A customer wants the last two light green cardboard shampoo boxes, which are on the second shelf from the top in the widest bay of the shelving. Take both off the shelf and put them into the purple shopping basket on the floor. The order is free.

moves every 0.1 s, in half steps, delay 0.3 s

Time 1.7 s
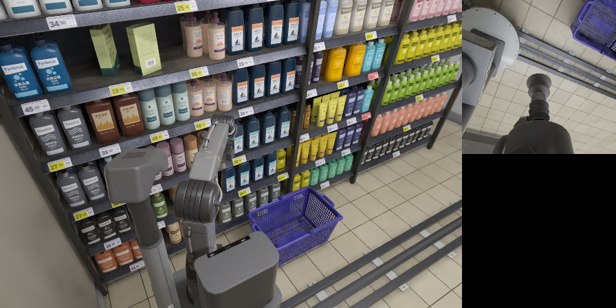C538 R488685467497600508538494592040e475638376

hold
R500496500
R500486500e500486500
R500472500e500470500
R500460500e500460500
R500450500e500458500
R500450500e500458500
R500456500e500460500
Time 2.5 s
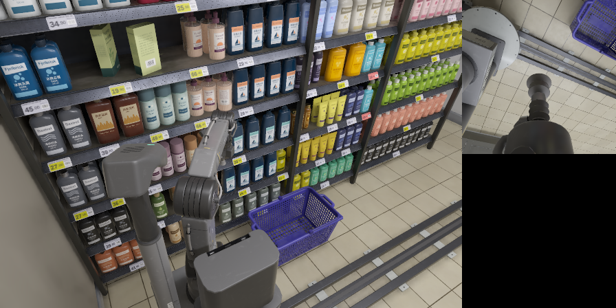C538 R488681467497600508538494592040e475635376

R500460500e500460500
R500462500e500460500
R500464500e500460500
R500462500e500460500
R500460500e500460500
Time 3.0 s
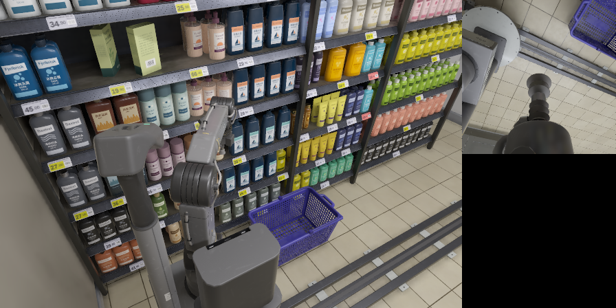C538 R488668467497600508538494592040e475623376

R500460500e500460500
R500462500e500460500
R500468500e500460500
R500482500e500468500
R500494500
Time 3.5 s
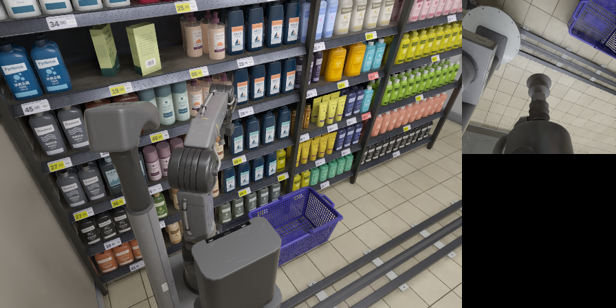C538 R488657467497600508538494592040e475612376

hold
hold
hold
R506488523506494504500
R512476547511488507500
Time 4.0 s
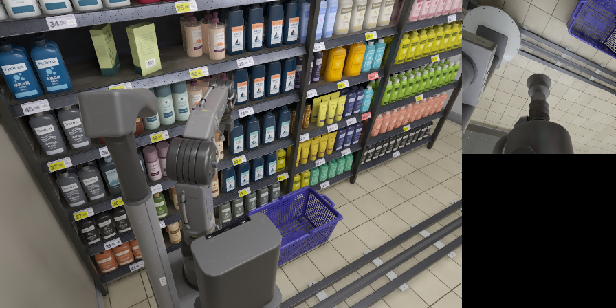C538 R488654467497600508538494592040e475606376

R517466570517482511500
R519458584521478514500
R523454594525478514500
R522454596525476516500
R521452592525476516500
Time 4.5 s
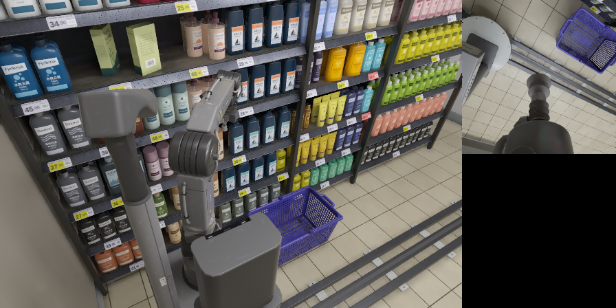C538 R491648478488598517529487595040e476605383

R517454590527478516500
R506454583529480516500
R494454574529480518500
R481452565529482518500
R470454556529484518500
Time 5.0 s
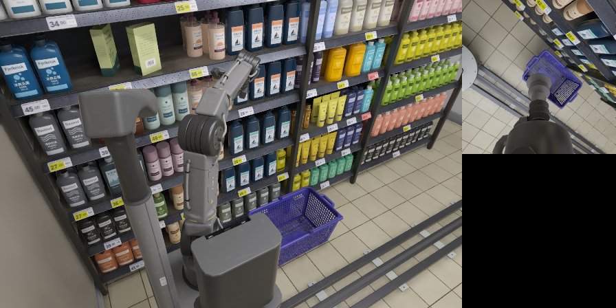C538 R496635504469588535511467594040e478608405

R454454547528486520500
R445454540530488520500
R435456531530490522500
R426456522530490522500
R417456515530492522500
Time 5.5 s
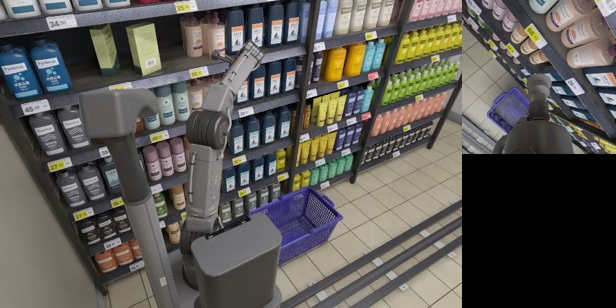C538 R487622520448569550505444583040e482612417

R409458509528494522500
R405460505528494522500
R404460502530494524500
R402460502530496524500
R402460502528496524500
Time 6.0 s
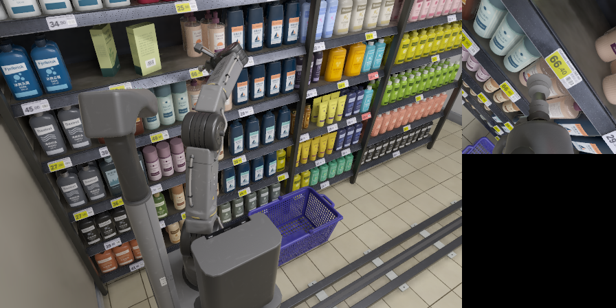C538 R465610525432541561513425565040e479610413

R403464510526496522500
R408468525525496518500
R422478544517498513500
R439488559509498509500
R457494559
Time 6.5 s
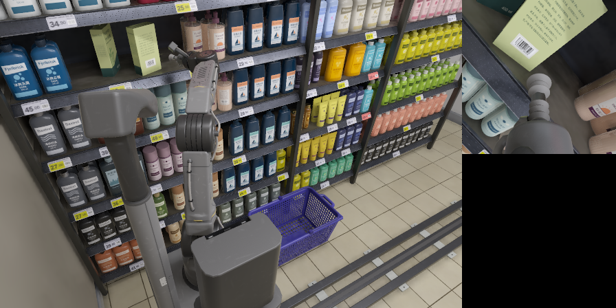C538 R438599527424508564528415544040e475608408

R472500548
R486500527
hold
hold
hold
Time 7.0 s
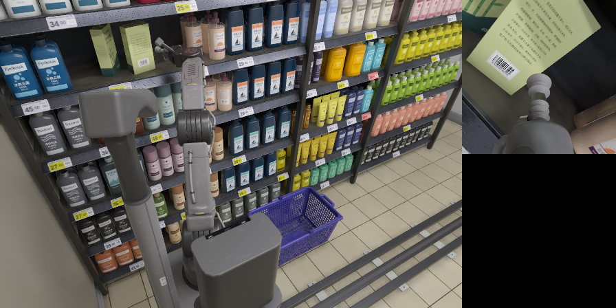C538 R424597540422500563532414539040e471614423

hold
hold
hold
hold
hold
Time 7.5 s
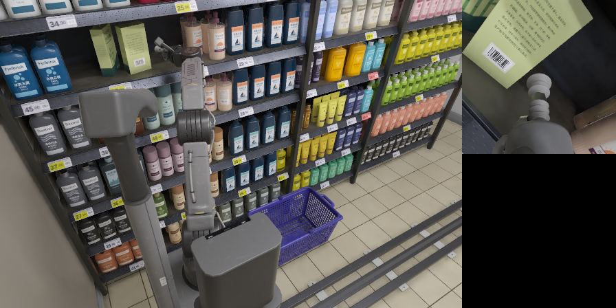C538 R424596541422500563532414539040e471615425

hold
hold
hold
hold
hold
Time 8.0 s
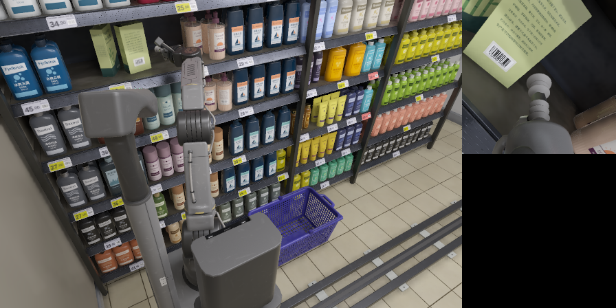C538 R424596541422500563532414539040e471615425

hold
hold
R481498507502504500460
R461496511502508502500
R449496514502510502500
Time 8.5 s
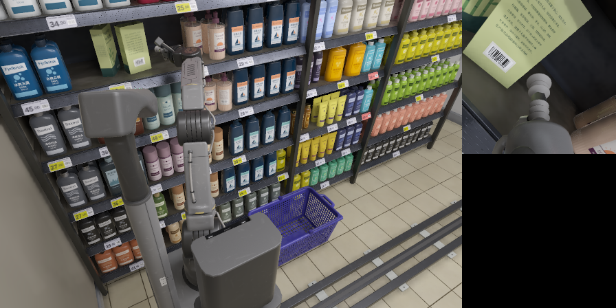C538 R424596541422500563532414539040e471615425

R449494514504510502500
R447496516504510504500
R447496516502510504500
R453496516502508502500
R461496517502506502500
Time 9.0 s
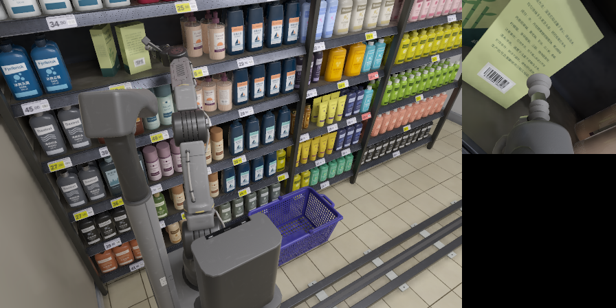C538 R413595544428497569536413534000e467616426

R473498514
R483498513500502500500
R489498513
R491500511
R494500506
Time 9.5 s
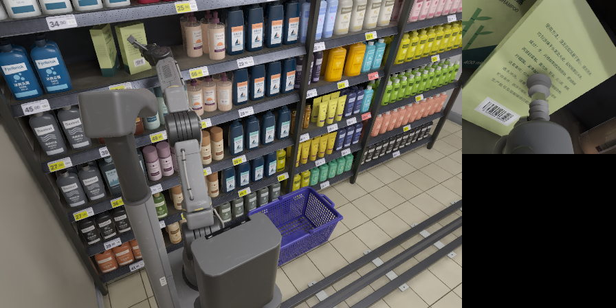C538 R402595548432495573540414531000e461620431

hold
hold
hold
R500494500
R502486498
R504478496
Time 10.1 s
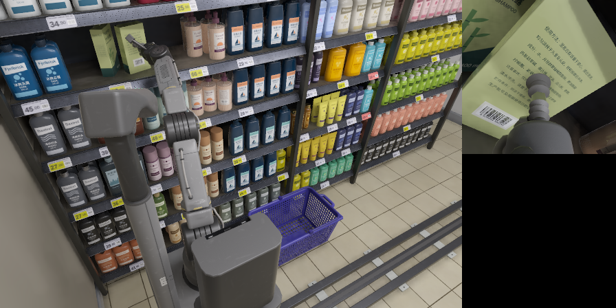C538 R401594550432496573539414531000e459622434

R506478494
R504478496
R502480496502500502500
R502488496
R502494498
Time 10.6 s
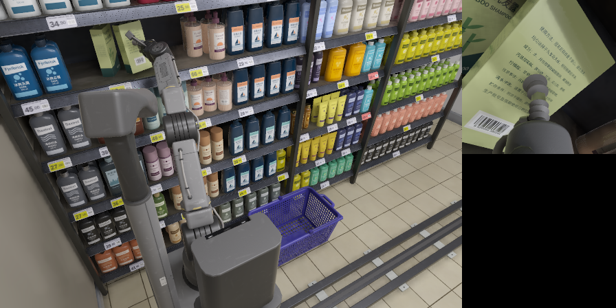C538 R401591550432496573539414532000e459623435

hold
hold
R512496479
R526496454
R538494429
R541498419
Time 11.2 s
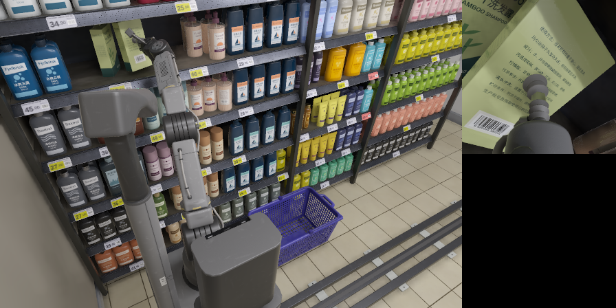C538 R402589549432495573540414531000e459623435

R543498415
R547498411
R547498413
R547498413
R549500416
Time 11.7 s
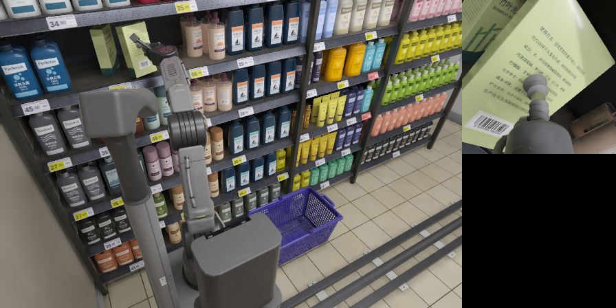C538 R411589531432495573540414531000e468610412

R554506422500500500500
R566528455496502496500
R575550492492504493500
R579566520491504493500
R580568530489504491500
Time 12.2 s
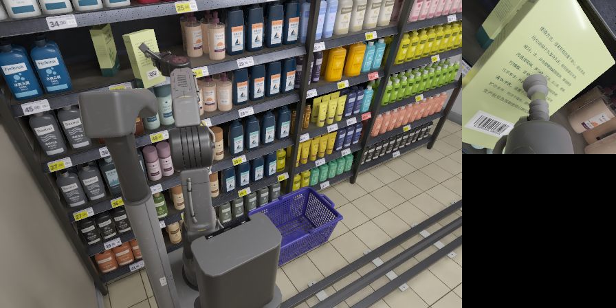C538 R425590507432495573540414531000e474605386

R580570534489504491500
R578570534489504491500
R578570532491504491500
R576570532491504491500
R574572530489504491500
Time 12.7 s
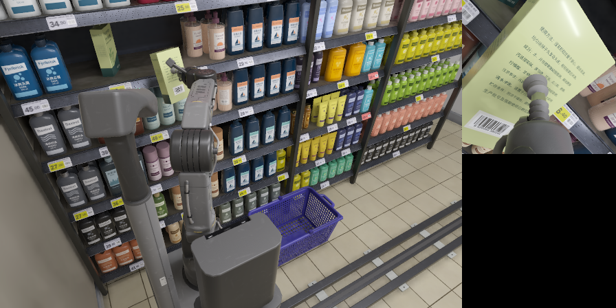C538 R446607511434508575534414538000e475605386

R570576528489504491500
R564582523489506491500
R553590518487506491500
R541596511485506489500
R528602502485504489500
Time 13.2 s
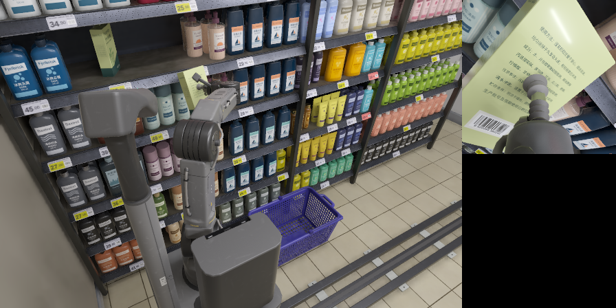C538 R467628519438522575527416546000e476606398

R515604493485506491500
R503604486485506491500
R489604481485506489500
R480604478487506491500
R476602474487504491500
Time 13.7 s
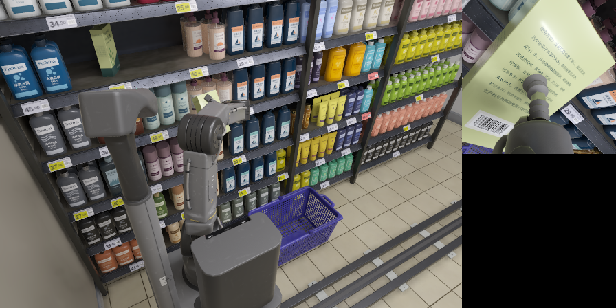C538 R477656522445538574522421557000e478608407

R476602474485504491500
R476600474485506491500
R476600472485506491500
R476600472487504491500
R476602474487504491500
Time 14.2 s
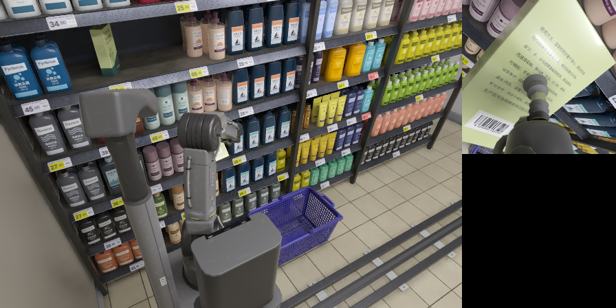C538 R472685516453553570517427567000e477609412

R476602474485506491500
R478600474485506491500
R478598474487504491500
R478594474487504491500
R482576478489504493500
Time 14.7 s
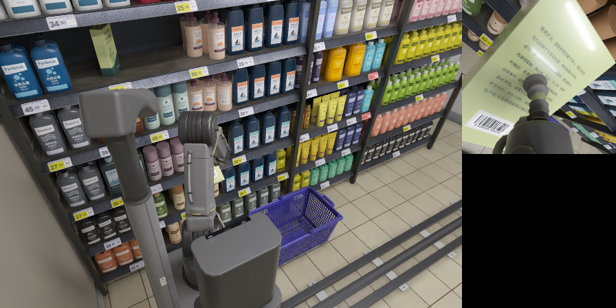C538 R466714509462567564515436575000e474614423

R487552485492504495500
R495526492496502498500
hold
hold
hold
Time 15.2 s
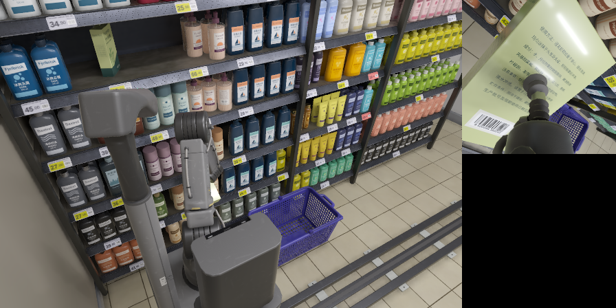C538 R460738503469576557513444582000e467622436

hold
B500496500
B500488500
B500479500
B500472500
B500464499
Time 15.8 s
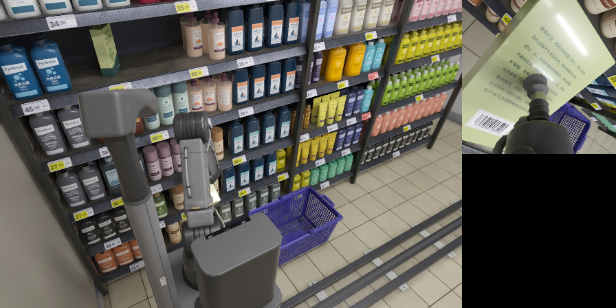C538 R460739503469576557513444582000e468623437

B499457499
B499451499
B500446500
B500441500
B500437499
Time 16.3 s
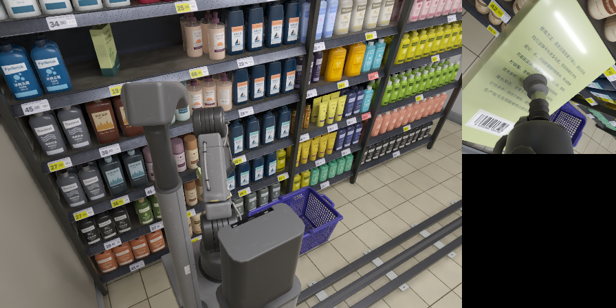C538 R476739511470576557513444582000e483623445

B500434499
B500432499
B500431499
B500431499
B500433499
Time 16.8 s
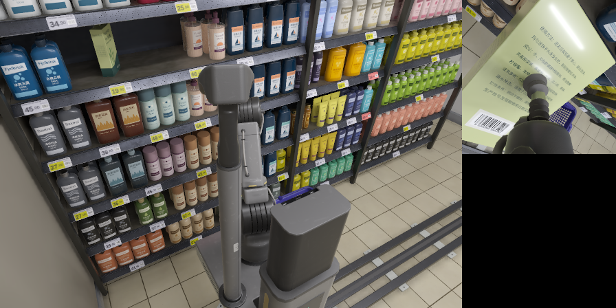C538 R506739527470576557513444582000e513623460

B500435499
B500438499
B500442500
B500447500
B500452499
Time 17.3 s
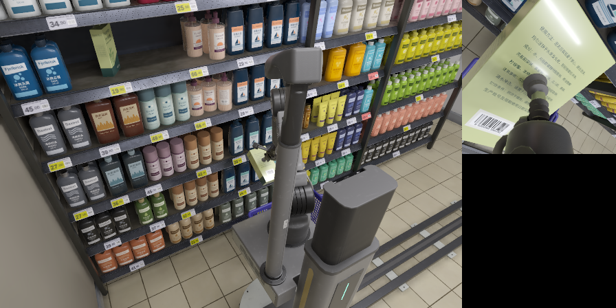C538 R540739545470576557514444582000e546623478

B500459499
B500466500
B500474500
B500481500
B500489500
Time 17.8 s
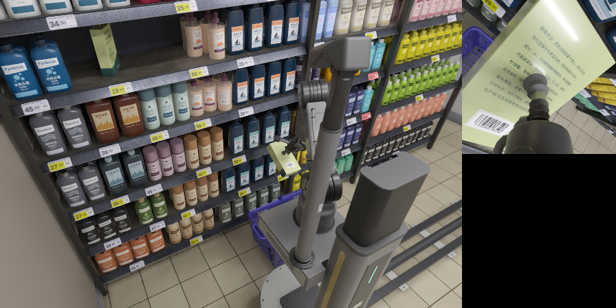C538 R566739558470576557514444582000e572623491

hold
hold
B500500500
R502502500
R502510500e500510498
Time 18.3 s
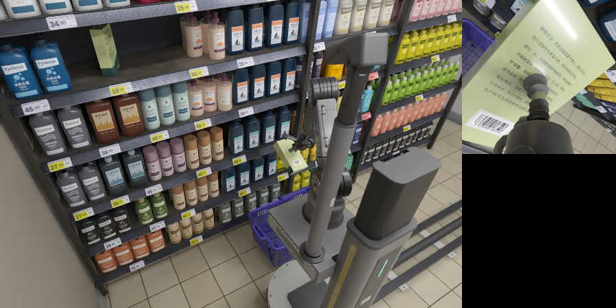C538 R574739562470576557514444582000e580623496

R500520498e502522496
R500528498e502530494
R500538500e500538498
R500546500e498546504
R500548500e498546506
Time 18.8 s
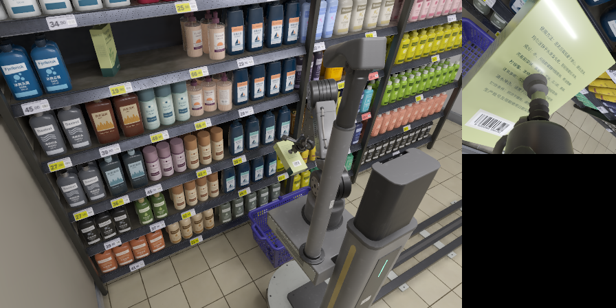C538 R573742562470576557514444582000e580626496

R500544498e498542502
R500538498e500540498
R500538498e500538498
R500536500e500536496
R500536500e500538496
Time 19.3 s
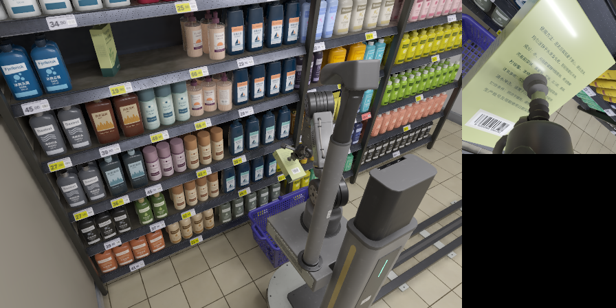C538 R573754562470576557514444582000e579638497

R500538500e500540498
R500536500e502538496
R500536498e502538496
R502538498e500540498
R502540500e500540500
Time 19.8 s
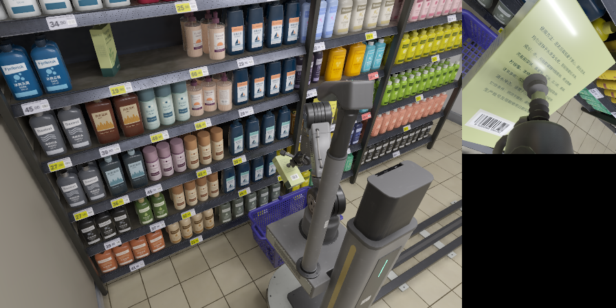C538 R573766562470576557514444582000e579649497

R500538500e500538498
R500536498e500538496
R500538498e500538496
R500538500e500540498
R500538500e500538498
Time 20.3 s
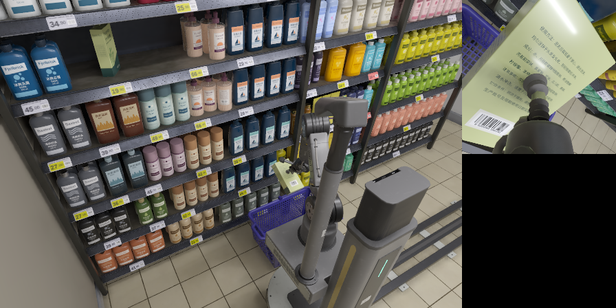C538 R574777562470576557514444582000e579661497

R500536500e500538498
R500534498e500536496
R500528498e503532492
R500520500e505526488
R500510500e502516494
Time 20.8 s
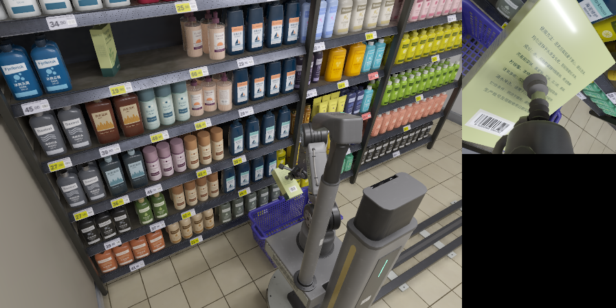C538 R573788562470576557514444582000e579672497

hold
hold
hold
hold
R502520494496500498500
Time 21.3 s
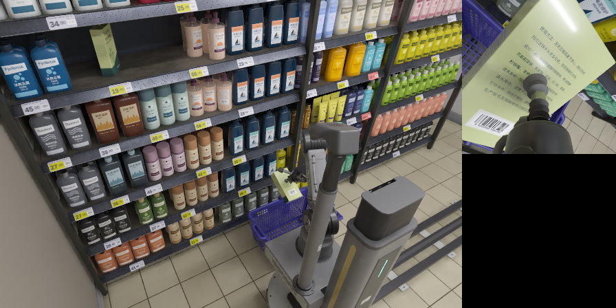C538 R573793562470576557514444582000e580677495

R505546488490500495500
R507568484486500493500
R507584480483500491500
R508594476481500489500
R508596476481500489500
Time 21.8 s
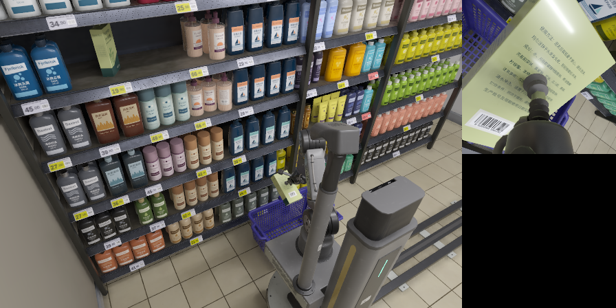C538 R574799561471579554513447584000e579680499

R507598478481500491500
R509598481481500491500e493574548
R507598482483500491500e493578544
R503598486486500493500e489584539
R501596492490500493500e490590535
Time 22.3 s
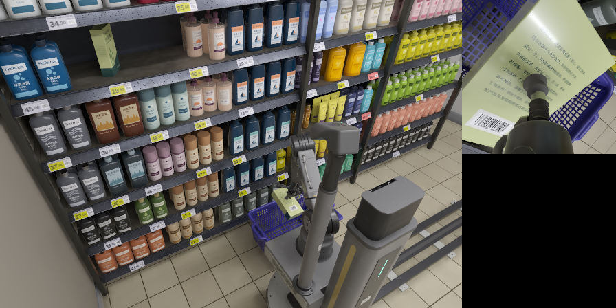C538 R576825556479590539508462592000e574697513

R502596496492500495500e488592529
R502598498492500495500e488592523
R500598500494500496500e495594518
R498598502494500498500
R500598502494500498500
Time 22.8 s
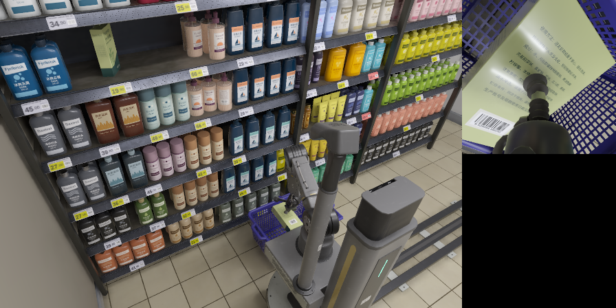C538 R577853553485595528506473596000e571721524

R500596500494500496500
R498596500494500496500
R498598502494500498500
R500596502496500498500e551600487
R500586500496500498500e560590480
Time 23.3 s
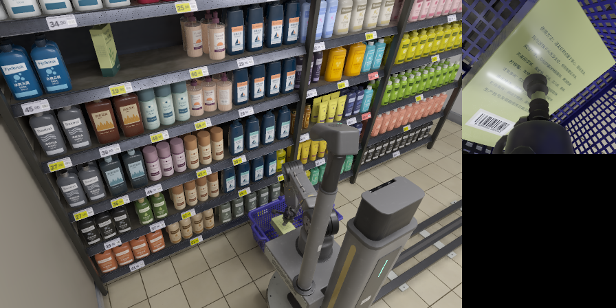C538 R577882553488597522505479598000e572749527

R500574500496500498500
R500552502
R500532502
R500520502
R500516500
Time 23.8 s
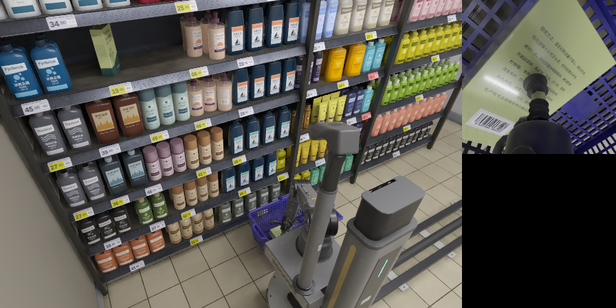C538 R576908553491598517504483598000e586775522

R500510500
hold
hold
R500498500
R500500500500500502530
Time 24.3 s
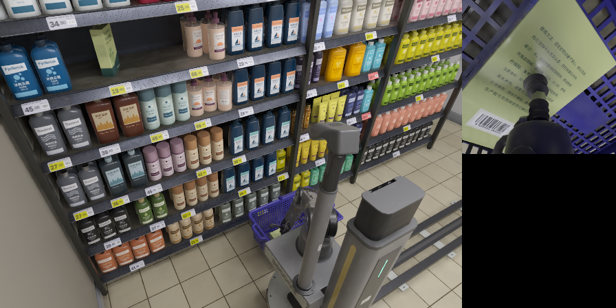C538 R576914553491598517504483598000e591783518

hold
hold
hold
hold
hold
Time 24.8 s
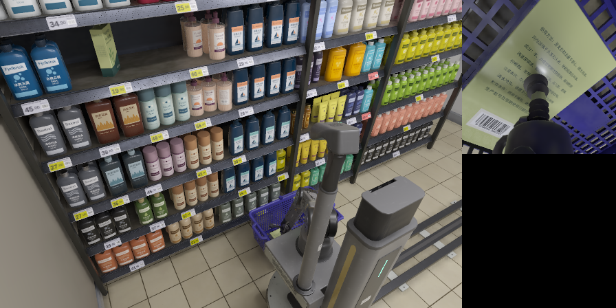C538 R576915554491598517504483598000e592784518

R500498498
R500480496
R500460496
R502438494502500500500
R505420492504500502500
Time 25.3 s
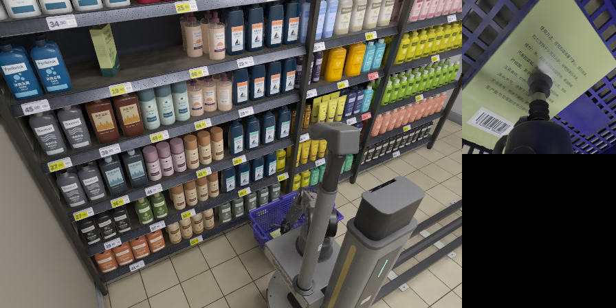C538 R576914553490598517504483598040e592783518

R504404496506500502500
R504398494508500505500
R504396494510500505500
R504396494508500505500
R500396494508500505500
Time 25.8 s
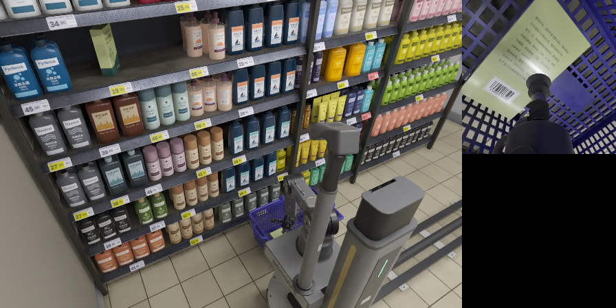C538 R577896552489597520504480598040e574762525

R498396494510500505500e490402493
R492396495510500505500e495400488
R486398499510500505500e495406482
R476400500510498507500e488406473
R470400502510500507500e488410467
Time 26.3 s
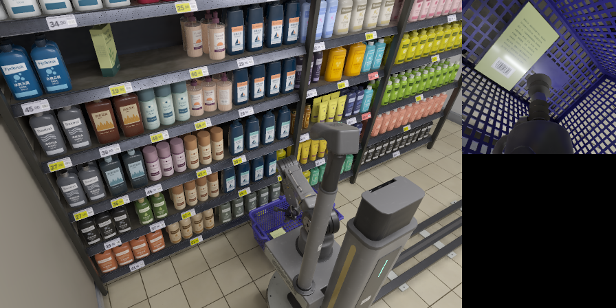C538 R578866550484594530506471596040e565735525

R464402504512500507500e491412461
R462404505512500507500
R460404505512500507500
R462404503512500505500
R462404505512500505500
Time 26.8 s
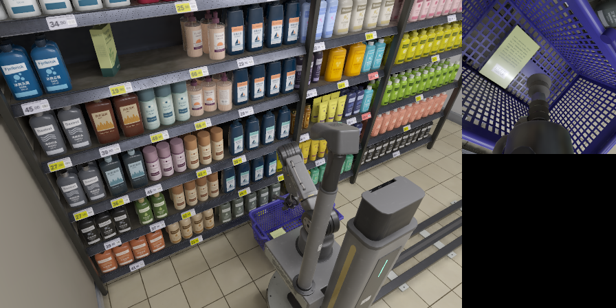C538 R571838551479590539508462592040e562709517

R460404505512500507500
R462406505510500507500
R464410506510500507500
R470428504510500505500
R480450503506498502500
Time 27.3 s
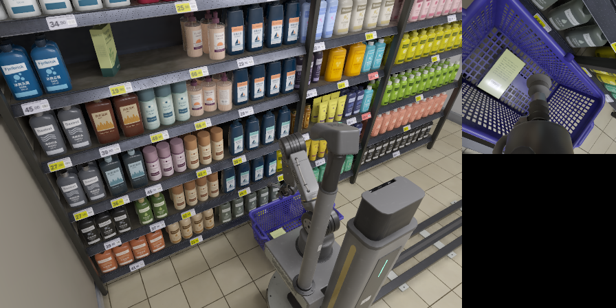C538 R560811552474583549511452587040e561687501

R490474501
R498492500502500500500
R498500500
hold
hold
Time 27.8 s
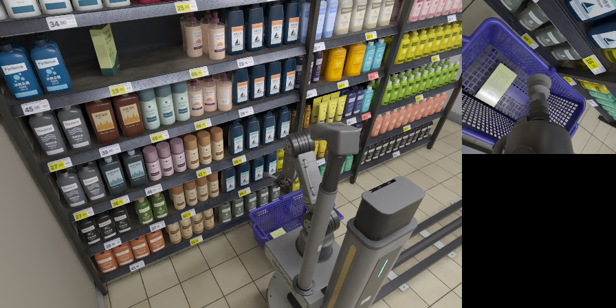C538 R553794552471579554512447584040e565676488

R500494500e510494505
R500484500e510484505
R500474500e502474502
R500466500e498466502
R500456500e500458498
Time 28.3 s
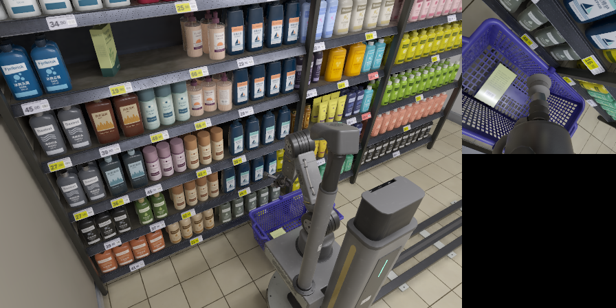C538 R553793552471579555512446584040e565675488

R500448500e507452492
R500450500e506454494
R500458500e500458500
R500458500e500458500
R500458500e500458500
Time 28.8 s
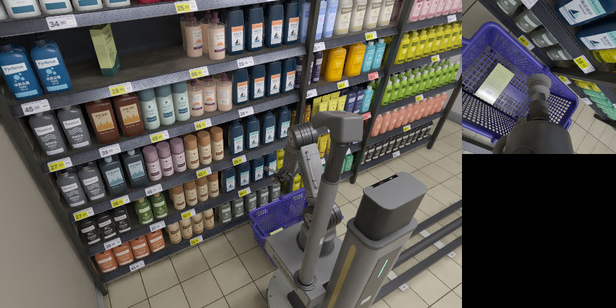C538 R553782552471579555512446584040e566664487

R500458500e500458500
R500462500e498460502
R500460500e500460502
R500460502e500460500
R502462500e500462502
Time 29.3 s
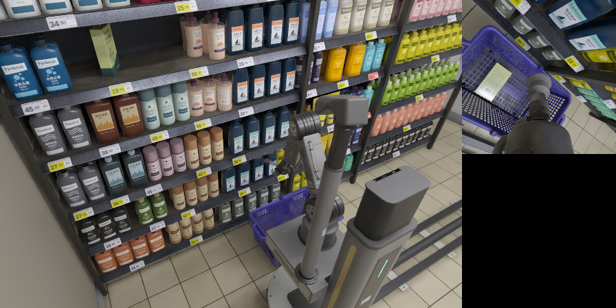C538 R553770552471579555512446584040e566652487

R500462500e498462502
R500458500e500458498
R500458500e500460500
R500460500e500460502
R500460500e500460502
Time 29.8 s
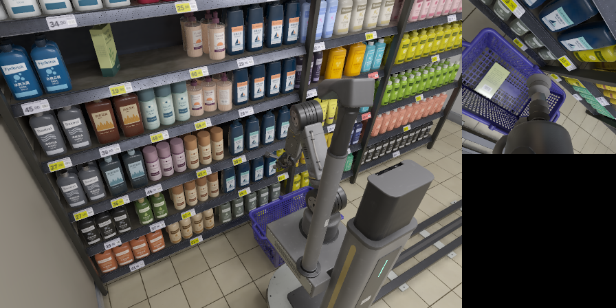C538 R553759552471579555512446584040e566641487

R500460500e500460500
R500462500e500462500
R500468500e496466504
R500476500e491472509
R500488500e495484508
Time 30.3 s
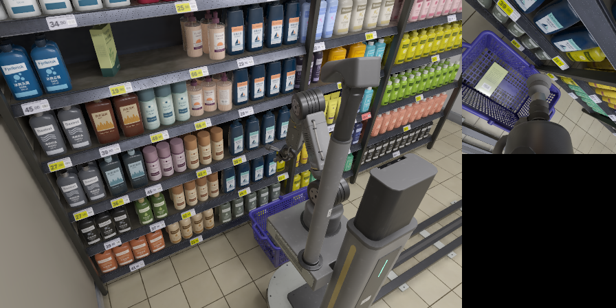C538 R553747552471579555512446584040e566630487

Re500496502
R500498500
hold
hold
hold
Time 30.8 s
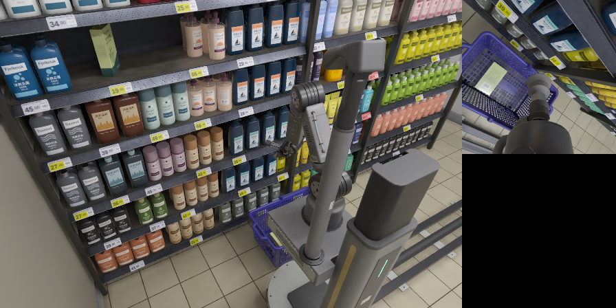C538 R553742552471579555512446584040e565624489

B500502500
B500509500
B500519500
B500530500
B500539500
B500547500
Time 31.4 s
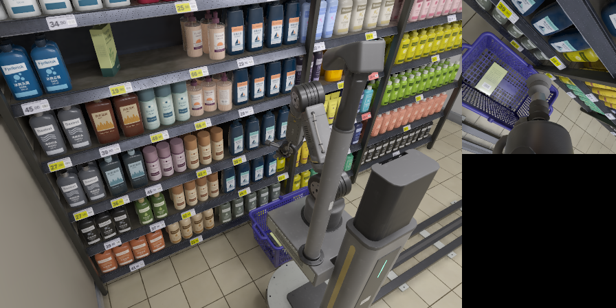C538 R552742552471579554512446584040e564624488

B500553500
B500559500
B500563500
B499565500
B499566500
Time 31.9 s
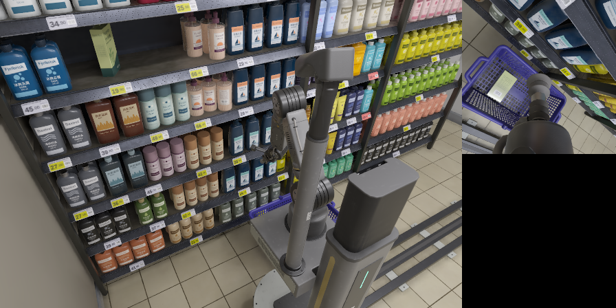C538 R532742541471579555512446584040e544624477

B500566500
B500564500
B500560500
B500555500
B500549500
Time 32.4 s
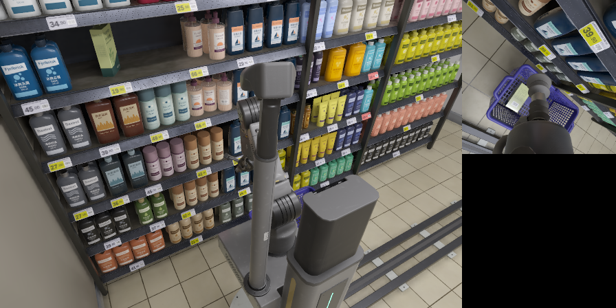C538 R500742524471579555512446584040e512624460

B500541500
B500533500
B500524500
B499514500
hold
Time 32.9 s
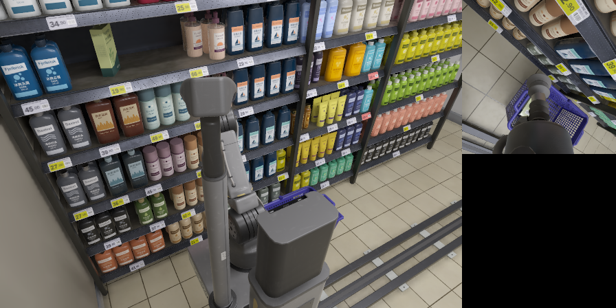C538 R473742511471579555512446584040e486624447

hold
hold
hold
hold
hold
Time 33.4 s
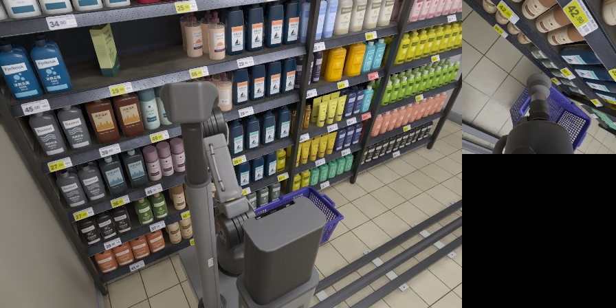C538 R468742508471579555512446584040e480624443

R500496500
R500488500e500488500
R500478500e498476502
R500468500e498466502
R500460500e502460498
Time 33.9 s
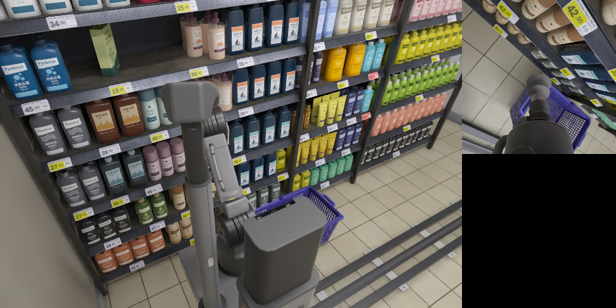C538 R468741507471579555512446584040e480624443

R500450500e507454492
R500452500e504454494
R500456500e502456498
R500460500e500458500
R500460500e500460500
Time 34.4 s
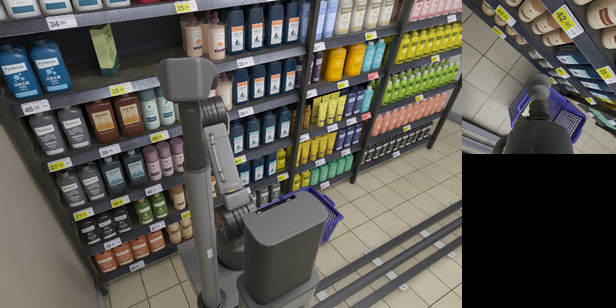C538 R467730507471578555512446583040e481614442

R500462500e498462502
R500460500e498460500
R500458500e500458500
R500458500e500458500
R500460500e500460500
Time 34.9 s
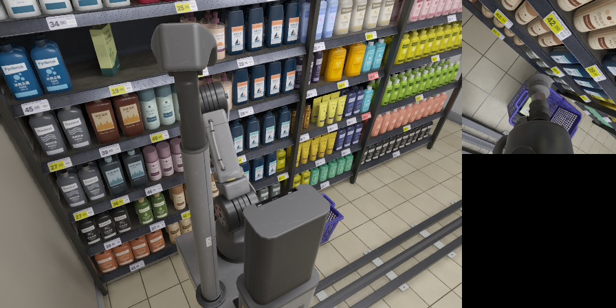C538 R467719507471579555512446584040e481602442

R500462500e500462502
R500462500e500462502
R500460500e500460500
R500460500e500460500
R500462500e498460502
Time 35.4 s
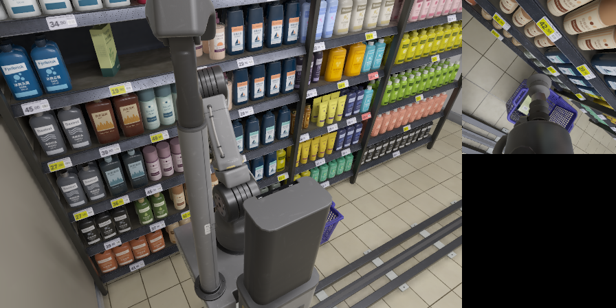C538 R467707507471579555512446584040e481591442

R500460500e500460500
R500460500e500460500
R502462500e498462502
R500470500e493468508
R500482500e493478510
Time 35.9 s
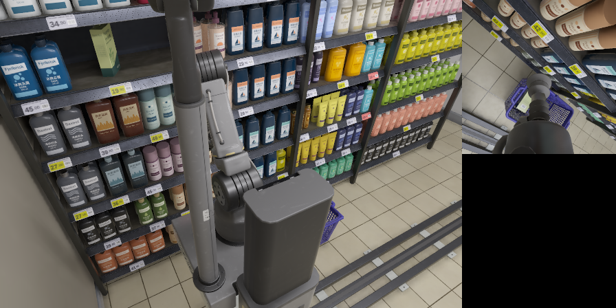C538 R467696507471579555512446584040e481580442

R500492500
hold
hold
hold
hold
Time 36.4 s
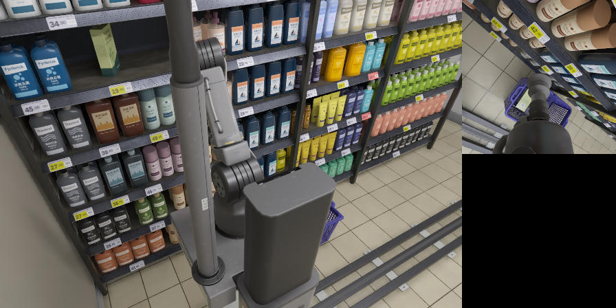C538 R468691507471579555512446584040e480572444

R486480505504494502500
R471458508510486505500
R459440511515480509500
R447426516519474511500
R443418518519472511500
R443416516519472511500
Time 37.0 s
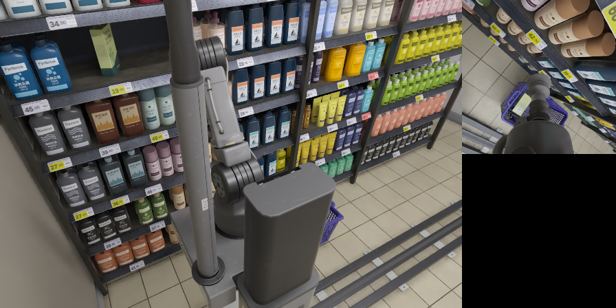C538 R464686508467576556509444582040e481571441

R441416516521472513500
R441416514521470513500
R443416512521470515500
R447416510519472515500
R447416506519472515500
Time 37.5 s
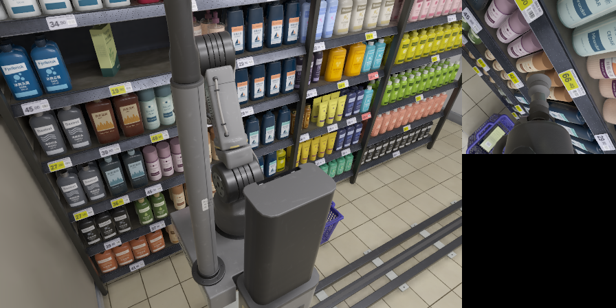C538 R449664513445560557496429571040e487565432

R448416502519472517500
R450416501519474519500
R450414497517474521500
R452414493517472521500
R457416491517474521500
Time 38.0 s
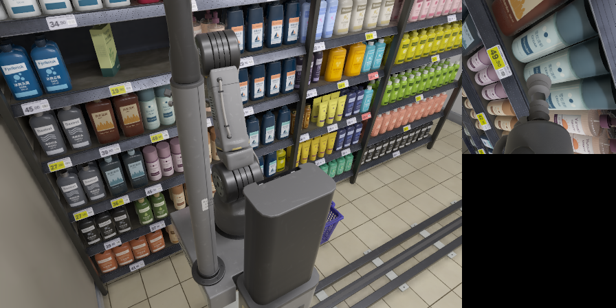C538 R434641515423541548490416554040e489563428

R457418491516474523500
R457416489514474523500
R457418491514474523500
R454420497514476523500
R449430519513478519500
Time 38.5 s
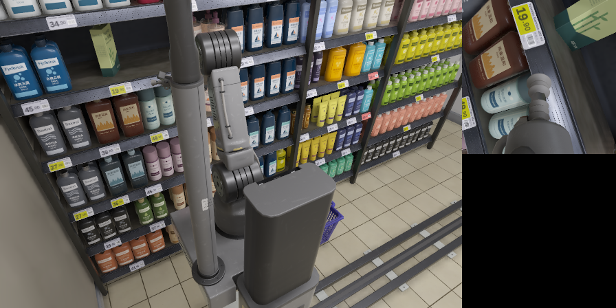C538 R421617513406517531496407538040e490562427

R445446542511482515500
R448468563505490510500
R453486573
R457496577
R458502579
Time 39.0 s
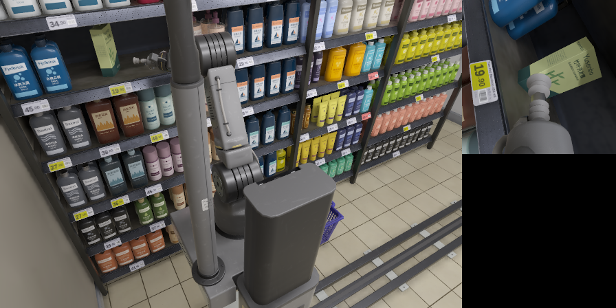C538 R407597516401497510506404526040e485567435

R458502579
R461502577
R467502568
R476502553
R486500527
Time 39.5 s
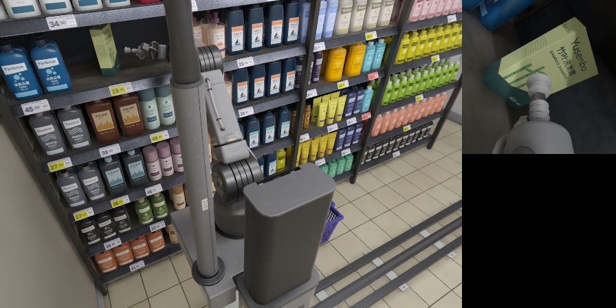C538 R395595537401495508507404526040e477581453

R495500508
hold
hold
hold
hold
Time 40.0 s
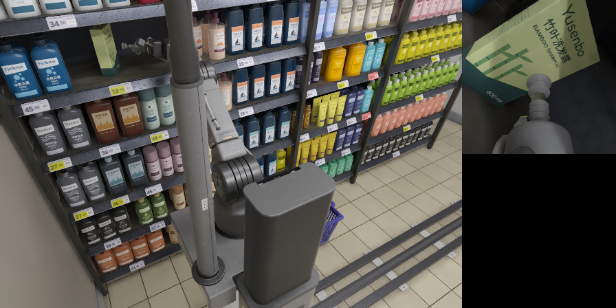C538 R389595548401495509507404526040e472594463

R480498501502498500460
R460496503
R454498503
R460498501
R470498502
R478500502
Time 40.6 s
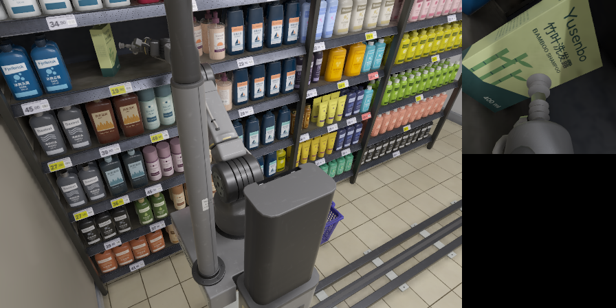C538 R385595548400495508507403525040e470598465

R484498503
R486498501
R490500501
hold
hold
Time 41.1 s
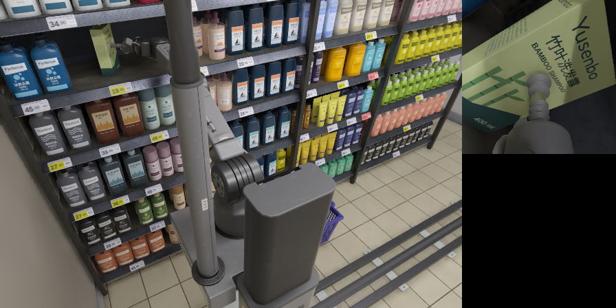C538 R377594549400495508507403525000e465606467

hold
R504494500
R510488501
R514480501
R514478499
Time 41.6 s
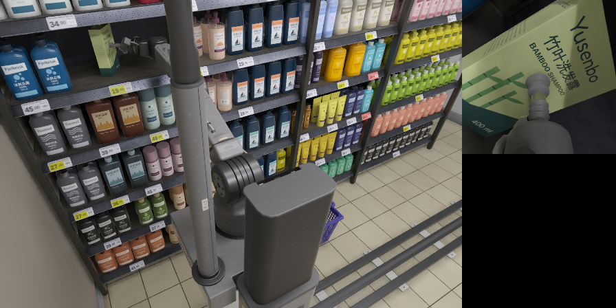C538 R376594549400495508507403525000e464608468

R512478499500500502500
R512478499
R508486501
hold
hold
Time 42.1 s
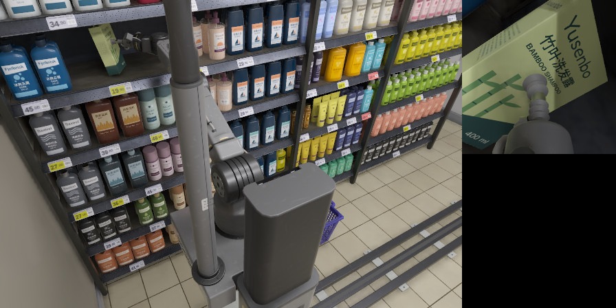C538 R379590549400495508507403525000e466605467

hold
hold
hold
R511498481
R527498458
R544492437e533392434
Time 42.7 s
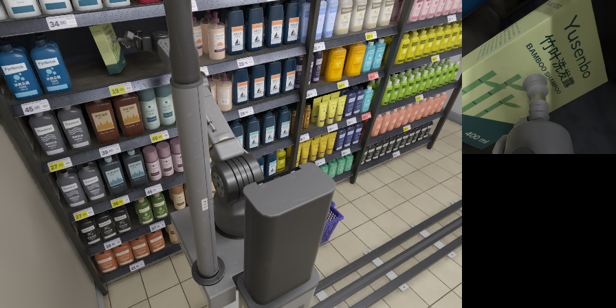C538 R379589549400495508507404525000e466605467

R555496432
R561500428
R565498426
R565496428
R563498430
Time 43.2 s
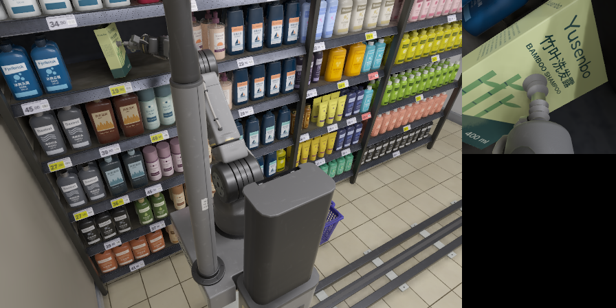C538 R390589536401494509508404525000e474583454

R563498430
R565496430
R565496430
R567498432
R572508445500502498500
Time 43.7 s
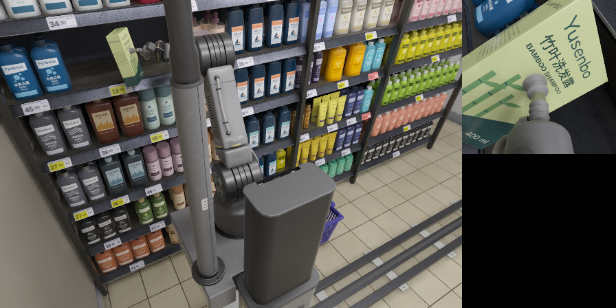C538 R408589515401494509508404525000e486566435

R577520461498506494500
R579538491497510490500
R581554520495516486500
R580562534495518484500
R580562534495518482500
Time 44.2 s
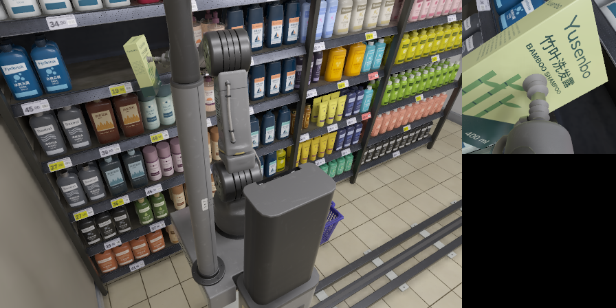C538 R427592500401498512505404526000e495559417

R580562534495518482500
R576566531493518481500
R572570529491520481500
R568574525491522483500
R565578522491522481500
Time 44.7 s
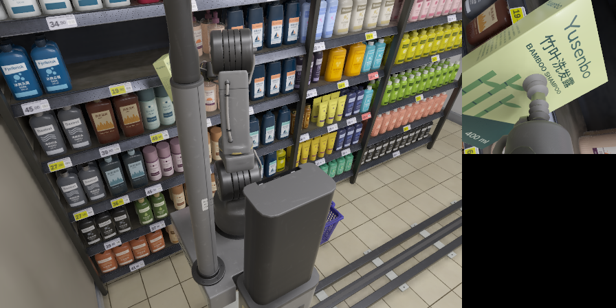C538 R450610509405516528493405531000e498559418

R559584520489524481500
R553588514487526481500
R547590509485526481500
R542592507485526481500
R536596504483526483500
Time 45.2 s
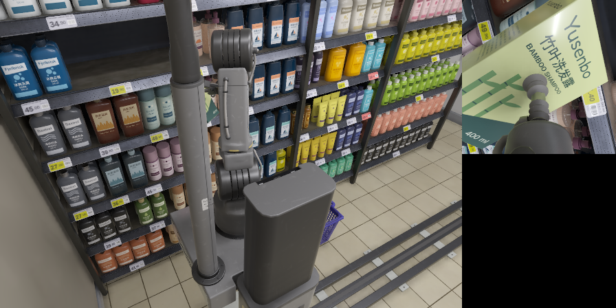C538 R467633515418536544484411542000e499561424

R532596500483528483500
R528596500483528481500
R528596498483526483500e477522545
R528594498483526483500
R526594500483528483500
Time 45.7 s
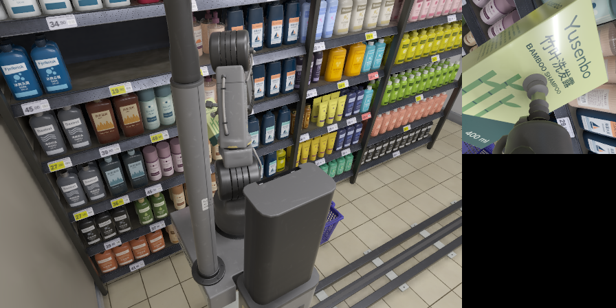C538 R478660517439557556482422560000e497564433

R526588500485526483500
R520570499489520487500
R514548499491514491500
R506524498494508496500
hold
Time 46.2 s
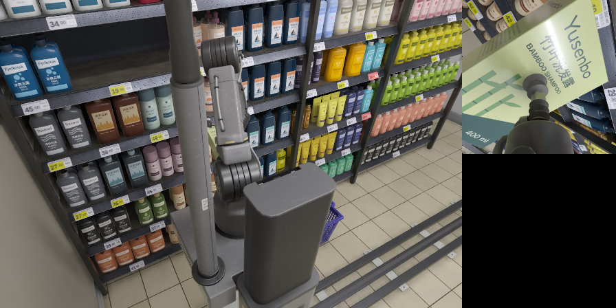C538 R485686517464574557487435575000e491572447

hold
hold
R502496498502500498500
hold
B500498500
R500498500 B500492500
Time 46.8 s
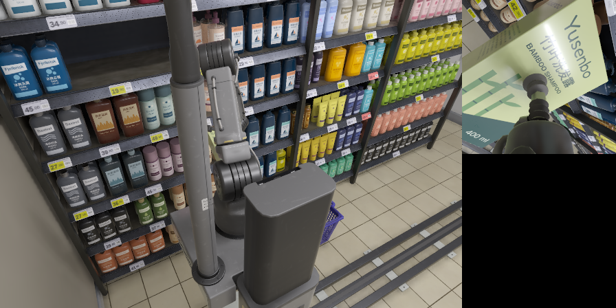C538 R487691517469576557489438578000e488576451

B501485500
B501477500
B500469500
B500462500
B500456500
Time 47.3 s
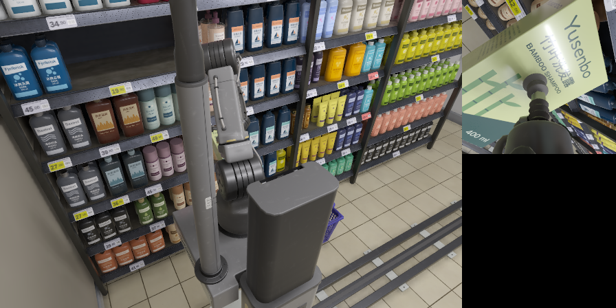C538 R489691519470576557488437577000e491575452

B500451501
B500445501
B500440500
B500437500
B500434500
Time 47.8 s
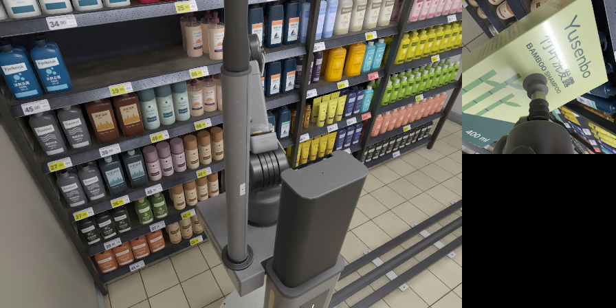C538 R509691529470576557488437577000e510575462

B501432501
B501431501
B500431500
R500496498 B500431500
B500432501
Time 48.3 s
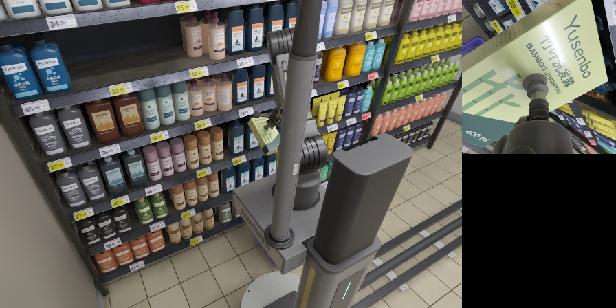C538 R540691545470576557488437577000e541575479

B500435501
B500439500
B500443500
B500447500
B500452500
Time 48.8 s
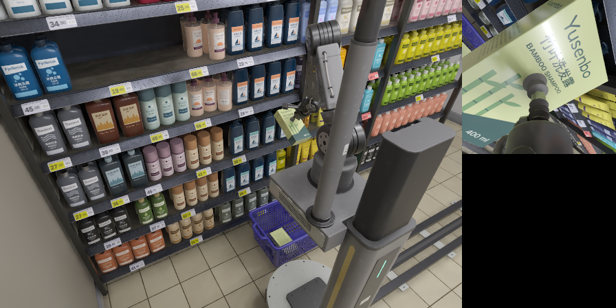C538 R573691563469576557488438577000e575575497

B500459500
B500466501
B500473501
B500480500
B500487500
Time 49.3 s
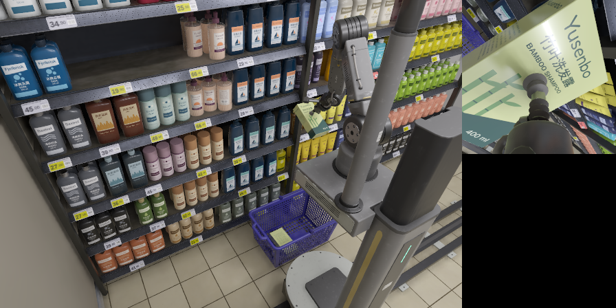C538 R599691576469576557488438577000e600575510

hold
hold
hold
hold
hold
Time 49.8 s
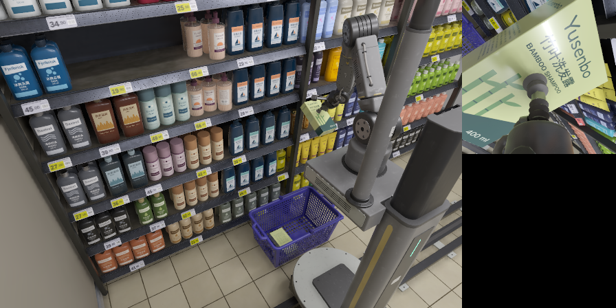C538 R607691581469576557488438577000e608575514

hold
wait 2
R500504498
R500510498e500512498
R500518500e502520494
R500522500e502524494
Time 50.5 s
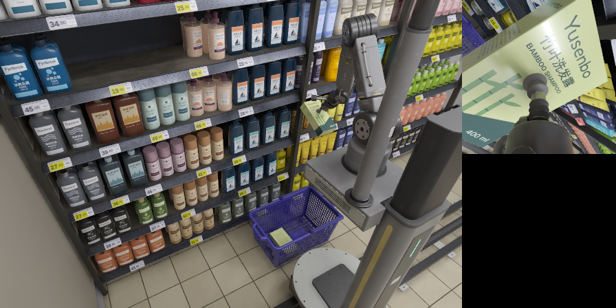C538 R607691581469576557488437577000e608575514

R500526500e502528496
R500534498e500534498
R502540498e500540500
R500546500e498544504
R500548500e498546506
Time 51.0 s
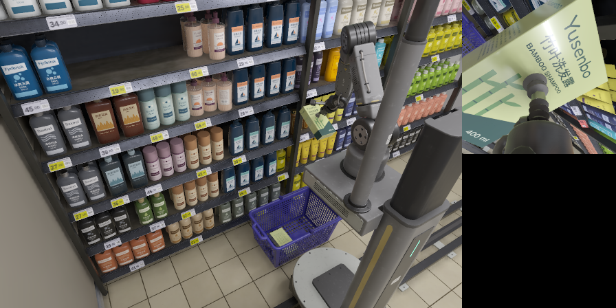C538 R606698581469576557488437577000e608582514

R500544498e498542502
R500538498e500538498
R500534498e500536496
R502536500e500536496
R500538500e502538498
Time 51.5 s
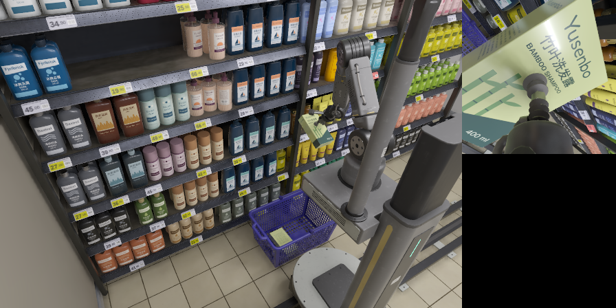C538 R607711580469576557488437577000e608594516

R500538500e500538498
R500536498e500538496
R500538498e500538496
R502540500e500540498
R500538500e502540498
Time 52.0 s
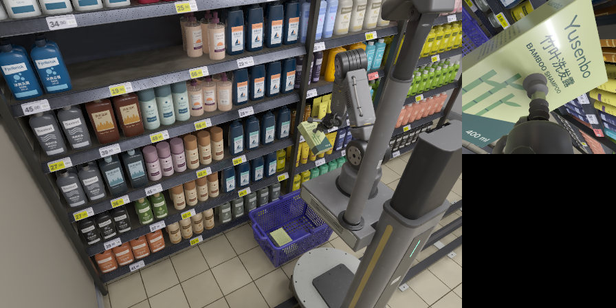C538 R607722581469576557488437577000e608605516

R500538498e500540498
R500538498e500538498
R500538500e500538498
R502536500e500538496
R500538498e500540498
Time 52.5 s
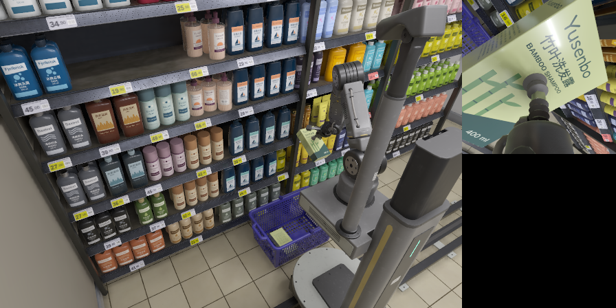C538 R607734580469576557488437577000e608617515

R500538498e500538498
R500538500e502538498
R500540500e500540500
R500538500e500540498
R500534498e502536496
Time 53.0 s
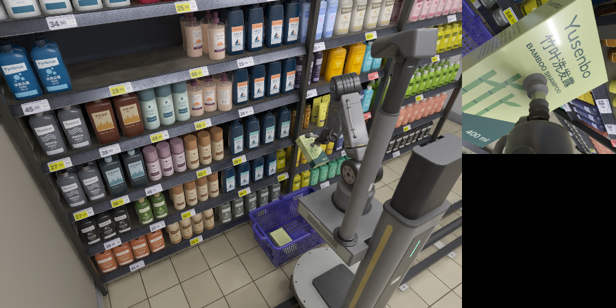C538 R607745580469576557488437577000e608628515

R502534498e502536496
R502538500e500540498
R500542500e500542500
R500540498e500540500
R500536498e500536496
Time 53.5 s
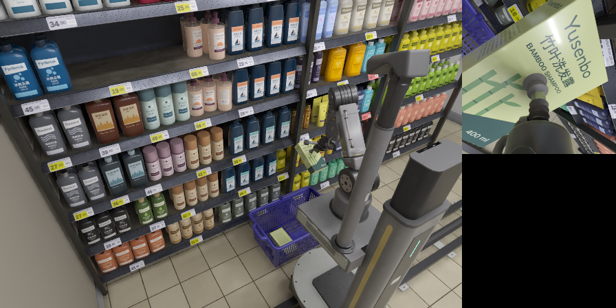C538 R607756581469576557488437577000e608639515

R500534500e500536496
R500536500e500538498
R500538500e500540500
R500538498e500538498
R500536498e502538496
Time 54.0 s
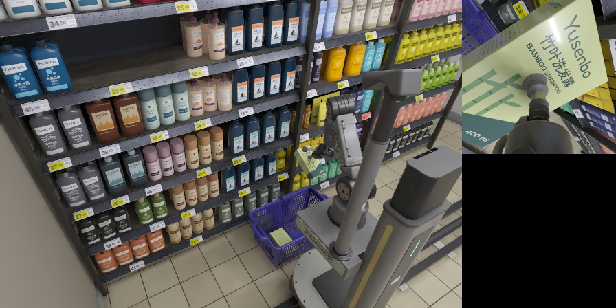C538 R607767581469576557488437577000e608650515

R500538500e502538498
R500538500e500538498
R500538500e500538498
R500536498e500538498
R502534498e500536496
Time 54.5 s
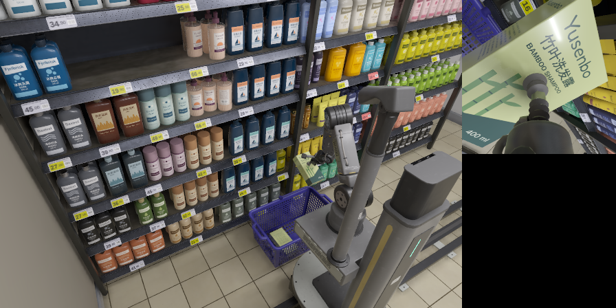C538 R606779581469576557488437577000e608662515

R502530500e503532492
R500522500e505528488
R500516500e503518492
R500510498e500512498
hold
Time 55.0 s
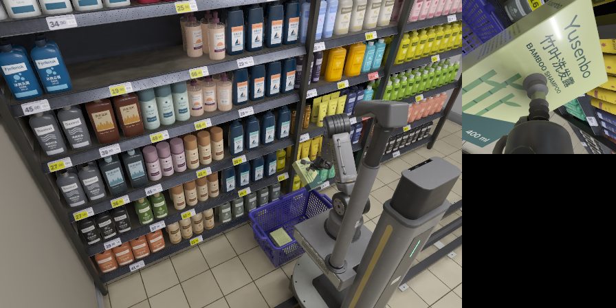C538 R607788581469576557487438577000e608672515

hold
hold
hold
R502522494496500498500
R505548488490500495500
R507572484486500493500
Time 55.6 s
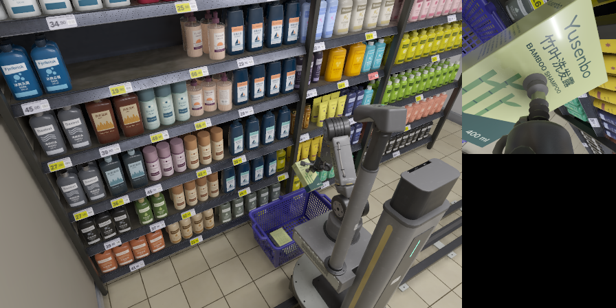C538 R607790580469576557488437577000e608675514

R509586481483502491500
R510596477481502491500
R510598477481500491500
R510600477481500491500
R508600479483500491500e491576545
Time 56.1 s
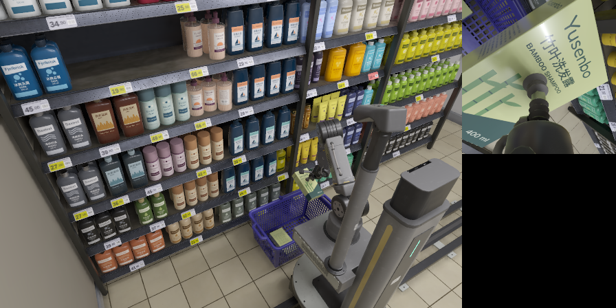C538 R608808577474584547485448584000e605684523

R507598483485500491500
R507598486484502493500
R503600490488502495500
R502600494492500495500
R500600498492500495500
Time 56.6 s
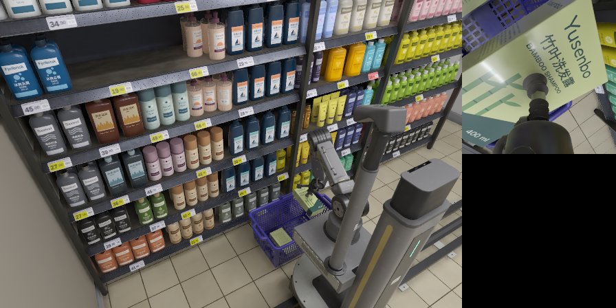C538 R610837572482593532481464591000e600705537

R500600500492500495500
R500600500494500496500e511596513
R500600500496500498500
R500600500494500498500
R500600502494500496500
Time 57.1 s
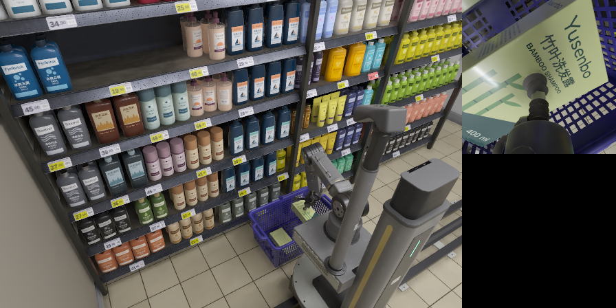C538 R611866571486596525480473594000e599732544

R500600502494500496500
R498598500494500498500
R496590500494500498500e577594484
R498578500e608586476
R502552504e598570471
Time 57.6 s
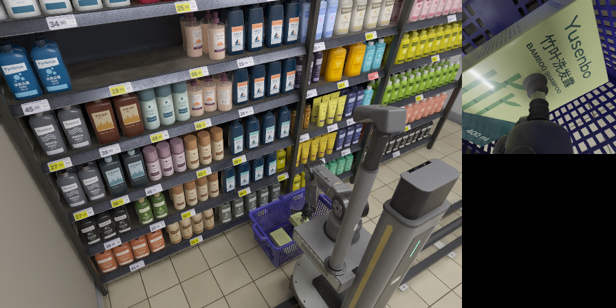C538 R610896571489598519479479595000e606760544

R502532504e564552473
R502526506e540542475
R502520502500500500500e524534480
Re511518491
R500502500
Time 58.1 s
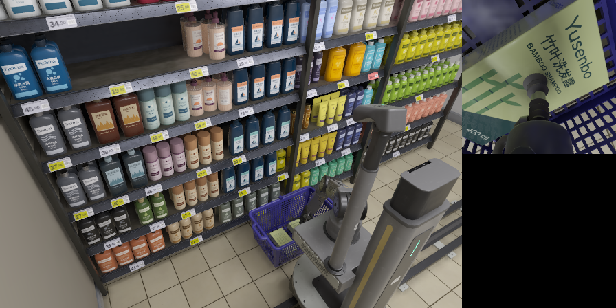C538 R610913571490598517479481596000e628781536

hold
hold
R500502500500500500530
hold
hold
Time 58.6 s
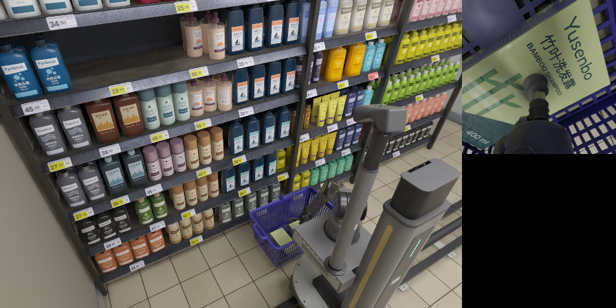C538 R610915571491598517479481596000e630785534

hold
hold
hold
R500496500
R500482498e480470521
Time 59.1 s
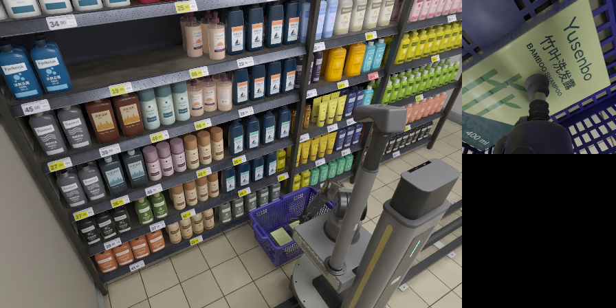C538 R610915572491598517479481596040e630786533

R499466492500500502500e445444538
R501448490
R506434494502500500500
R506420498506500502500
R504408496508500505500
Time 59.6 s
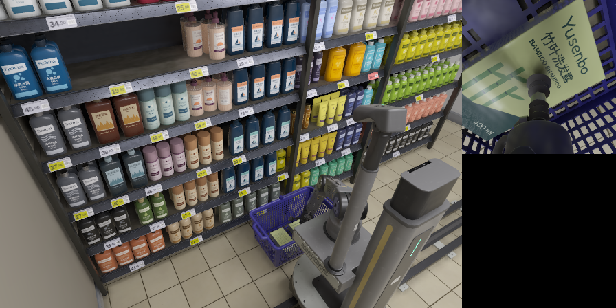C538 R610910570489598517479481596040e625779538

R504402496508500503500
R504402494508500503500
R502404494508500505500e476414504
R500404494508500505500
R503404492510500505500
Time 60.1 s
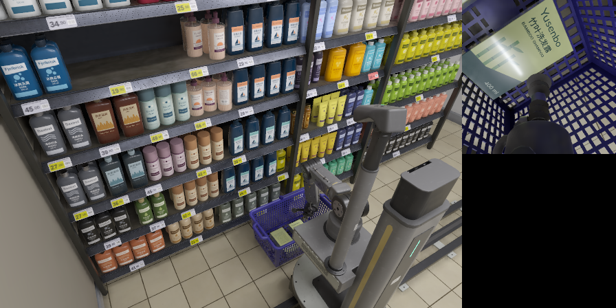C538 R612885569487596523480474594040e601756543

R505404490514500507500
R505404486515500509500e497420490
R505404484519498511500
R509406483523498514500
R509412483525500514500
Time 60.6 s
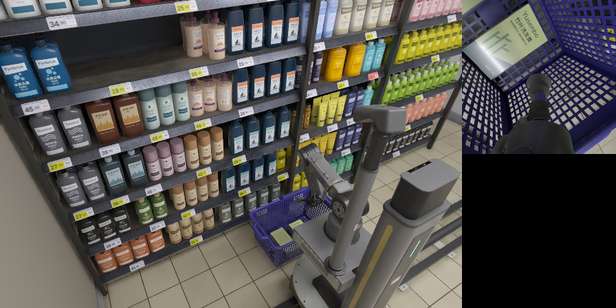C538 R613858567482592534482463591040e594732542

R507426484521500512500e521450492
R505446488517500509500e526462496
R505470492510500507500
hold
R500500500
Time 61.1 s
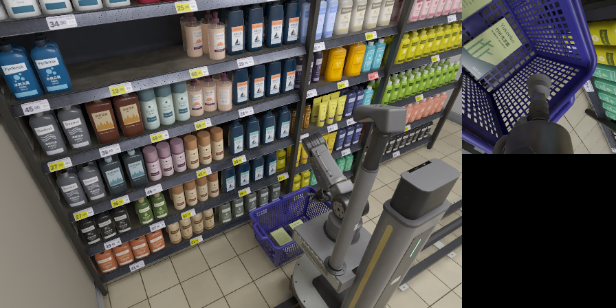C538 R615834563472581552487443581040e596714539

hold
R500500500
hold
hold
hold
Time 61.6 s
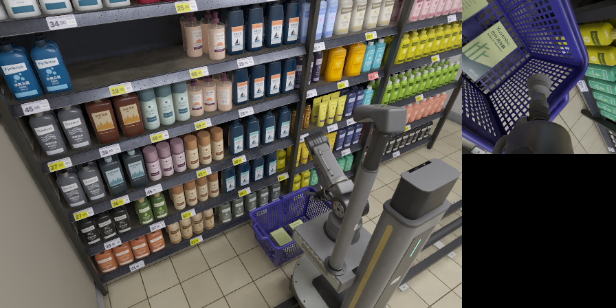C538 R615832562470579554488441580040e598711538

hold
hold
hold
hold
hold
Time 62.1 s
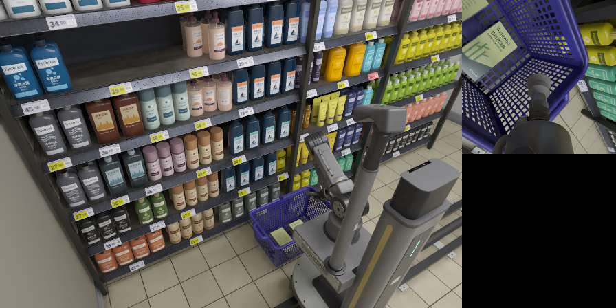C538 R615832562470579554488441580040e598711538

done
